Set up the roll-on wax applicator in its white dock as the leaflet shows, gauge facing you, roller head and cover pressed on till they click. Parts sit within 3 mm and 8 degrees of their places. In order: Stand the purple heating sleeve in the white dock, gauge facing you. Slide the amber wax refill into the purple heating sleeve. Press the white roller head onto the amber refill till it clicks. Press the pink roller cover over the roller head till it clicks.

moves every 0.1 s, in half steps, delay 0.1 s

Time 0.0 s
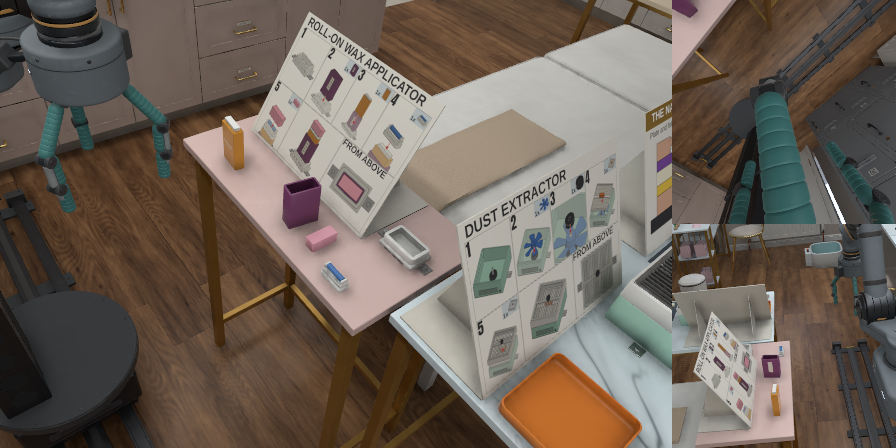C544 R437618385501600500561500421128e402514422

hold
B500497500
B500489500
B500478500
B500468500
B500458500
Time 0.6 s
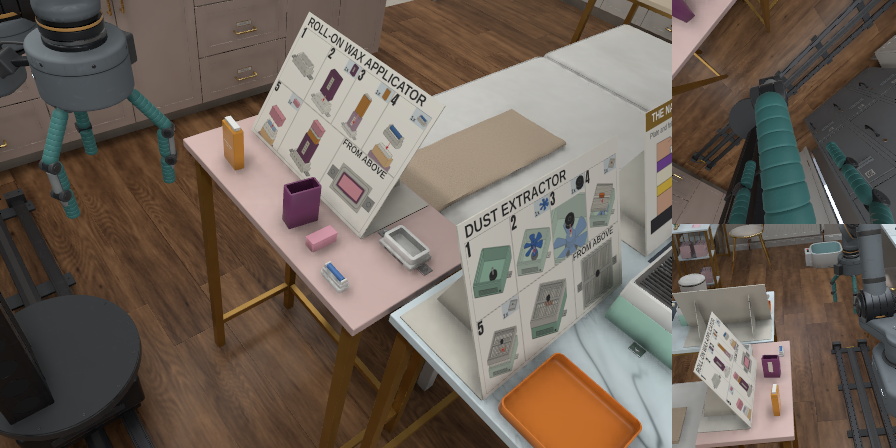C544 R441617381501600500561500421128e404514419

B500450500
B500443500
B500438499
B500435499
B499434500
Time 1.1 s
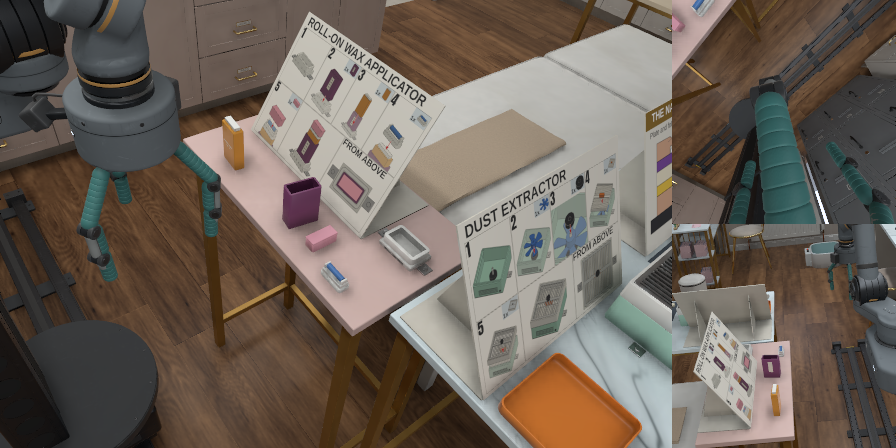C544 R459618357501600500561500421128e422514396

B499434500
B501436500
B501440500
B499445500
B499452499
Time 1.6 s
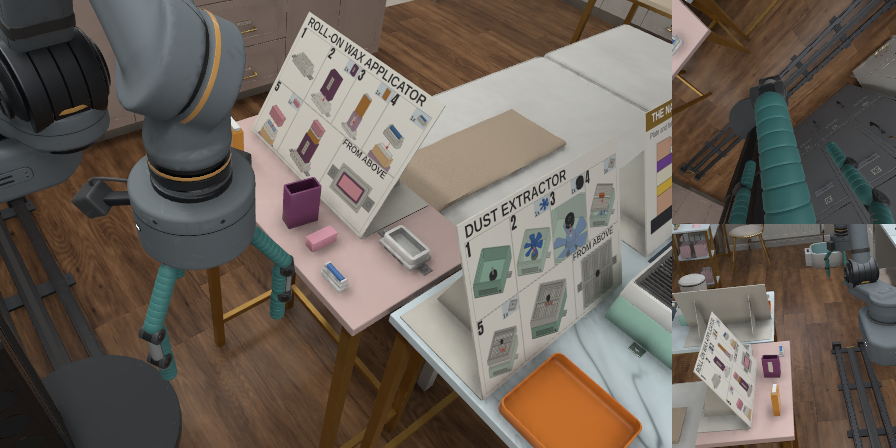C544 R479618332500600501561500421128e444514369

B500461499
B500471500
B500481500
B500491500
hold
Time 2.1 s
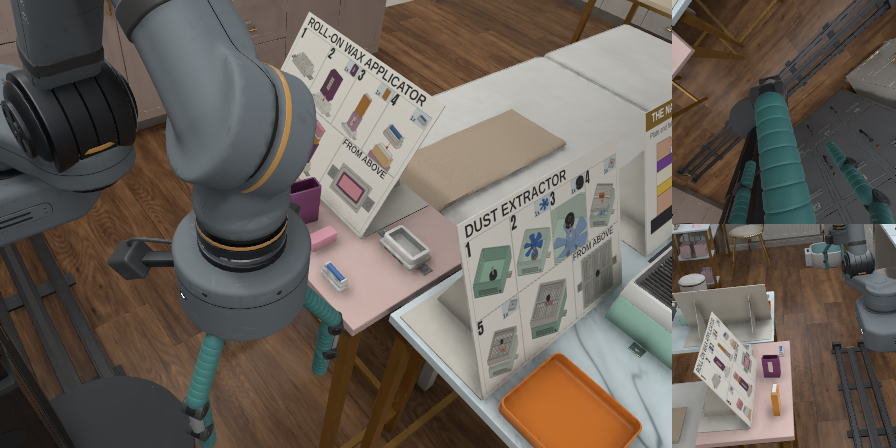C544 R491618315500600501561500421128e455514353

hold
hold
hold
hold
hold
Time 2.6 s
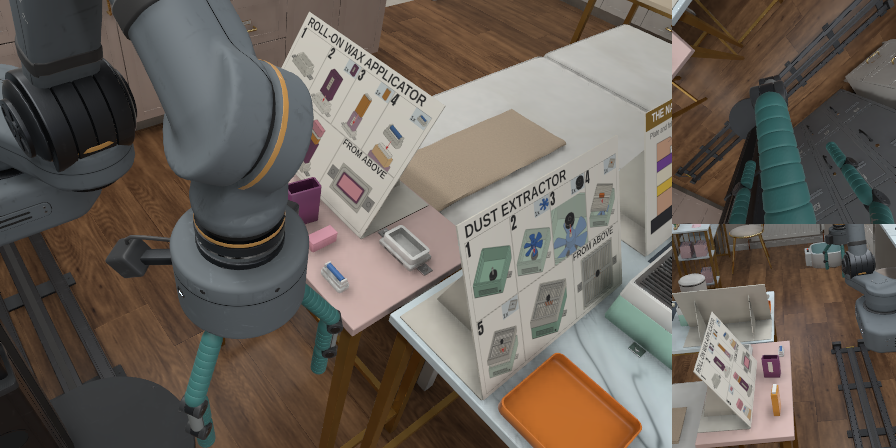C544 R491618316501600500561500421128e456514353

hold
R501506529500504500460
R505512559500508500460
R508518586500512500460
R508522602500516500460
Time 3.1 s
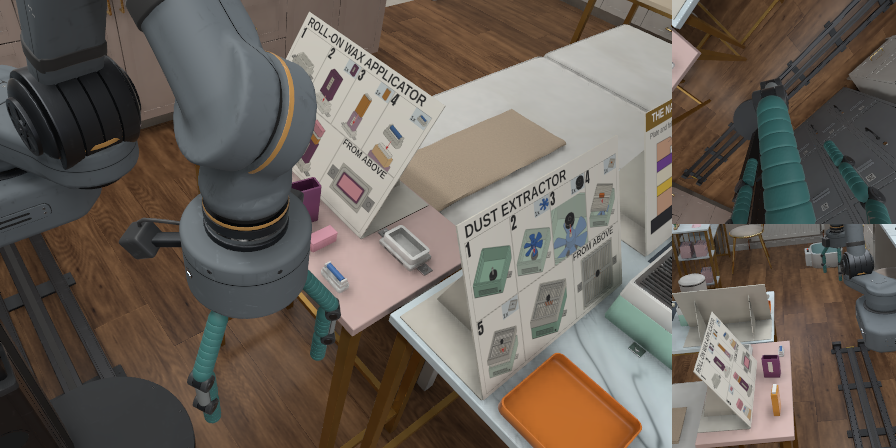C544 R492620324501600500558500418119e456514356

R508524608500522500460
R506524607500526500500
R509524606500530500500
R509524606500532500500
R508526608502534501500
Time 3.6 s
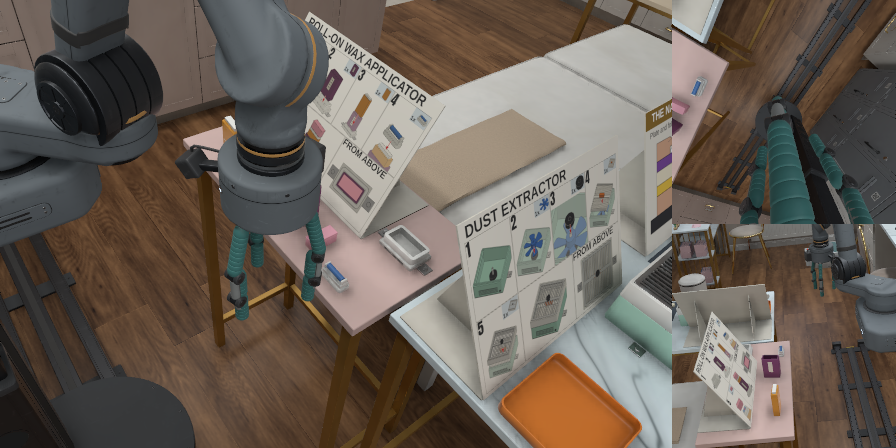C544 R494626353501600500537499407075e457512373

R508526608502536501500
R508524608500538500500
R508524608500540500500
R508524608501540498500
R509524606501538498500
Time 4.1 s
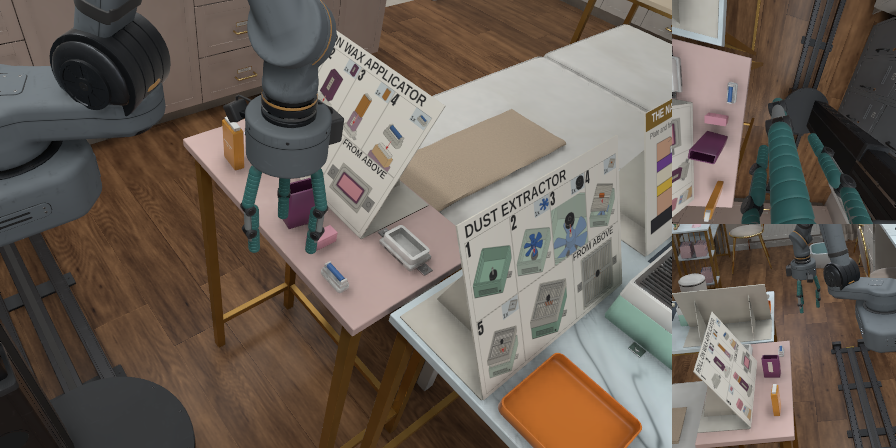C544 R496633380500600499506499400075e461513390

R509524606503538499500
R508524608503536499500
R510526609501534498500
R508526608501534498500
R509526606503530499500
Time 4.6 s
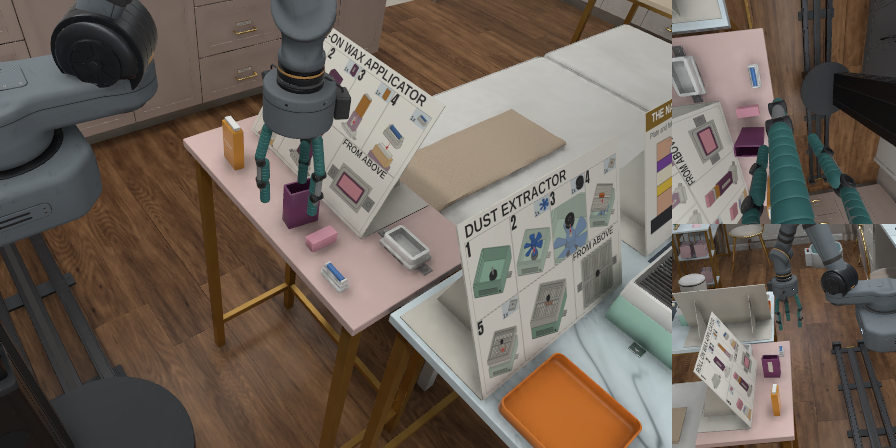C544 R499641412500600499468499405075e467517409

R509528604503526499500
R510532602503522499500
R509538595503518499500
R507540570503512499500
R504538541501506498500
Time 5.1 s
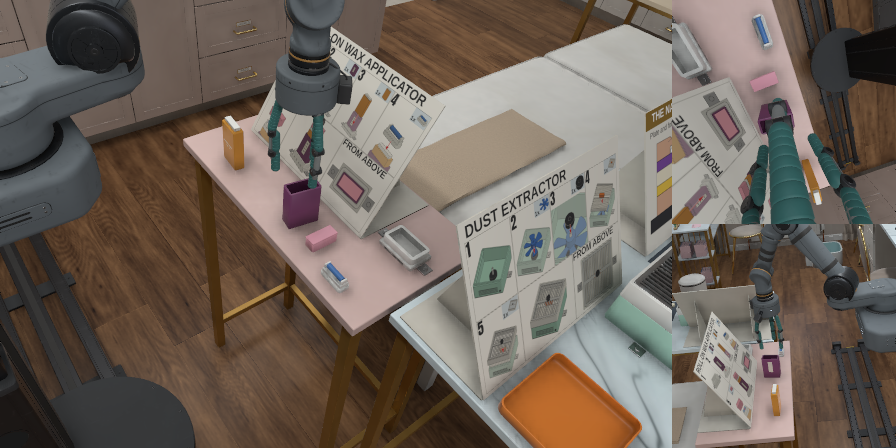C544 R501650439499600499449499414075e472525429

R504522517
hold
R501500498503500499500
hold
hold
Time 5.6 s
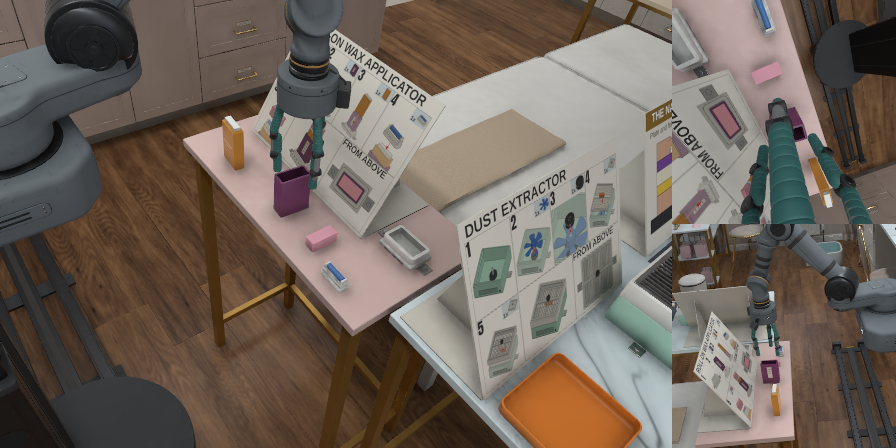C544 R501654443500600500447500415075e475529433

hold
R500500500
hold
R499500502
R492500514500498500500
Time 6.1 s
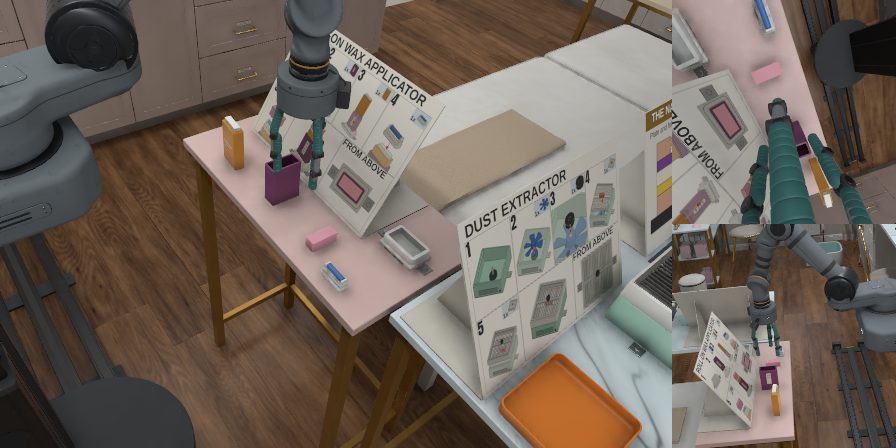C544 R501654443500600500447500415075e475529433

R481500529500496500500
R474500541500492500500
R469500546500488500500
R469500547500488500500
R471502546500488500500
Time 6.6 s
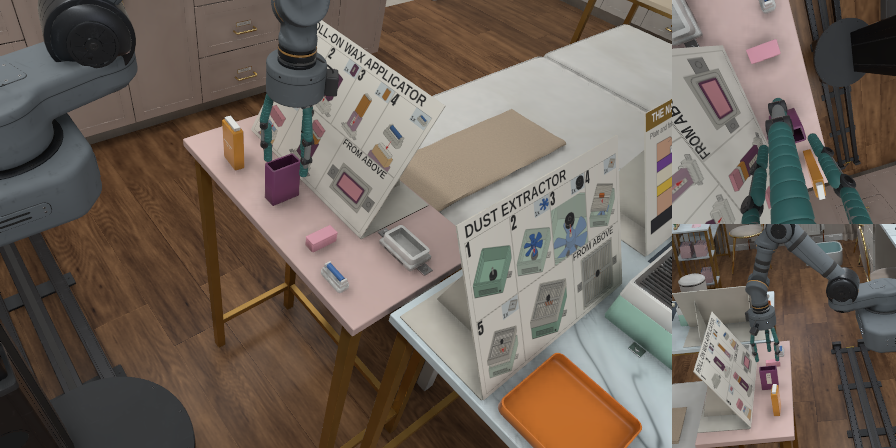C544 R496654452500600500453500412075e471528439

R477518538500488500500
R483534525500490500500
R492544514
R498546504503498499488
R500540500
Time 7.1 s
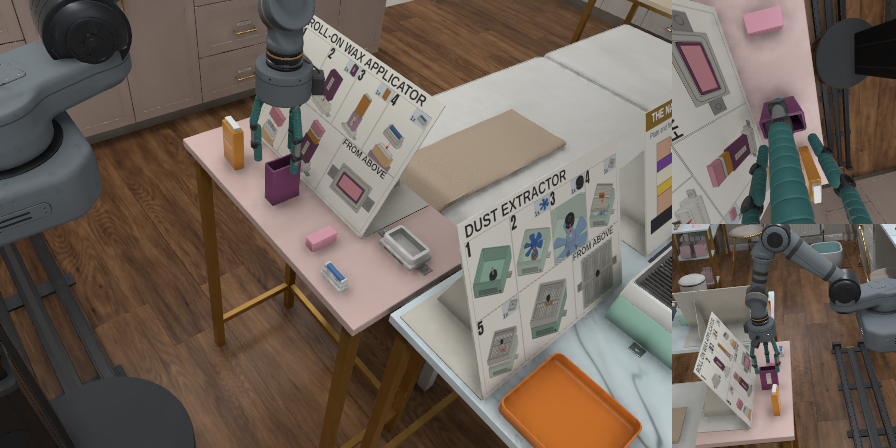C544 R491662459500600500460500408075e470533447

R500526500
R500512500
R500504500
hold
R500500500500500500460
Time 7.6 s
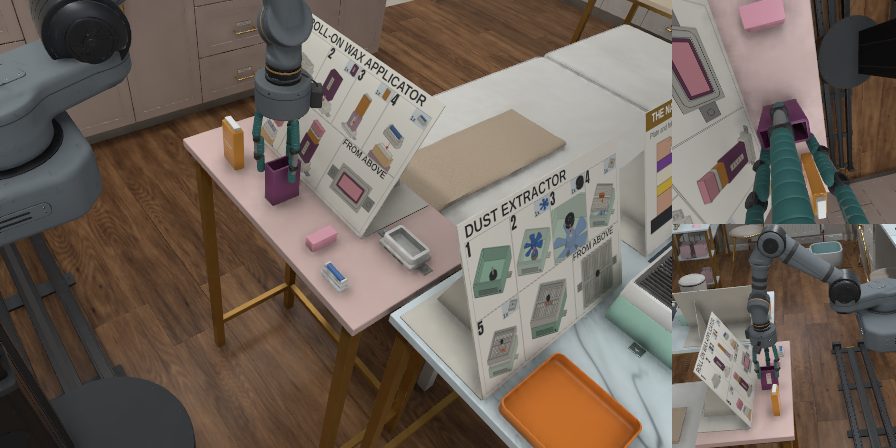C544 R491667459501600501460501408063e473538449

R500500500500500500460
R500500500500500500460
R500500500500500500460
R500500500500500500490
R500500500500500500490
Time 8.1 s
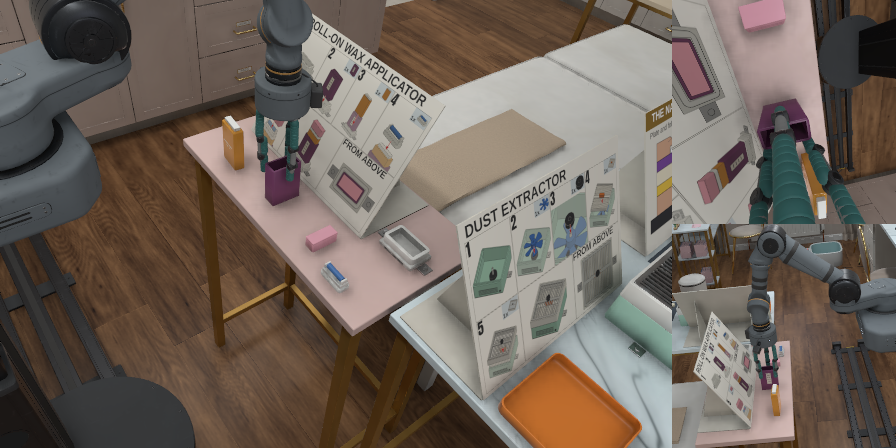C544 R491667459501600501460501408049e473538449

R500500500500500500490
hold
hold
hold
R506476492
R513454480500498500500
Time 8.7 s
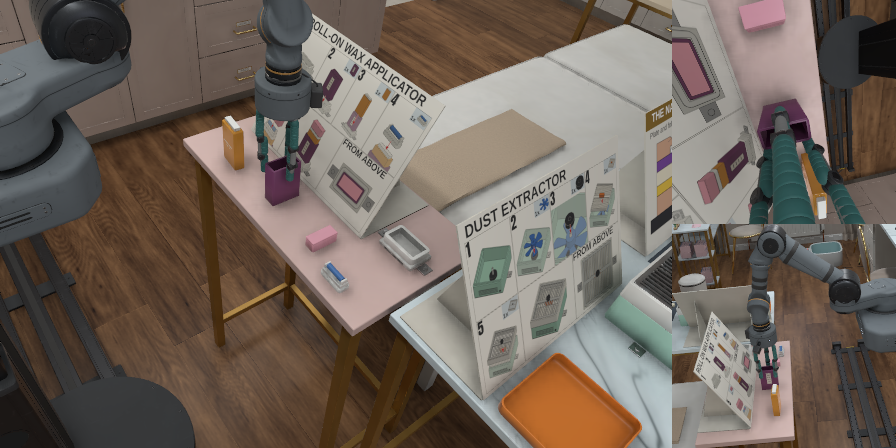C544 R491667459501600500460501408049e473538449

R528446455500490500500
R541448435500478500500
R551456422499466502500
R556466415499454502500
R559474414500444500500
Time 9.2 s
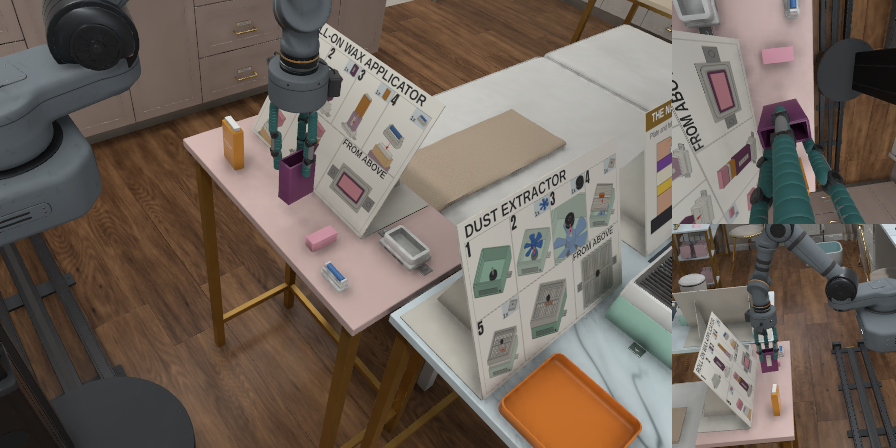C544 R498655448501600501472501404049e474528435

R560476412498438499500
R564476417498432499500
R570478424500430500500
R581478435500428500500
R591476452498428499500
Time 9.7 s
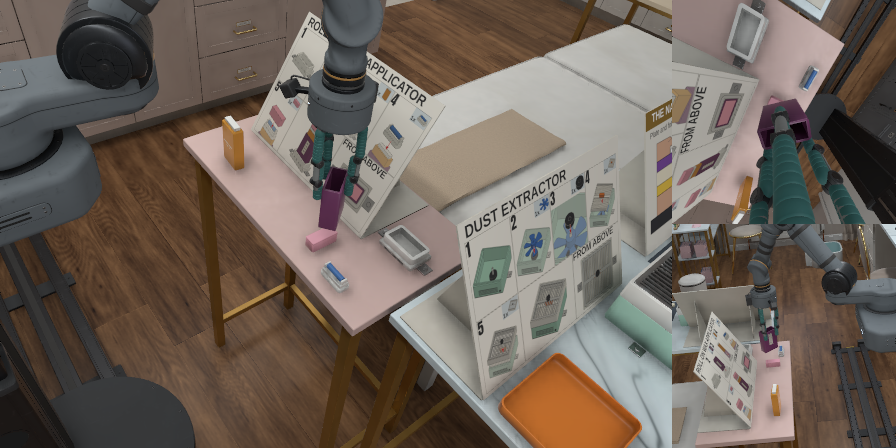C544 R514648425500600501528501404049e482526416

R598478479498430499500
R602484505498436499500
R602502522501442498500
R595522528502450496500
R571548522502464496500
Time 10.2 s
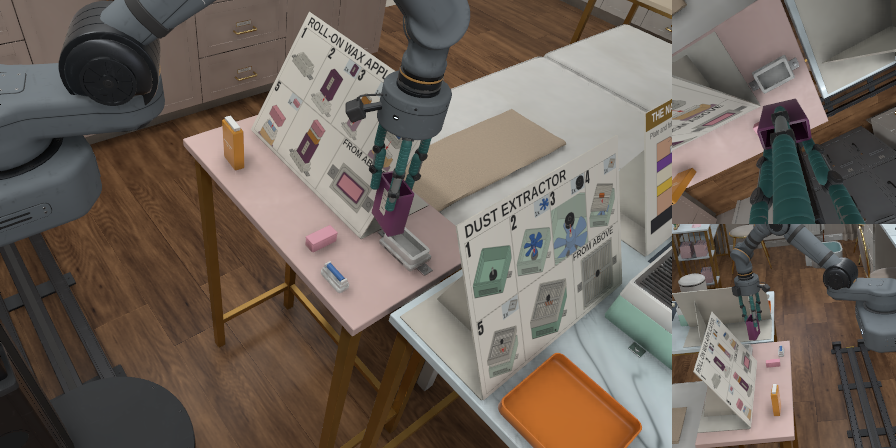C544 R542643419498600500583502444049e496536410

R544564515502476496500
R522556510502488496500
R509538504
R501520503
R498510499
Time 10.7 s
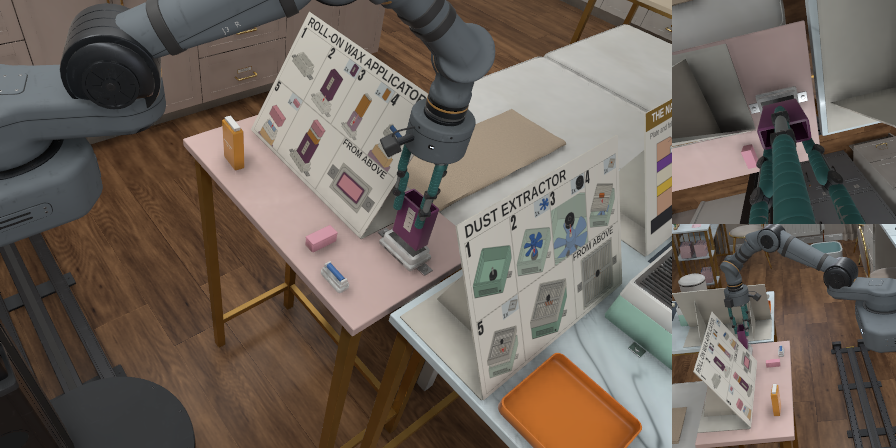C544 R553656422499600500592501462049e505551412

R500504500
R500500500500500500500
hold
hold
R499500502
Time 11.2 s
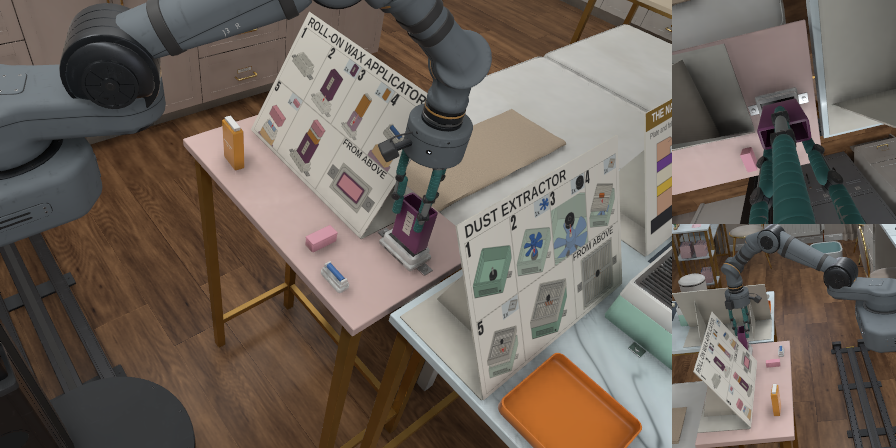C544 R553658422499600500592501462049e505552412

R498504504
R496508505501500498500
R497508503
R497508501
R500510500
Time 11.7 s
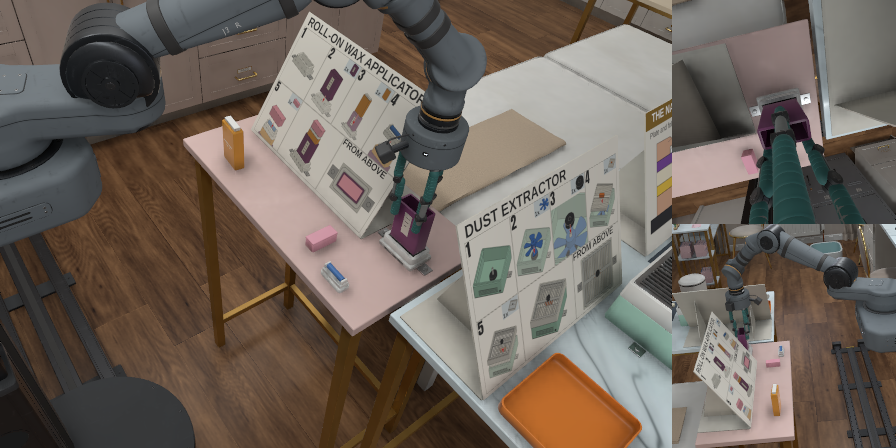C544 R553660423500600501592500462049e505552412

R500512500
R500510500
R500510500
R500510500
R500510500
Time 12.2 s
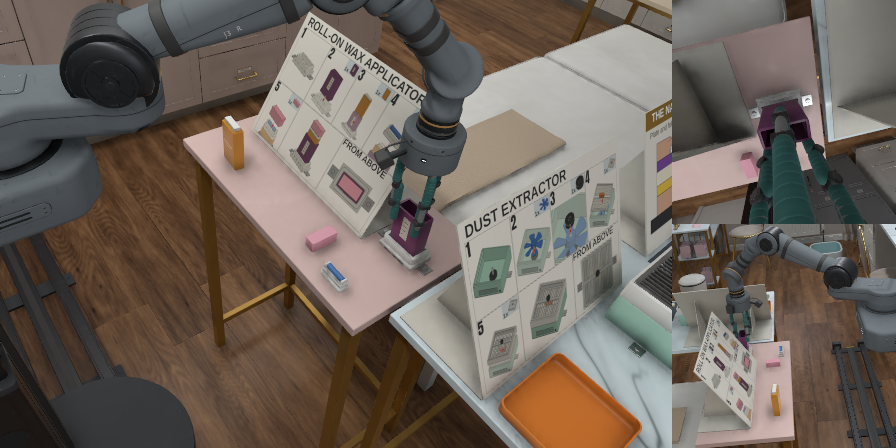C544 R553663423500600501592500462049e506553413

hold
hold
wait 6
R500500500500500500526
hold
hold
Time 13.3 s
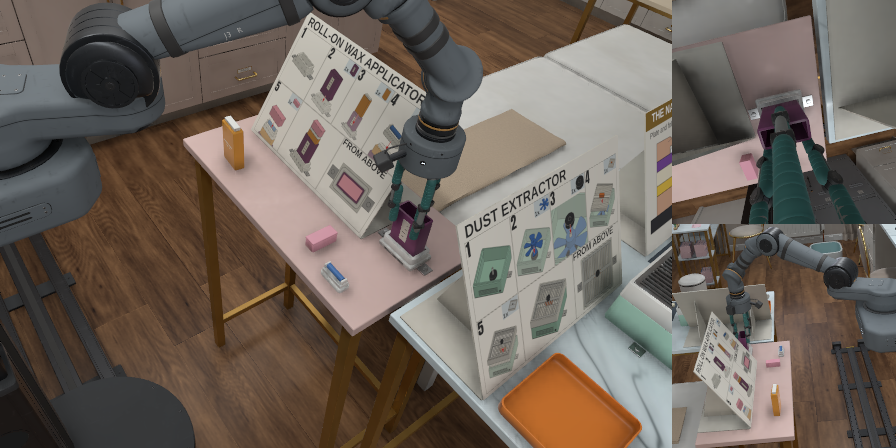C544 R553664423500600501592500462049e507554413

hold
hold
hold
hold
hold
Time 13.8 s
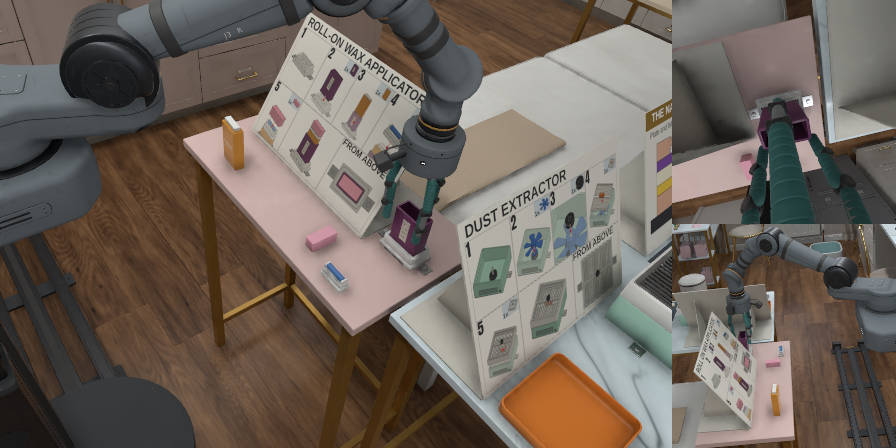C544 R553664423500600501592500462075e507554413

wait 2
R497474501500500500486
R493444501
R477422503
R456418505
R432434510
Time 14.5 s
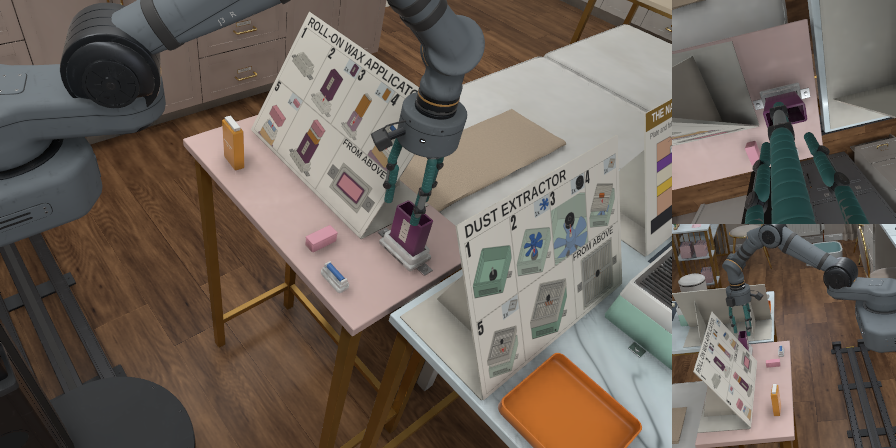C544 R549651423501600501592500462061e502546412

R412458512499502502500
R401482518
R396496523499502502500
R399502532499504502500
R403504543
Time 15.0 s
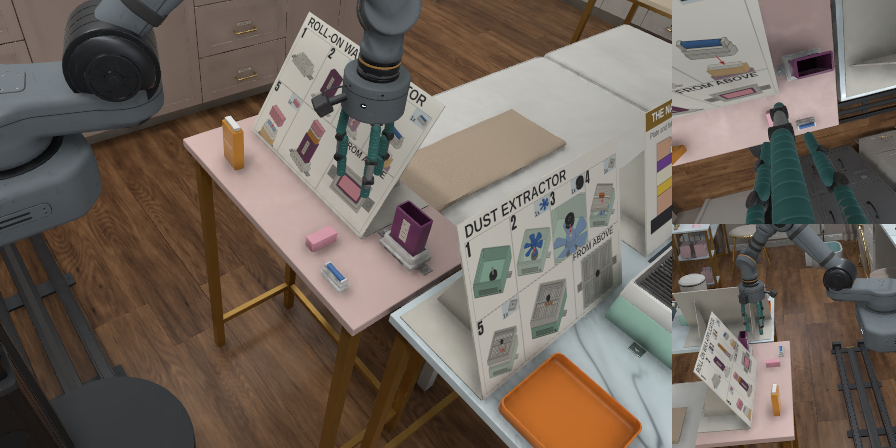C544 R528643428501600501592499461061e486528415

R407504554
R411504560500502504500
R418504565499504502500
R422504569499504502500
R423504571
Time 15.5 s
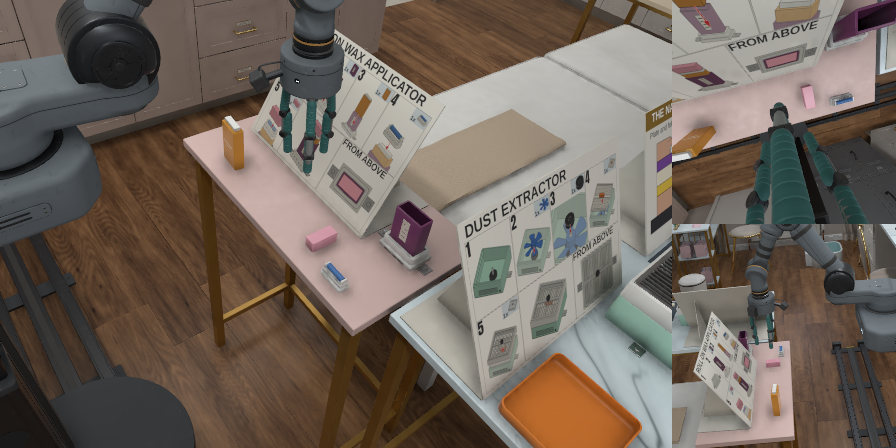C544 R501645445501600500591499458061e472522426

R423504571501502503500
R423504571
R425504572500502500500
R425506572500502500500
R425508572
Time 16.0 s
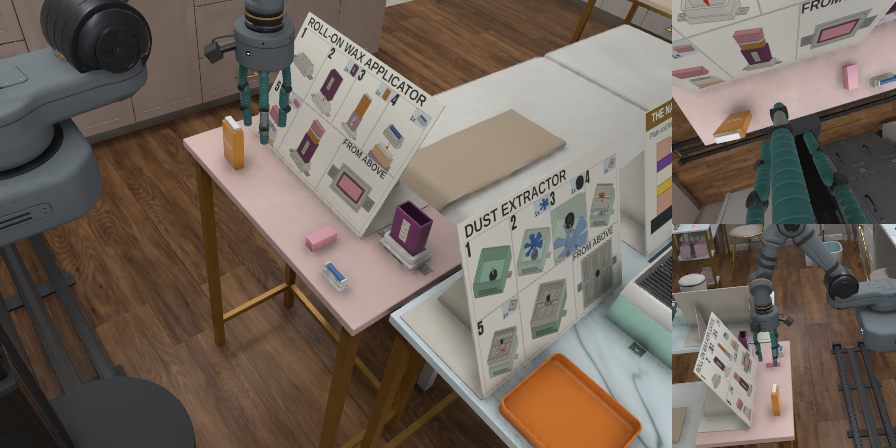C544 R480646465501600500590499456061e459521441

R428514571502502501500
R433520565
R451526548
R470530529
R488520512
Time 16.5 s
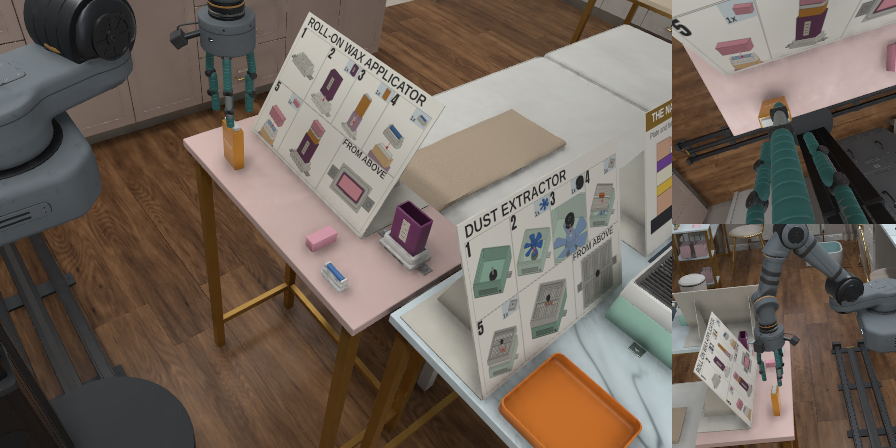C544 R463651481501600500589499454061e448525456

hold
hold
hold
hold
R498514504
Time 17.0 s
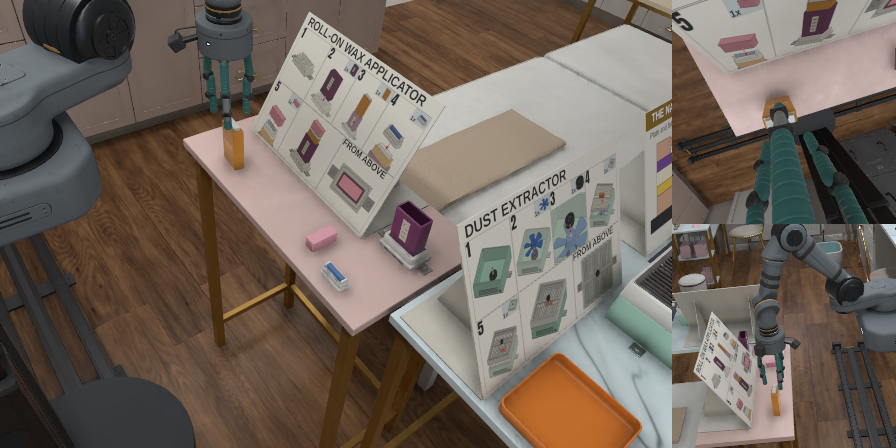C544 R462653482500600501589500455061e448526459

R497528507499500502500
R497536507
R501538503500500500488
R500532500
R500522500
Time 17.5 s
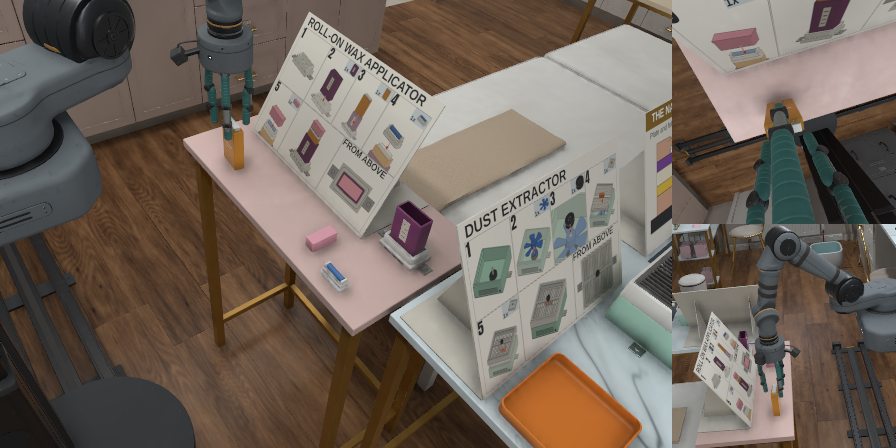C544 R462661483500600500589500454057e451532464

hold
R500502500
hold
R500500500500500500460
R500500500500500500460
R500500500500500500460
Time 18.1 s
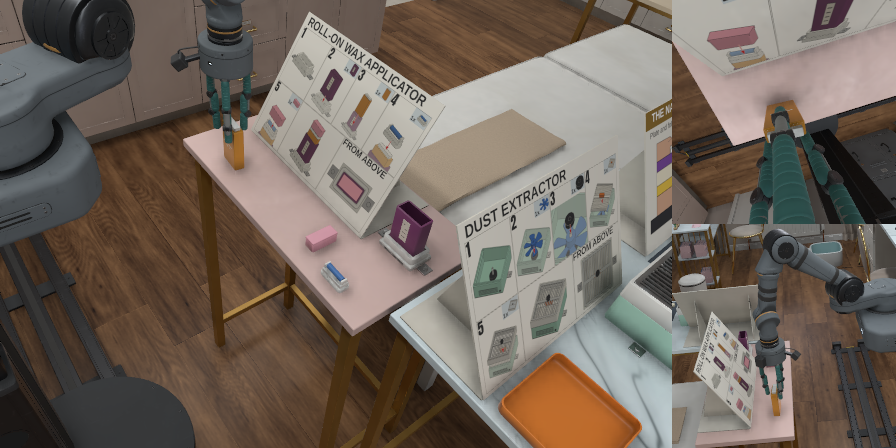C544 R462663483500600500589500454047e452534466

R500500500500500500460
R500500500500500500463
hold
hold
hold
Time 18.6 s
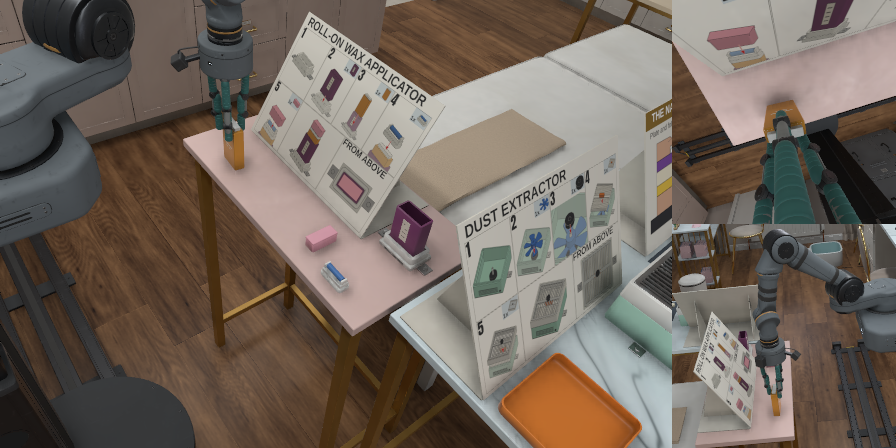C544 R462663483500600500589500454036e452534466

hold
hold
R507476494
R516454483
R536442463
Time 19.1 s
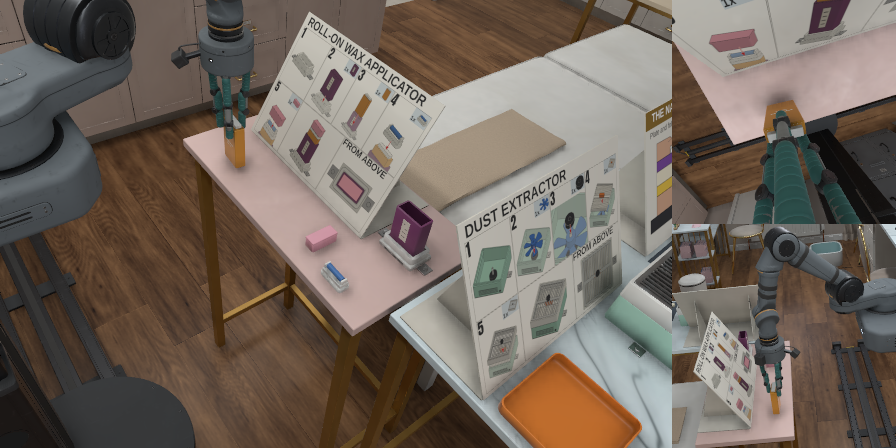C544 R463660482500600500589500455035e452532464

R554444445
R567452435
R573462431498498499500
R574468430498496499500
R575470428
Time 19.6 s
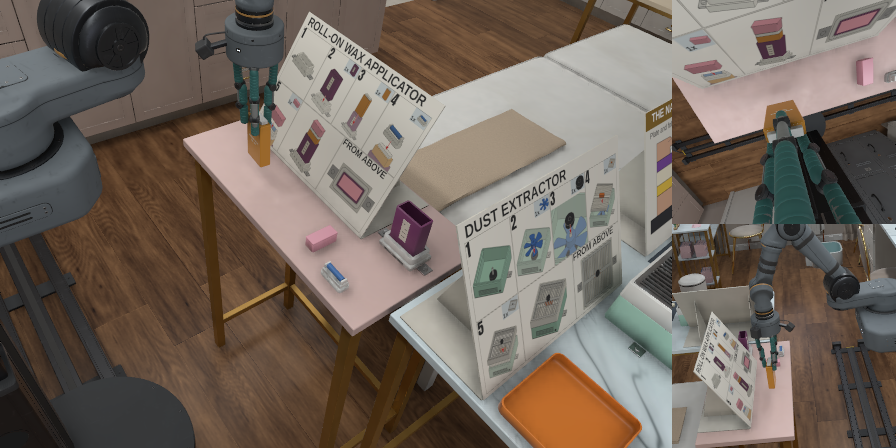C544 R479647466500600501590500456035e457522446

R575472428
R575472428500498500500
R577472429500496500500
R577472429
R578472431498498499500
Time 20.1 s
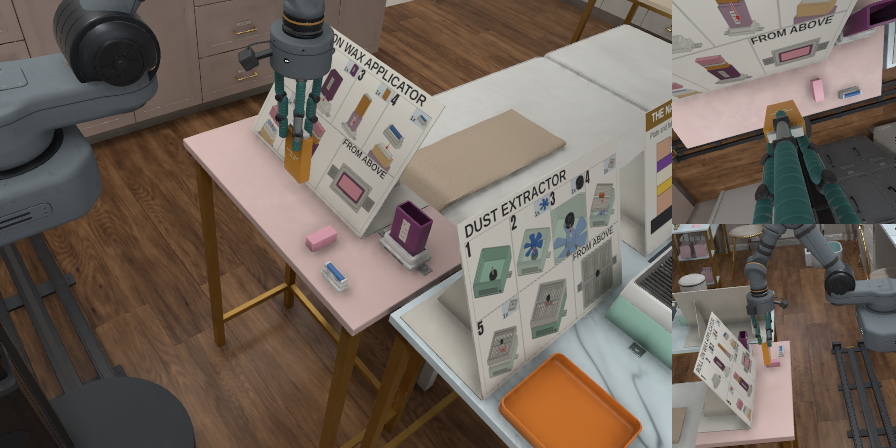C544 R498639448499600501591501458035e467520427

R582472435499498497500
R586472441499498497500
R590472448
R596472459500496500500
R601474468
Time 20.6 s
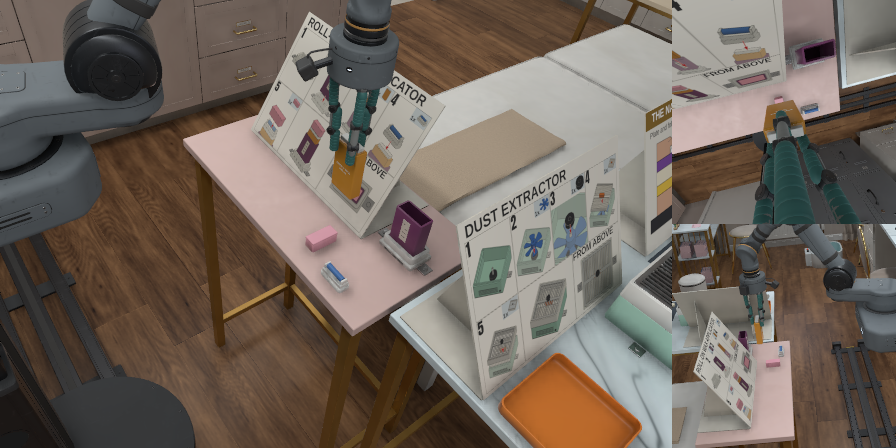C544 R523631430499600501591501460035e477521415

R604478475499498497500
R603486484
R592508490
R576528491
R548536495
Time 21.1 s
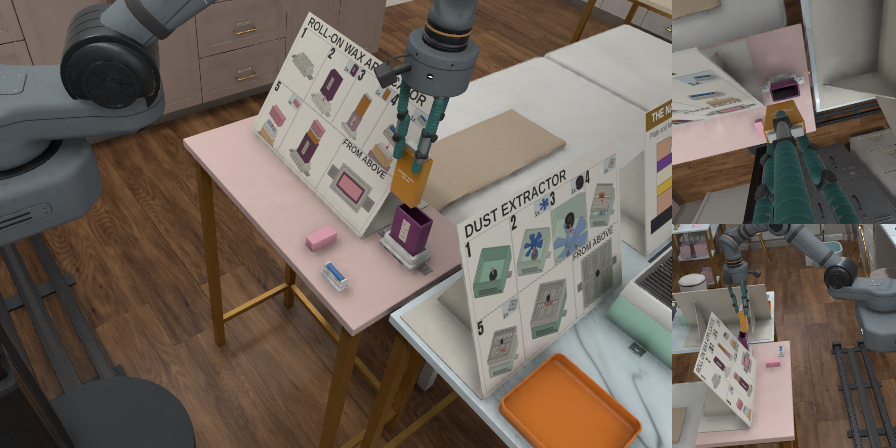C544 R547628424498600500592502461035e494534411

R520532498
R504520502
R499508502501498498500
R499504502
hold
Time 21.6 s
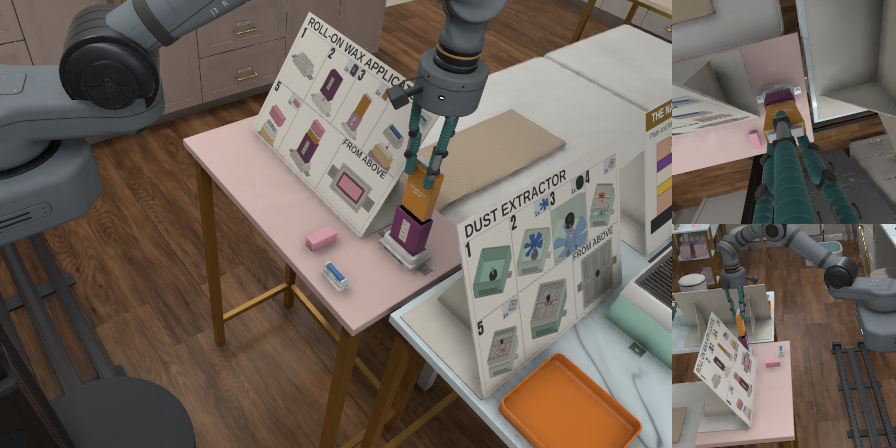C544 R553635423500600501592500462035e499540411

hold
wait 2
R500500500
R500504500
R497506501
R497506501
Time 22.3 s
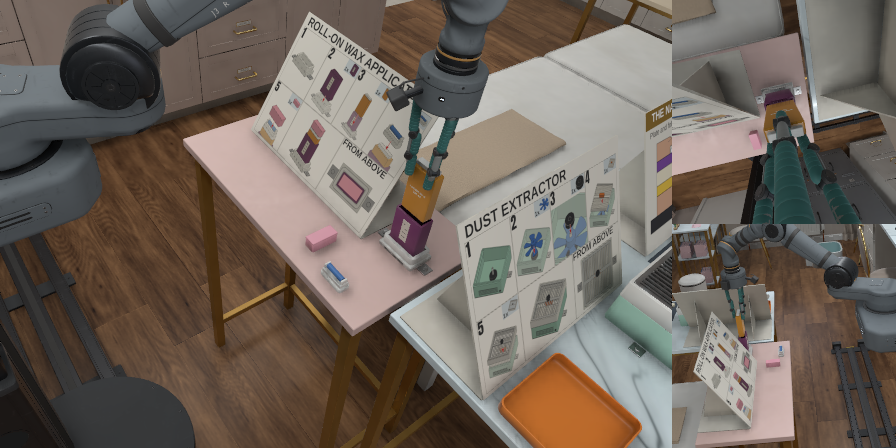C544 R553636423500600501592500462035e499541411

R500506500
R500508500
R500506500
R500506500
hold
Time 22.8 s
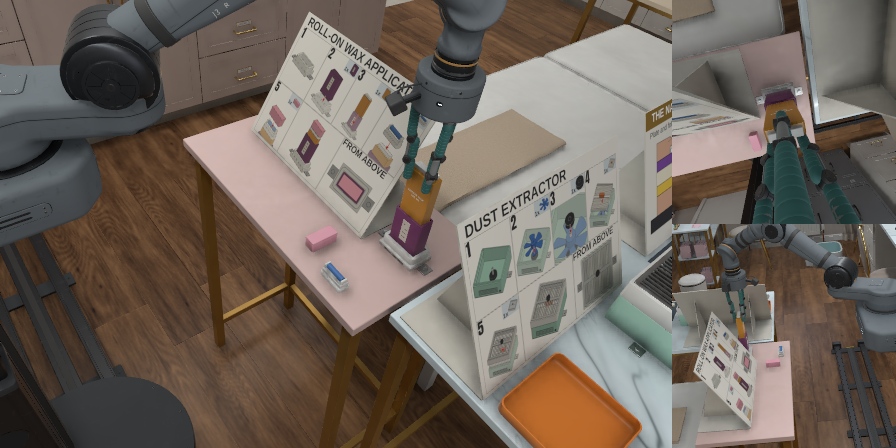C544 R553638424500600501592500462035e499541411

hold
hold
R500514500
R500532500
R500548500
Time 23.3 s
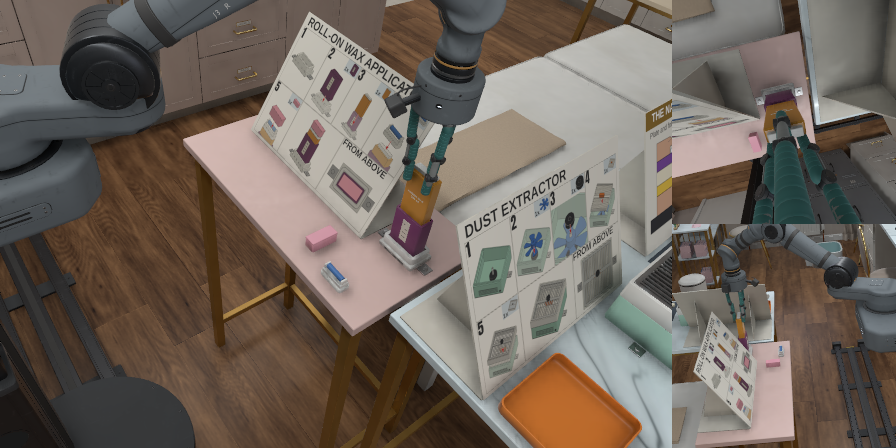C544 R553638424500600501592500462035e500542411

R500556500
R501556498
R500548500
R500534500
R500520500
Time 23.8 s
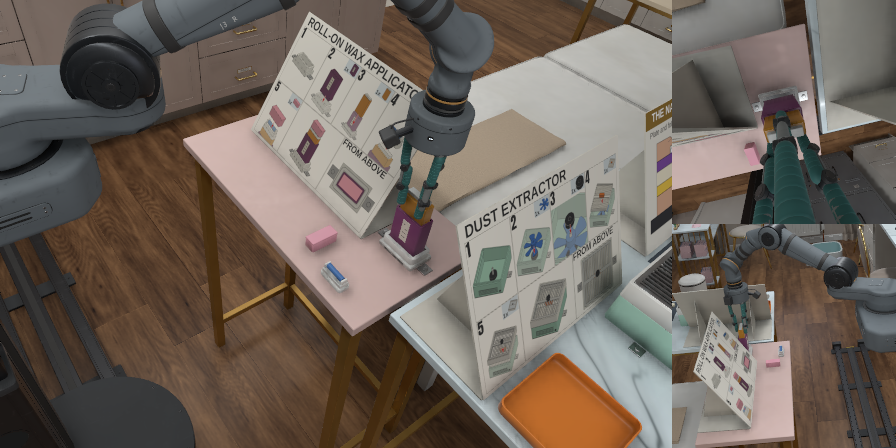C544 R553654423500600501592500462035e504549412

R500510500
hold
hold
R500500500500500500526
hold
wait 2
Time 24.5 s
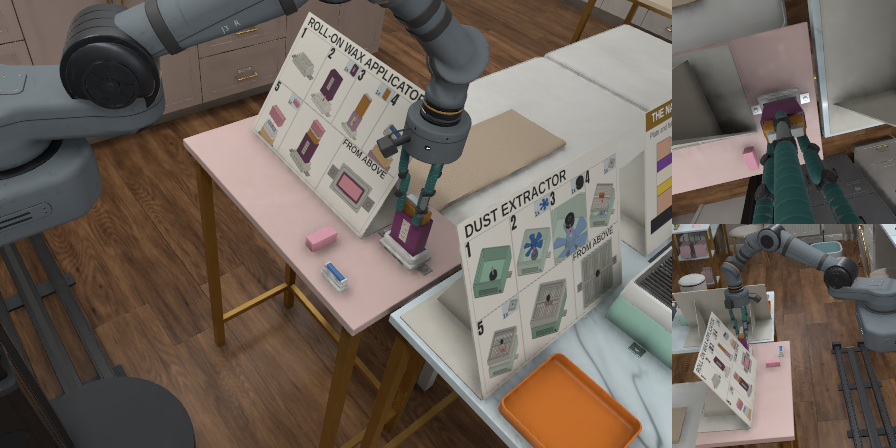C544 R553657423500600501592500462035e505550412

hold
hold
hold
hold
hold
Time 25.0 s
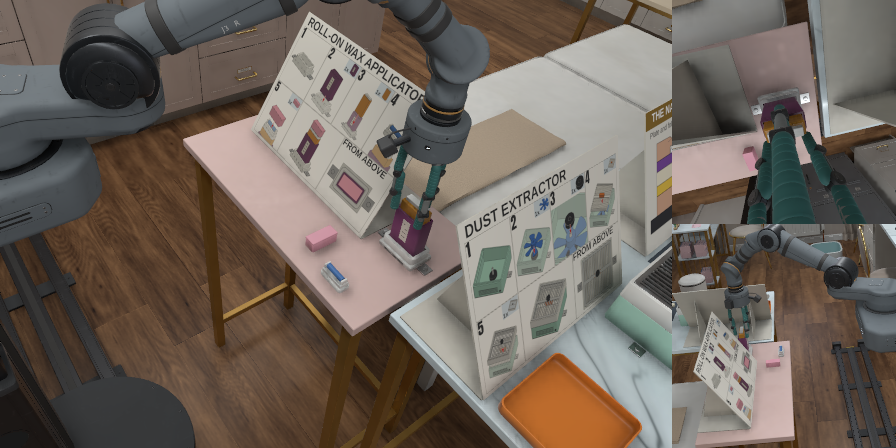C544 R553657423500600501592500462055e505550412

hold
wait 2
R496472498
R490444493500504500503
R469440480500526500500
R449458467500552500500
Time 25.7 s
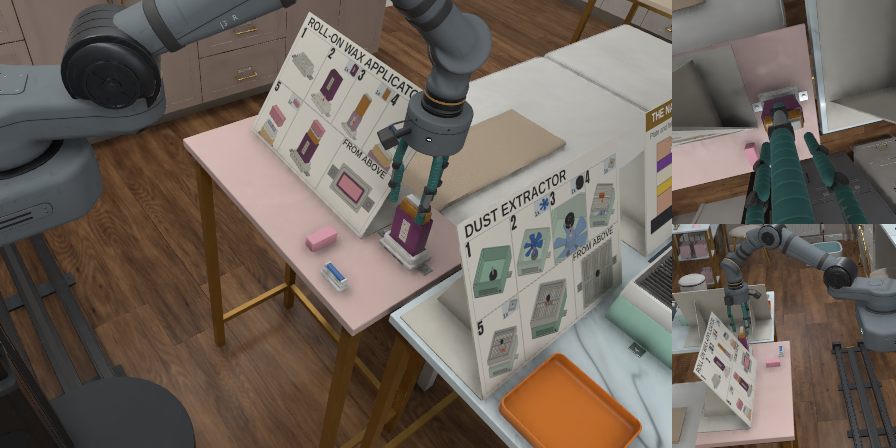C544 R552651423500600501592500461063e502546411

R443486465500568500500
R448512469499574502500
R457528473499578502500
R464530478501578503500
R464530478501578503500
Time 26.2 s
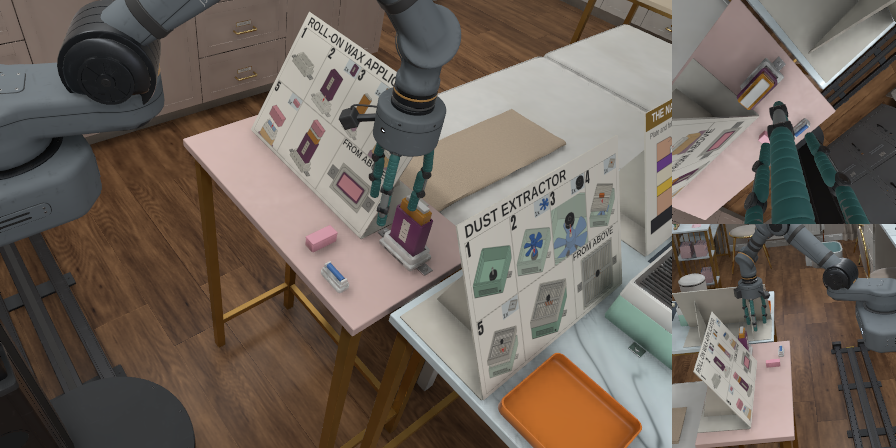C544 R539649415501600501552500415065e495535408

R466530479499578502500
R468530479500576500500
R468532479500576500500
R466532479499578502500
R464536478499578502500
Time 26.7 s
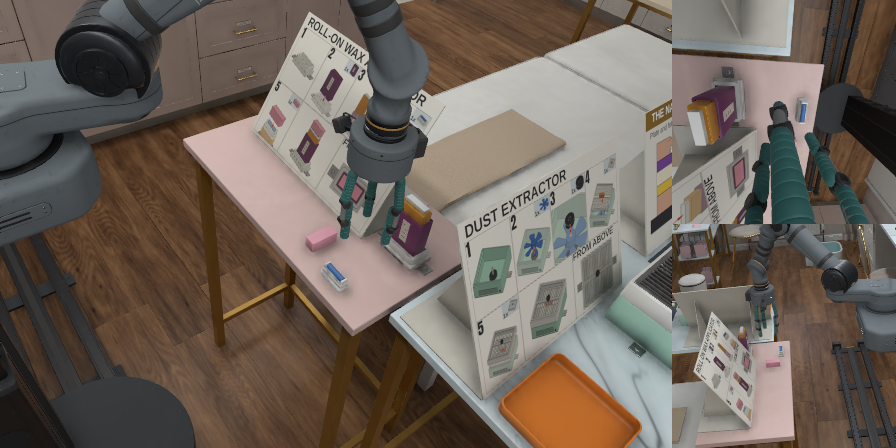C544 R530657409500600501482501402065e495536406

R462544477498578499500
R462550477498574499500
R469550482500554500500
R478544486500532500500
R488526493500514500500
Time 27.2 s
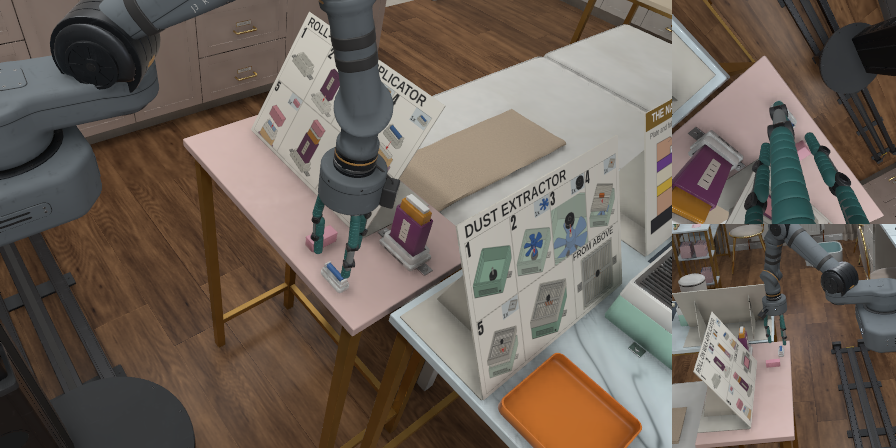C544 R520670403500600501424501435065e497542404

R496508498
hold
hold
R500514500
R502530501
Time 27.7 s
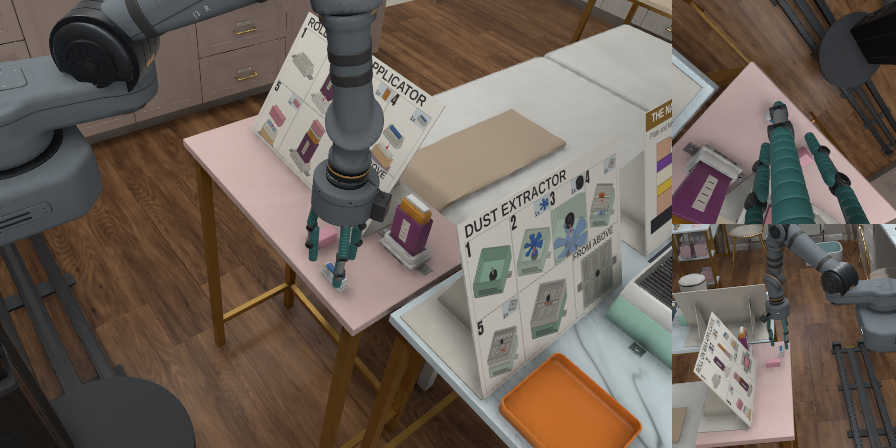C544 R518673402500600501420501439065e498544403

R502538501
R499538502500500500487
R499532502
R500522500
hold
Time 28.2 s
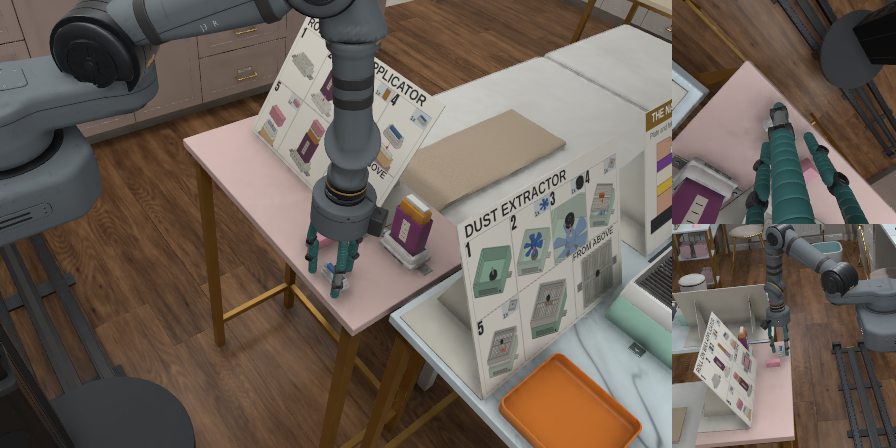C544 R518682402500600501421500439061e502552403

R500502500
R500500500
R500500500500500500460e492504503
R500500500500500500460
R500500500500500500460
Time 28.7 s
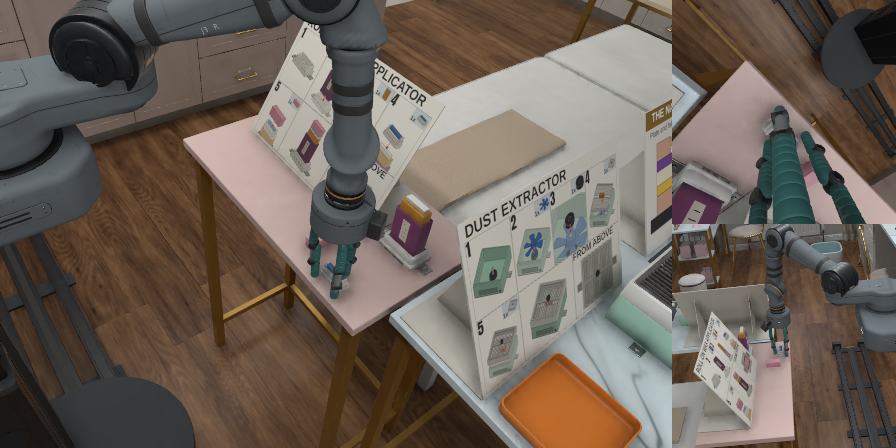C544 R519684402500600501420500439051e502553403

R500500500500500500460
R501500498500500500490
R500500500500500500490
R500500500500500500490
hold
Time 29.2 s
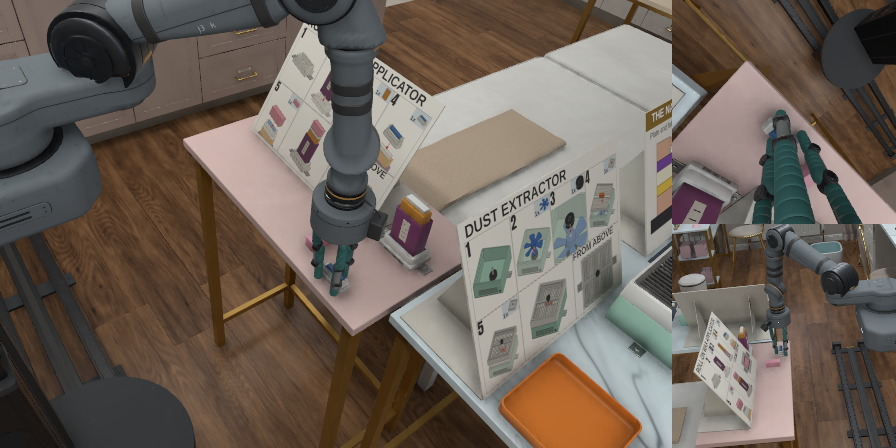C544 R519684402500600501420501439038e502553403

R500500500
hold
hold
R502476501
R507448505
R519426512
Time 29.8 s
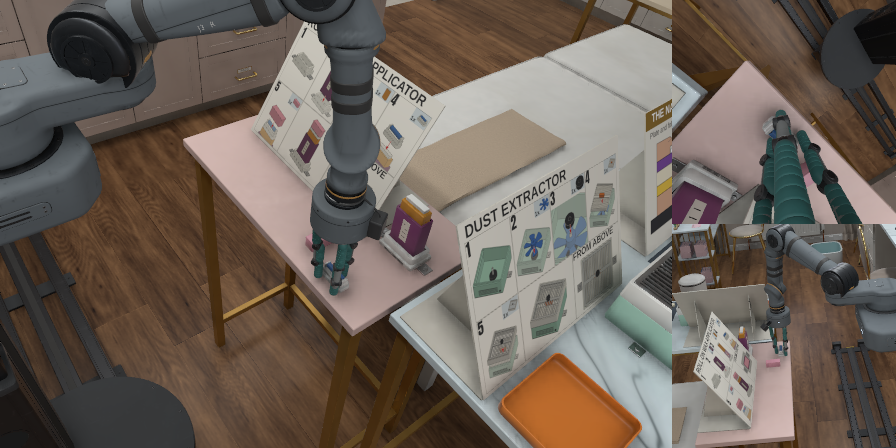C544 R519682402500600501420501439038e501551404

R532418521
R546418529
R557422534
R566426539
R570430544500500500500
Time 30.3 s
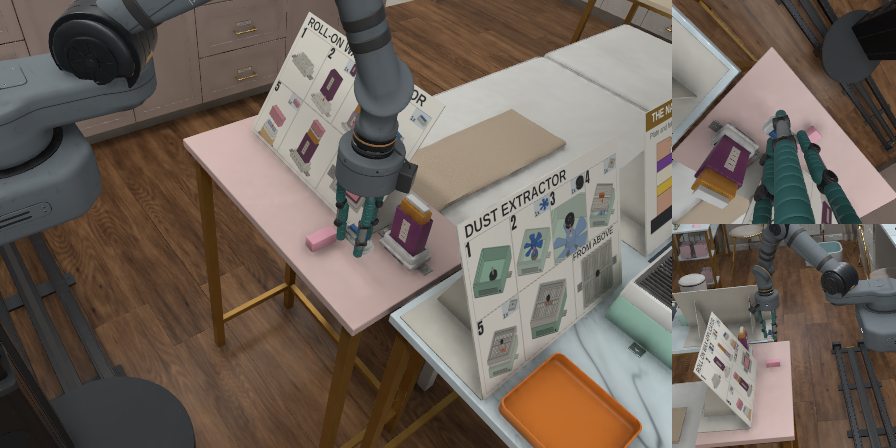C544 R528660408500600501421501439038e494538408

R574436545
R576446546500500500500
R572466544
R563490540
R541512526
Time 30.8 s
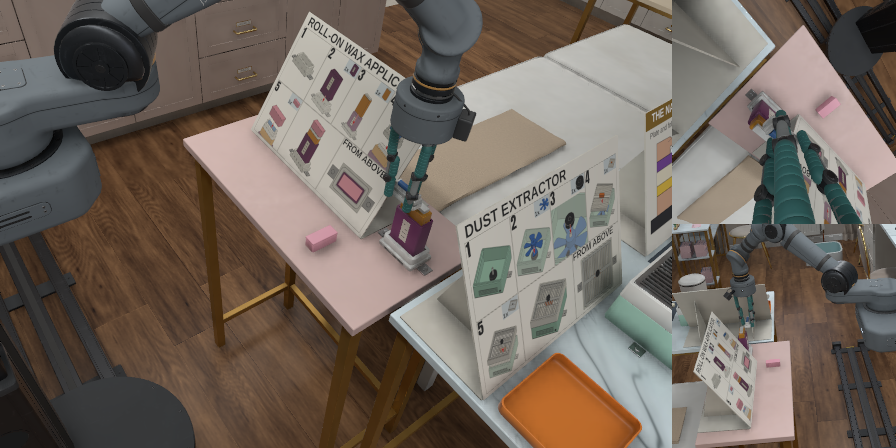C544 R547644420499600500421499439038e497541414

R519524512
R506520502
R500512500
hold
hold
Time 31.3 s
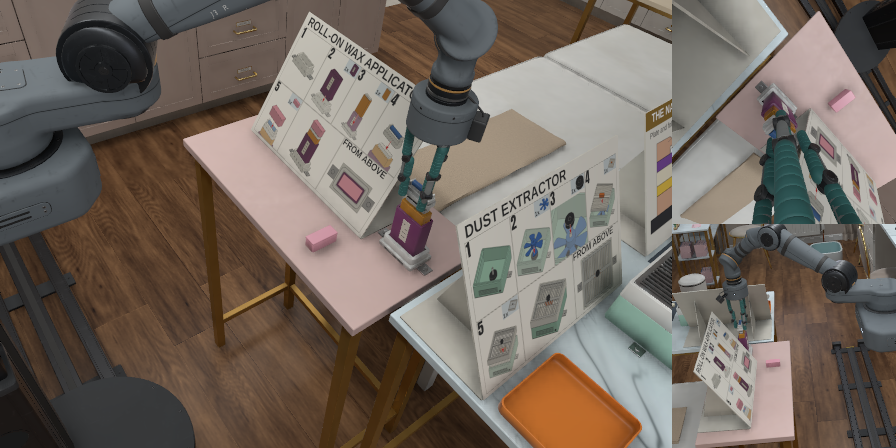C544 R553648424500600501421500439038e501547415

hold
hold
R501504498
R499506497
R498508499
R500510500
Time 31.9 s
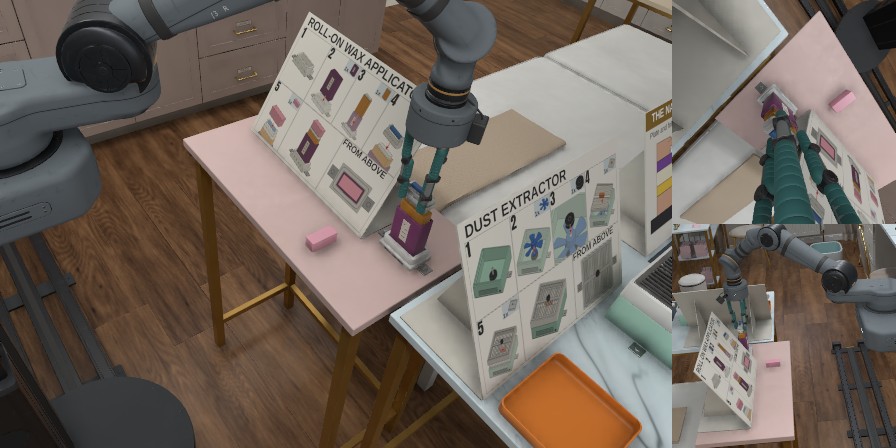C544 R553649423500600501421500439038e501548415

R500512500
R500512500
R500514500
R500518500
R500520500
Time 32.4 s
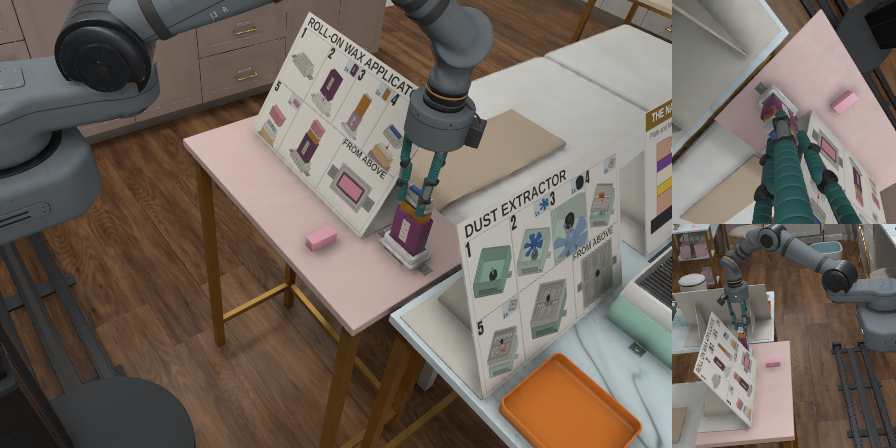C544 R553651423500600501421501439038e502548415

R500524500
R500526500
R500524500
R500514500
R500506500
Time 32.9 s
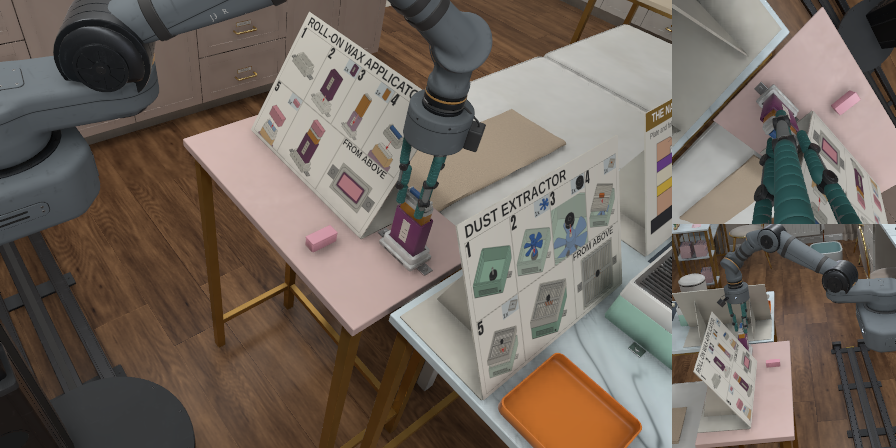C544 R553652423500600501421501439038e502549415

R500500500
R500496500
R500494500
hold
hold
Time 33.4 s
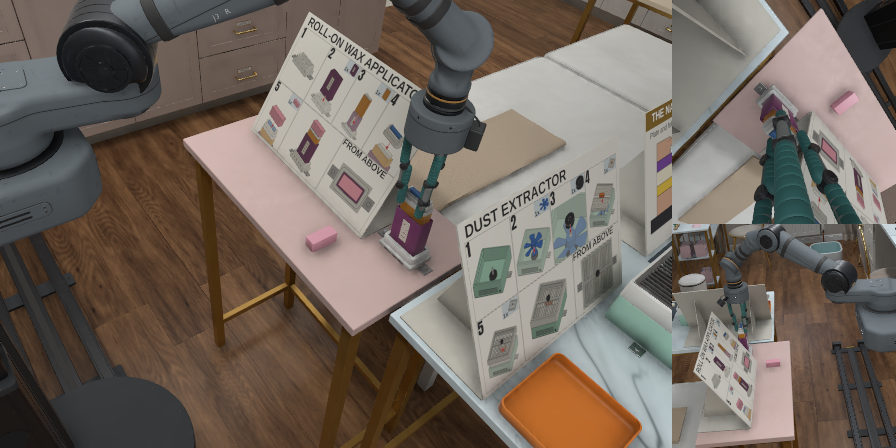C544 R553652423500600501421500439038e502549415

hold
R500502500
R500504500500500500526
R500504500
hold
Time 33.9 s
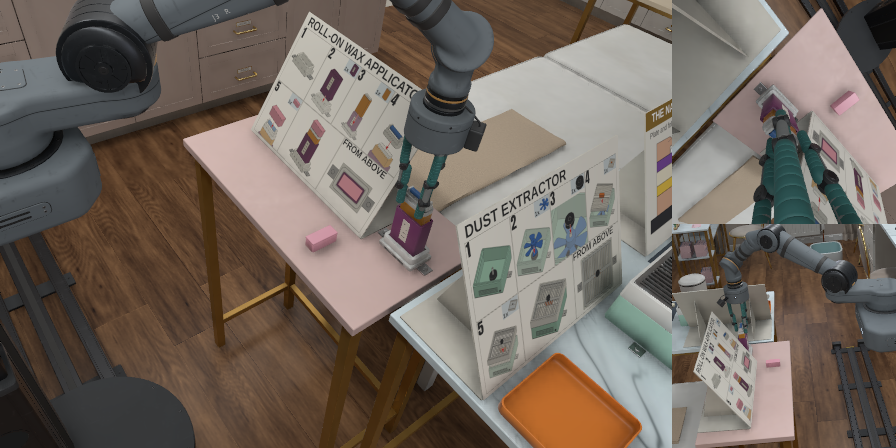C544 R553652423500600501421500439042e502549415

hold
hold
hold
hold
hold
R494474499
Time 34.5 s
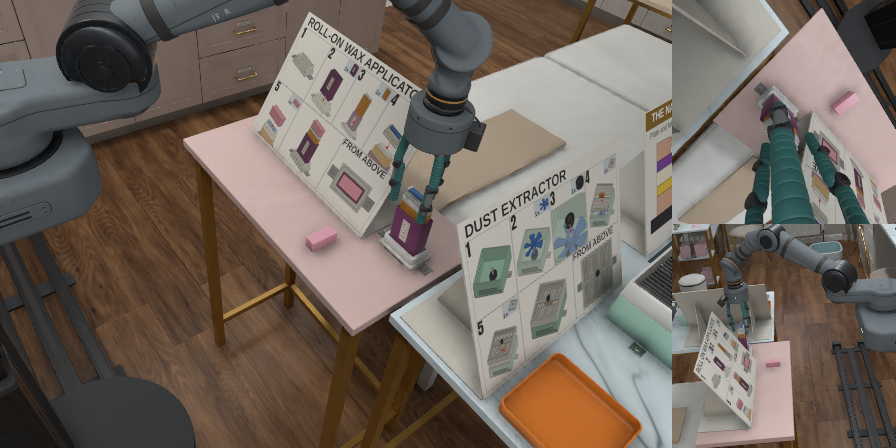C544 R553652423500600501421500439064e502549415

R485450500500496500500
R454446502500482500500
R423460502500464500500
R411482503500446500500
R414506502497434501500
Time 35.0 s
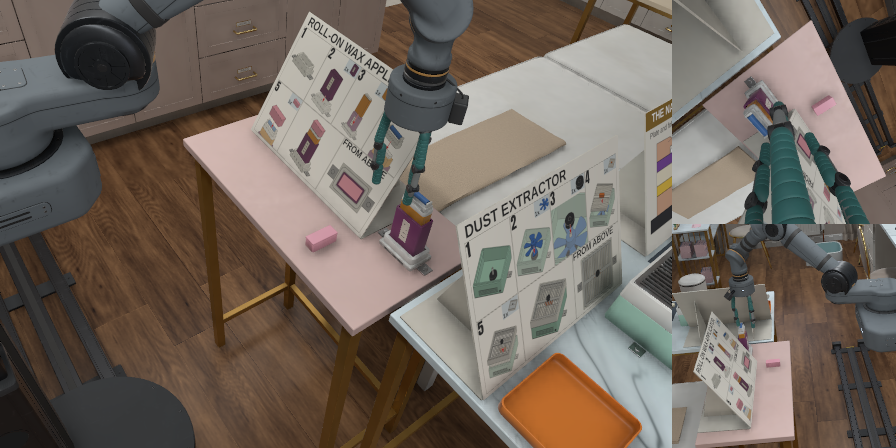C544 R541642424501600501434501425064e494537416

R424522500497428503500
R435530500498426504500
R441536501501426503500
R447544501499428502500
R456554501499428502500
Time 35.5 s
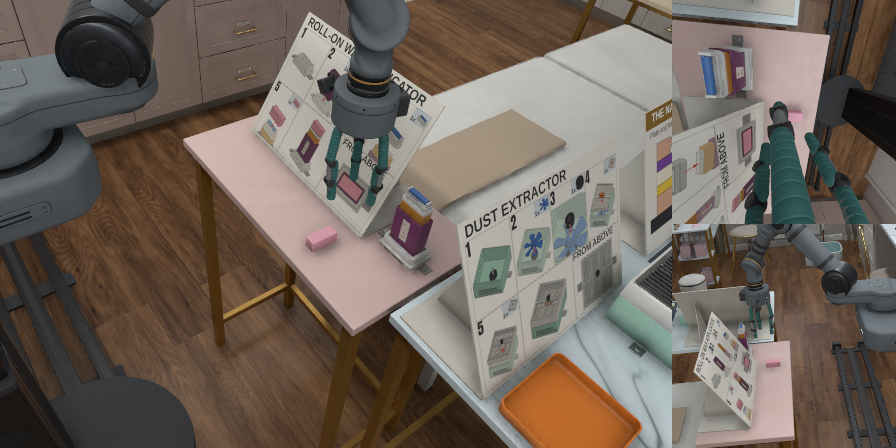C544 R524648424501600500489500401064e486529417

R462564501499428502500
R472576499500430500500
R480582500502438501500
R489570500502458501500
R496552500500478500500
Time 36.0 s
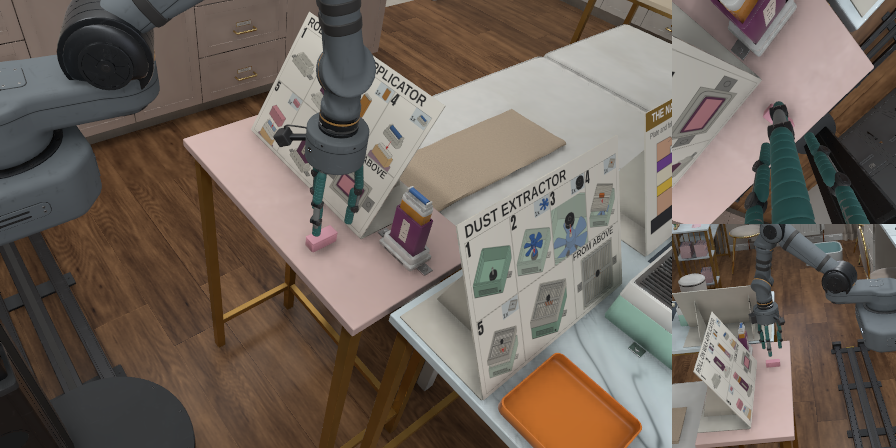C544 R514669424500600500556500417064e494538420

R500528500
R499508502
hold
R500498500500500500500
hold
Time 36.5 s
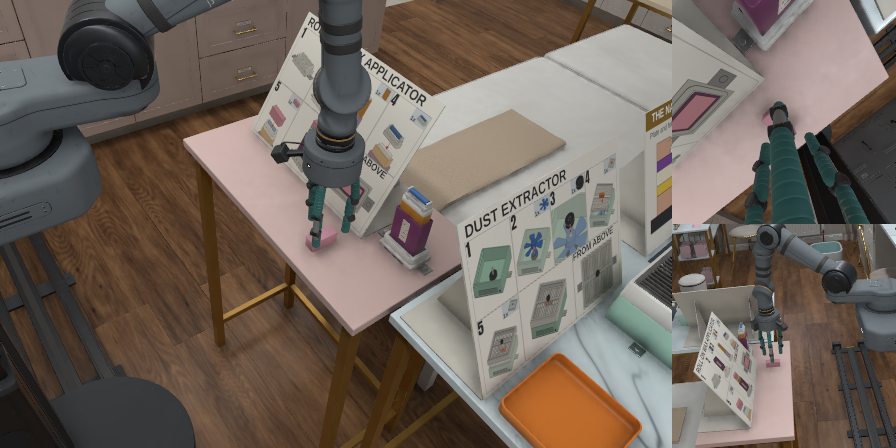C544 R514674424500600500561500420064e497544421

R500500500
R500502500
R500512500
R501524503
R501532503
R501534503500500500488
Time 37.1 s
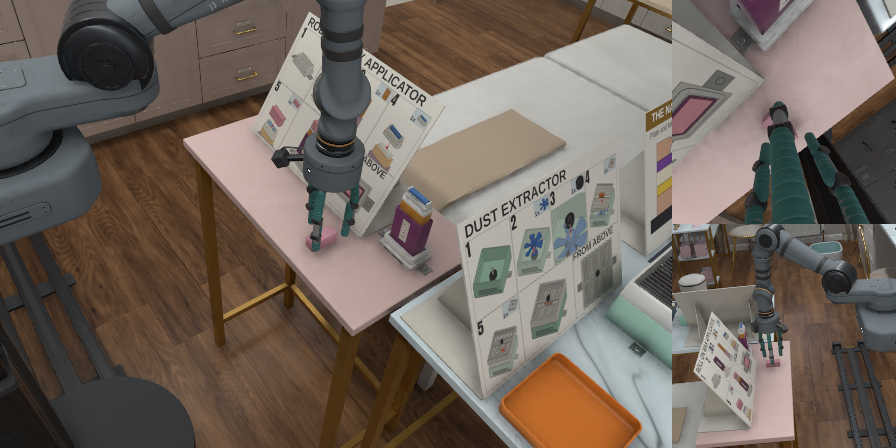C544 R515678425500600500561500421064e499546421

R502526501
R500518500
hold
R500502500
hold
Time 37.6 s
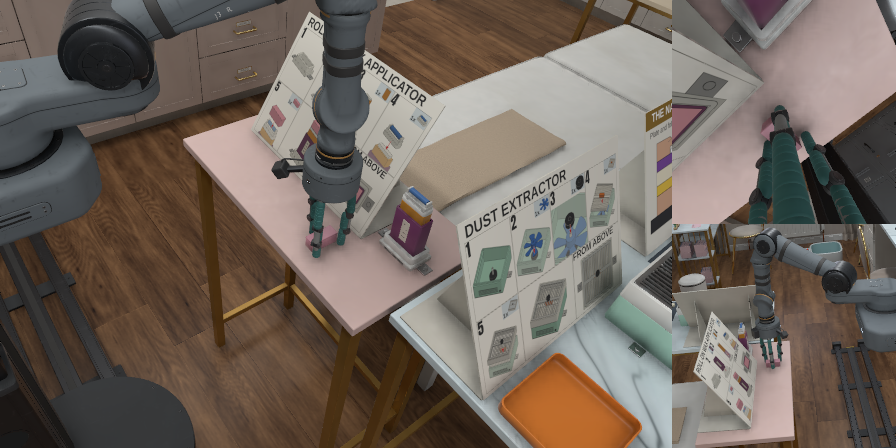C544 R515683425500600500561500420052e502551422

R500500500500500500460
R500500500500500500460
R500500500500500500460
R500500500500500500460
R500500500500500500490
R500500500500500500490
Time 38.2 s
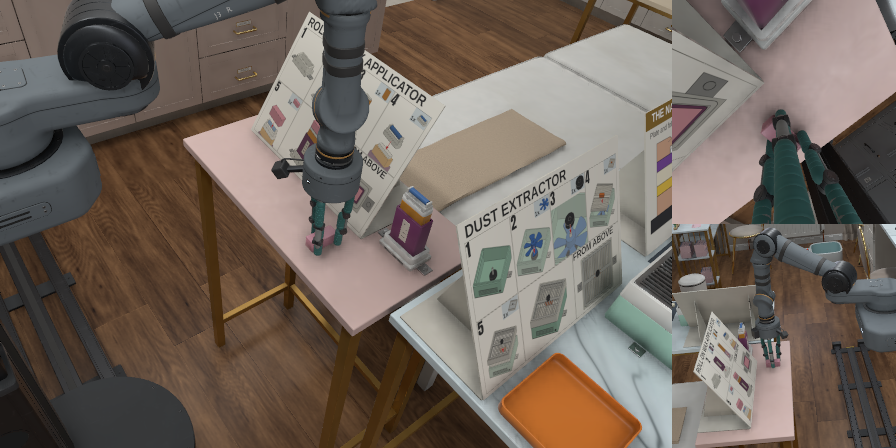C544 R515683425500600500561500420039e502551422

R500500500500500500490
hold
hold
hold
R500478500
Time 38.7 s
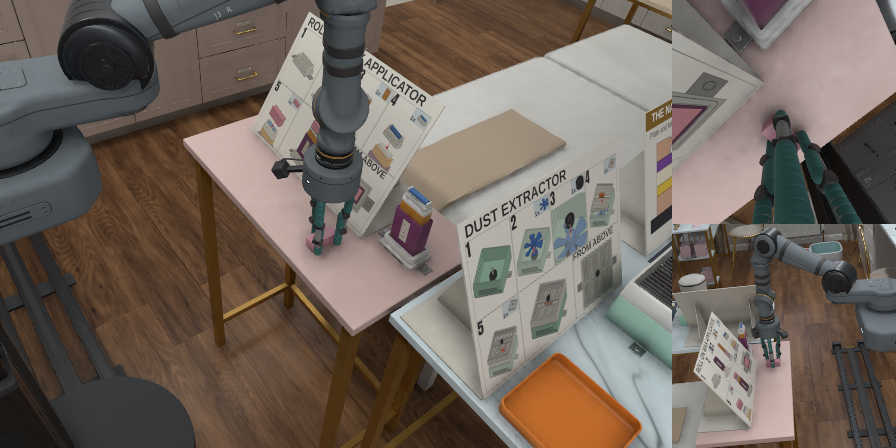C544 R515683425500600500561500420038e502551422

R500452500500502500500
R503428499500516500500
R509418500502532501500
R518418499504550502500
R525424498504564502500
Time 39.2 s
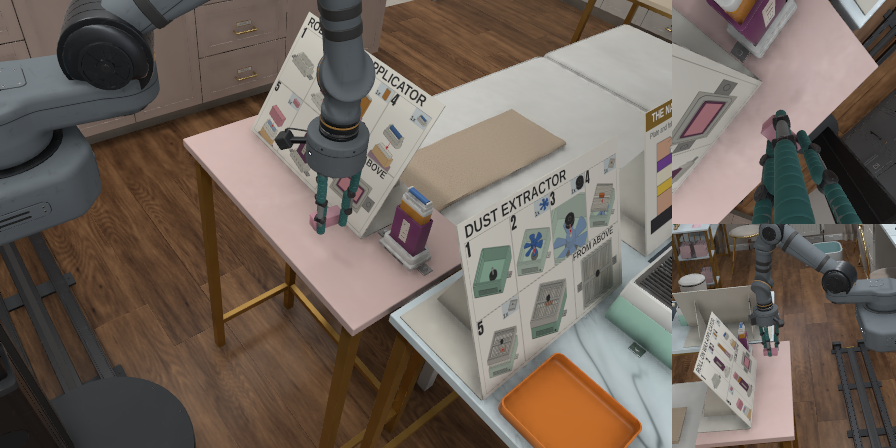C544 R516666425501600501547501412038e495540420

R531434498504570502500
R535442500504570502500
R544450499504570500500
R548458499503570497500
R555464498503570497500
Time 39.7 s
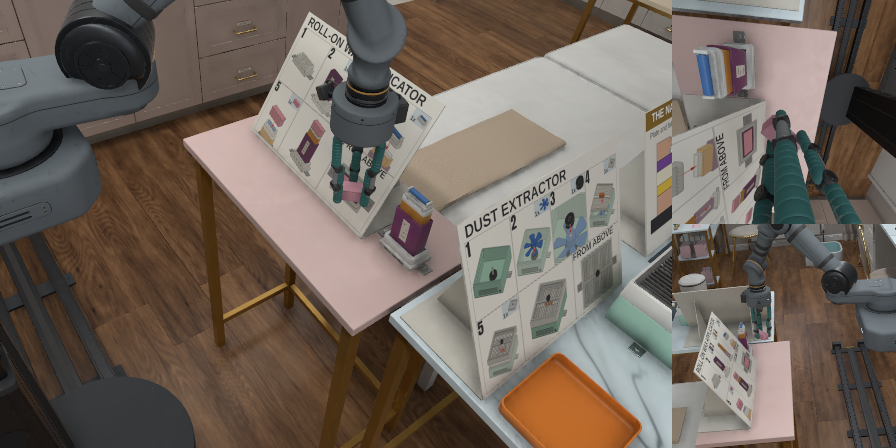C544 R525650424502600505483505402038e487530416

R560466498503568497500
R569468497502568494500
R578472497502566494500
R577480498502552496500
R571490498502536496500
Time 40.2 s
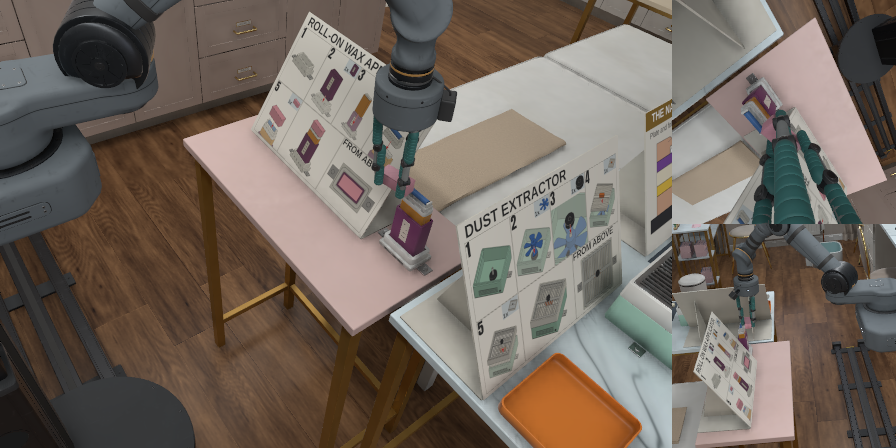C544 R543641423507600504428508431038e489532415

R549506497500518496500
R525516498
R508514501501500498500
R504508502
R502504501
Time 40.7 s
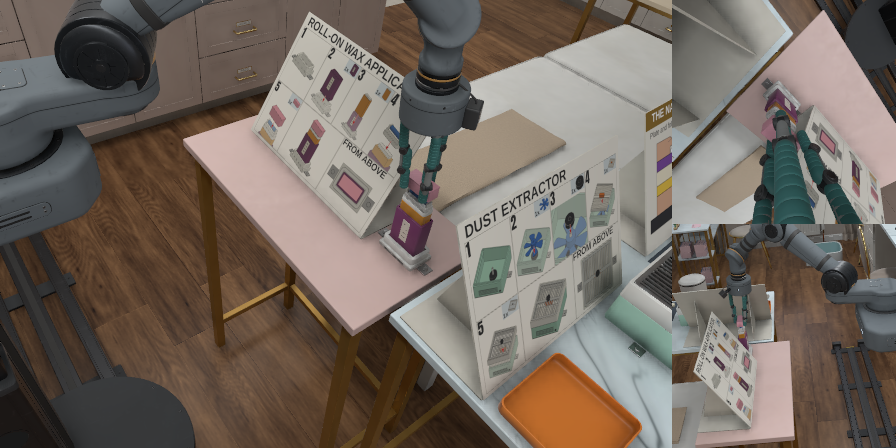C544 R552642423509600503421509440038e495539414

R500502500
hold
hold
hold
R498504499
R498506499
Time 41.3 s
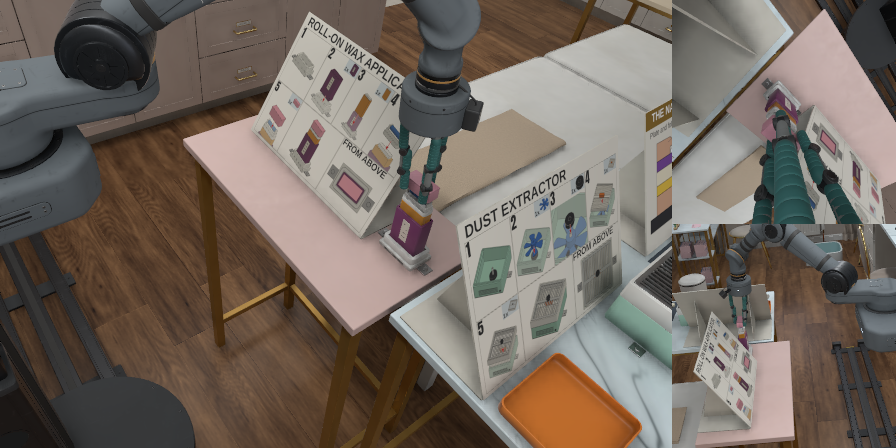C544 R552643423509600504421509440038e495539414

R500508500
R500510500
R500512500
R500510500
R499506502
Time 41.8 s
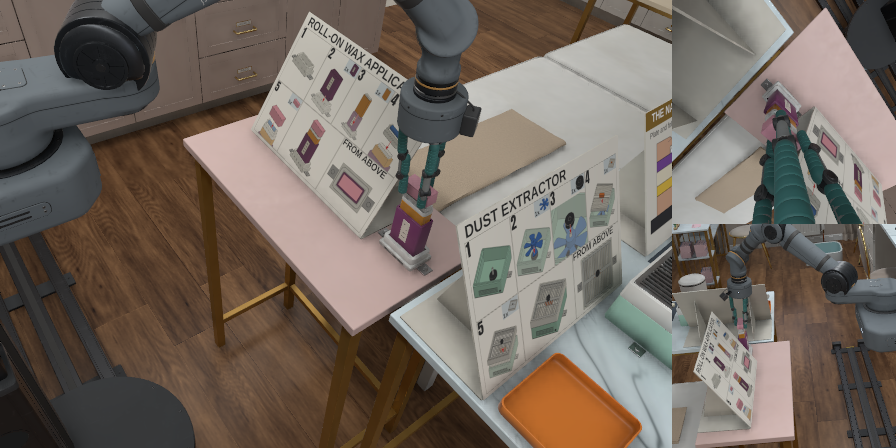C544 R552646423509600503421509440038e496540414

R499504502
R500506500
R503506499
R504504500499500502500
R503502499498500506500
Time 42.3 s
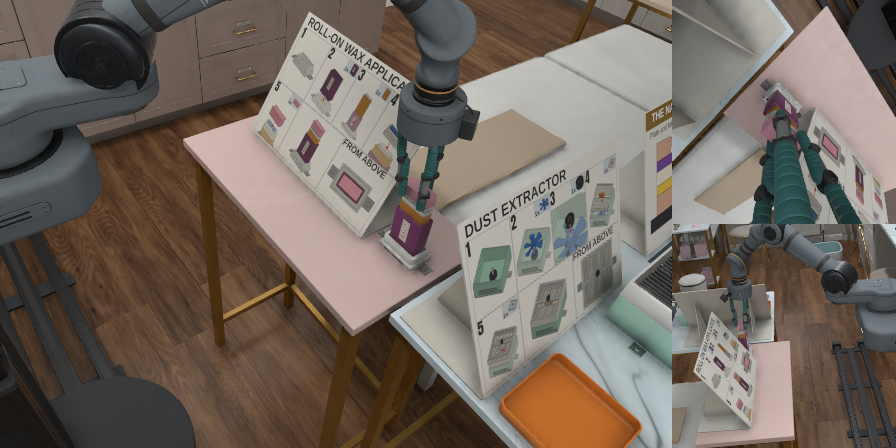C544 R552647423509600503421509440038e497541415

R500504500497500507500
R502506501495500511500
R502504501497500512500
hold
R501502498499500502500
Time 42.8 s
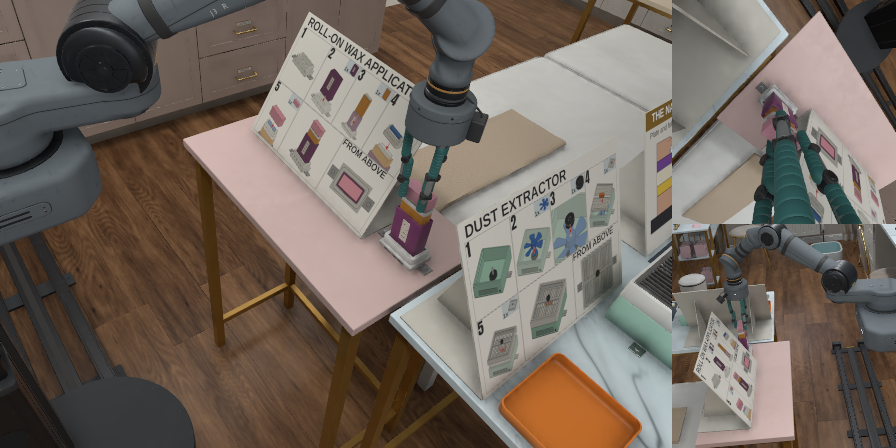C544 R553648423501600501420501440038e501546415

hold
hold
R500504500
R500508500
R500508500
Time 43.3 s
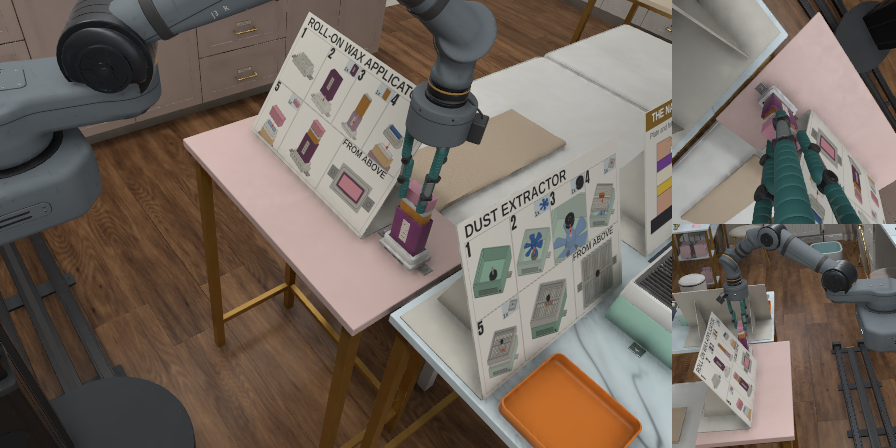C544 R553649423500600500420500440038e501547415

R500512500
R499514502
R499518502
R500522500
R500522500
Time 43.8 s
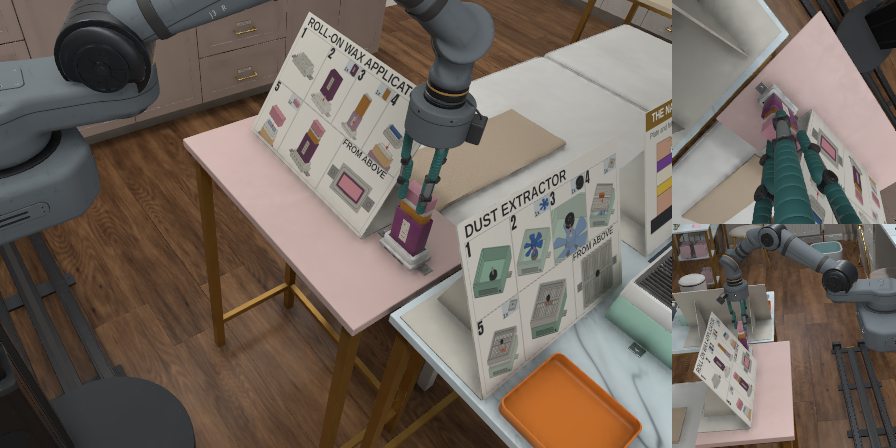C544 R553649423501600501420501440038e501548415

R500516500
R500508500
R500500500
R500496500
R500494500
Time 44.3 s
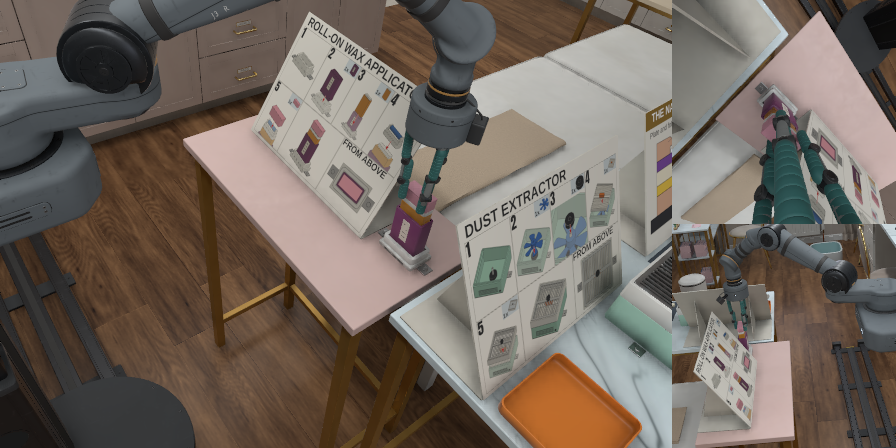C544 R553649423500600500420500440038e501547415

hold
hold
R500500500
hold
R500502500
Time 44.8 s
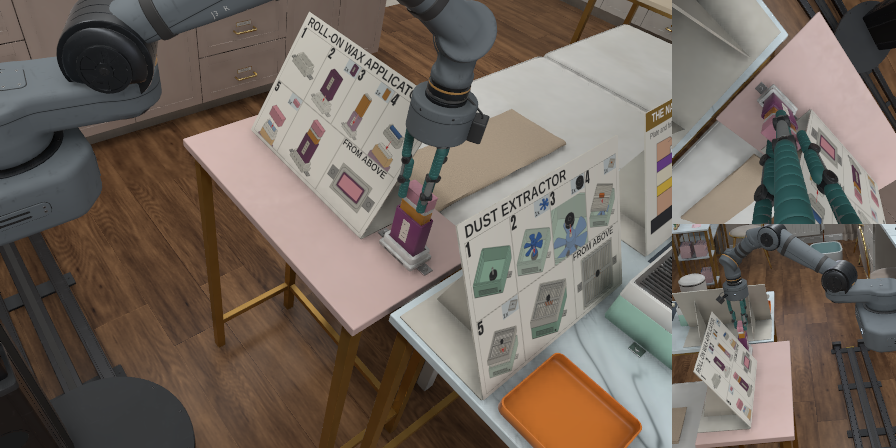C544 R553649423500600500420500440038e501547415

R500504500500500500526
R500504500
hold
hold
hold
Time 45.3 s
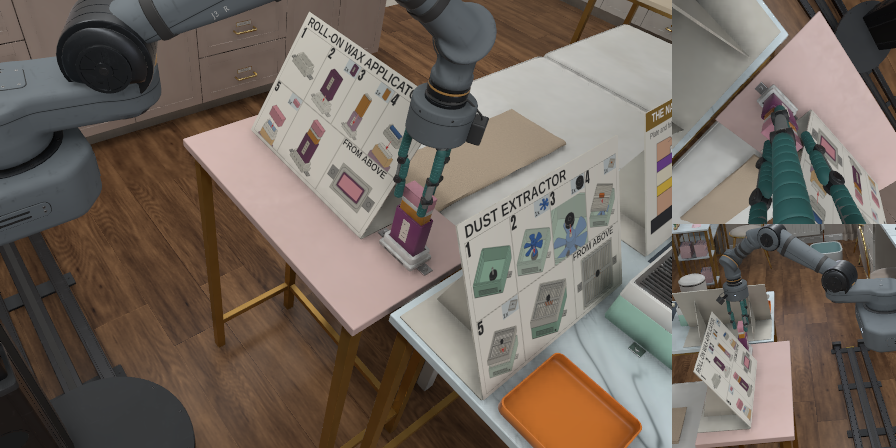C544 R553649423500600500420500440056e501548415

hold
hold
hold
R499478497500500500526
R497454497
R487434490
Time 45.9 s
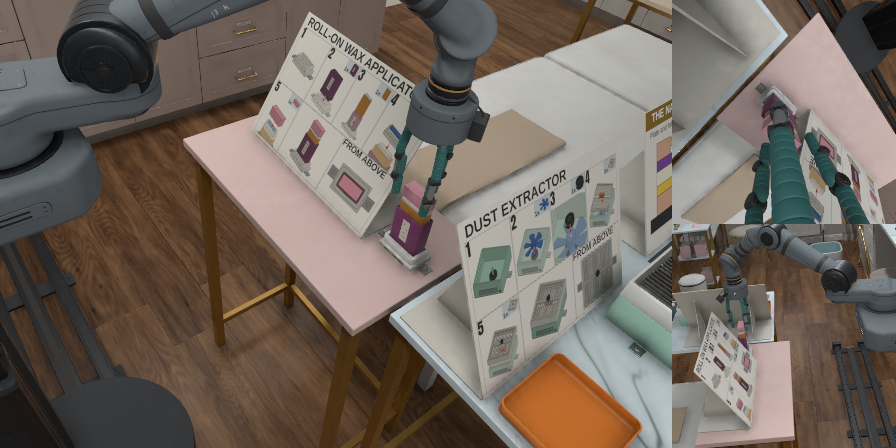C544 R553646423500600500420500440066e501547415

R475428483
R460434467
R445450456
R438470451
R438484451
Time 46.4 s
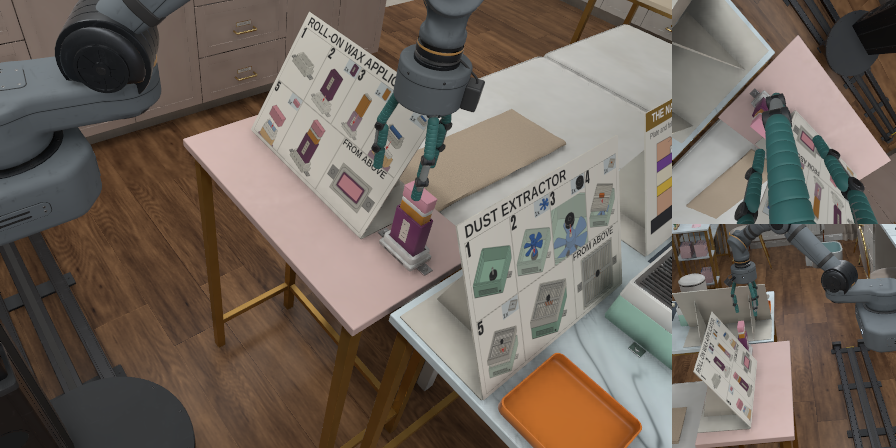C544 R543630415501600501420501439090e491532411

R451492461
R465494474
R481498488
hold
hold
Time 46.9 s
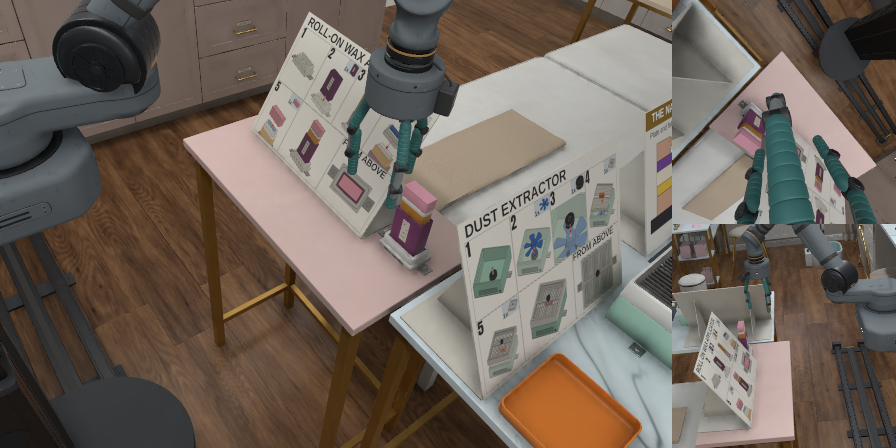C544 R533628408501600501420501440090e482524407

hold
hold
hold
hold
hold
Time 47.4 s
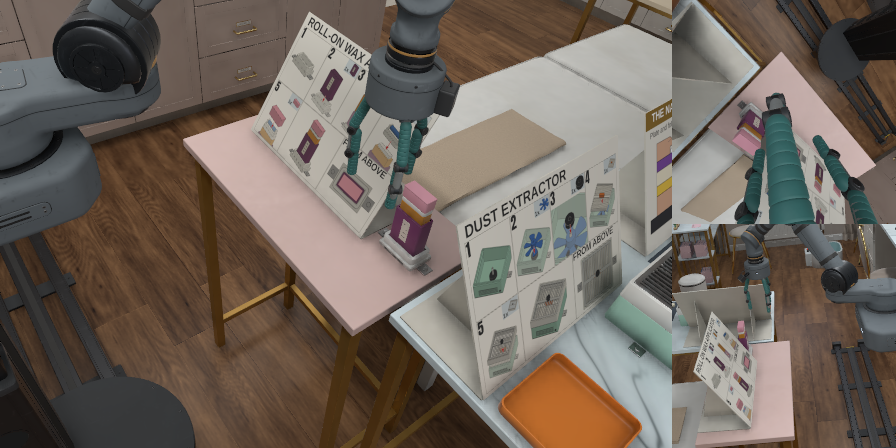C544 R533628408500600500420500440090e482525407

hold
hold
hold
hold
hold
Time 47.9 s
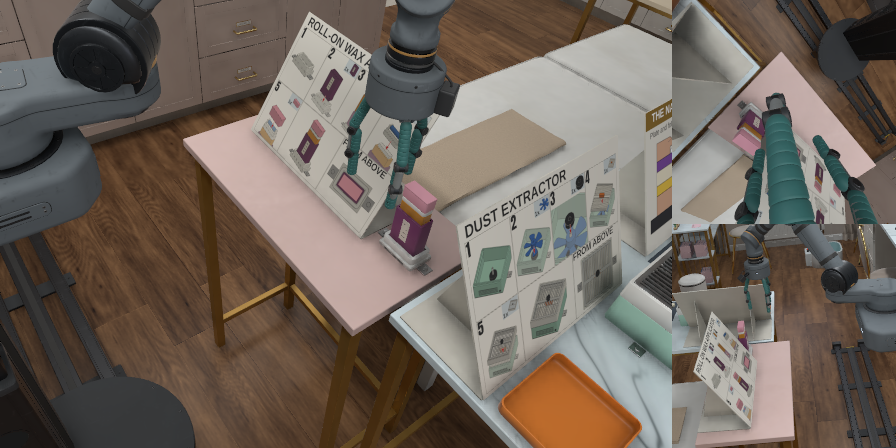C544 R533628408500600500420500440090e482525407

done
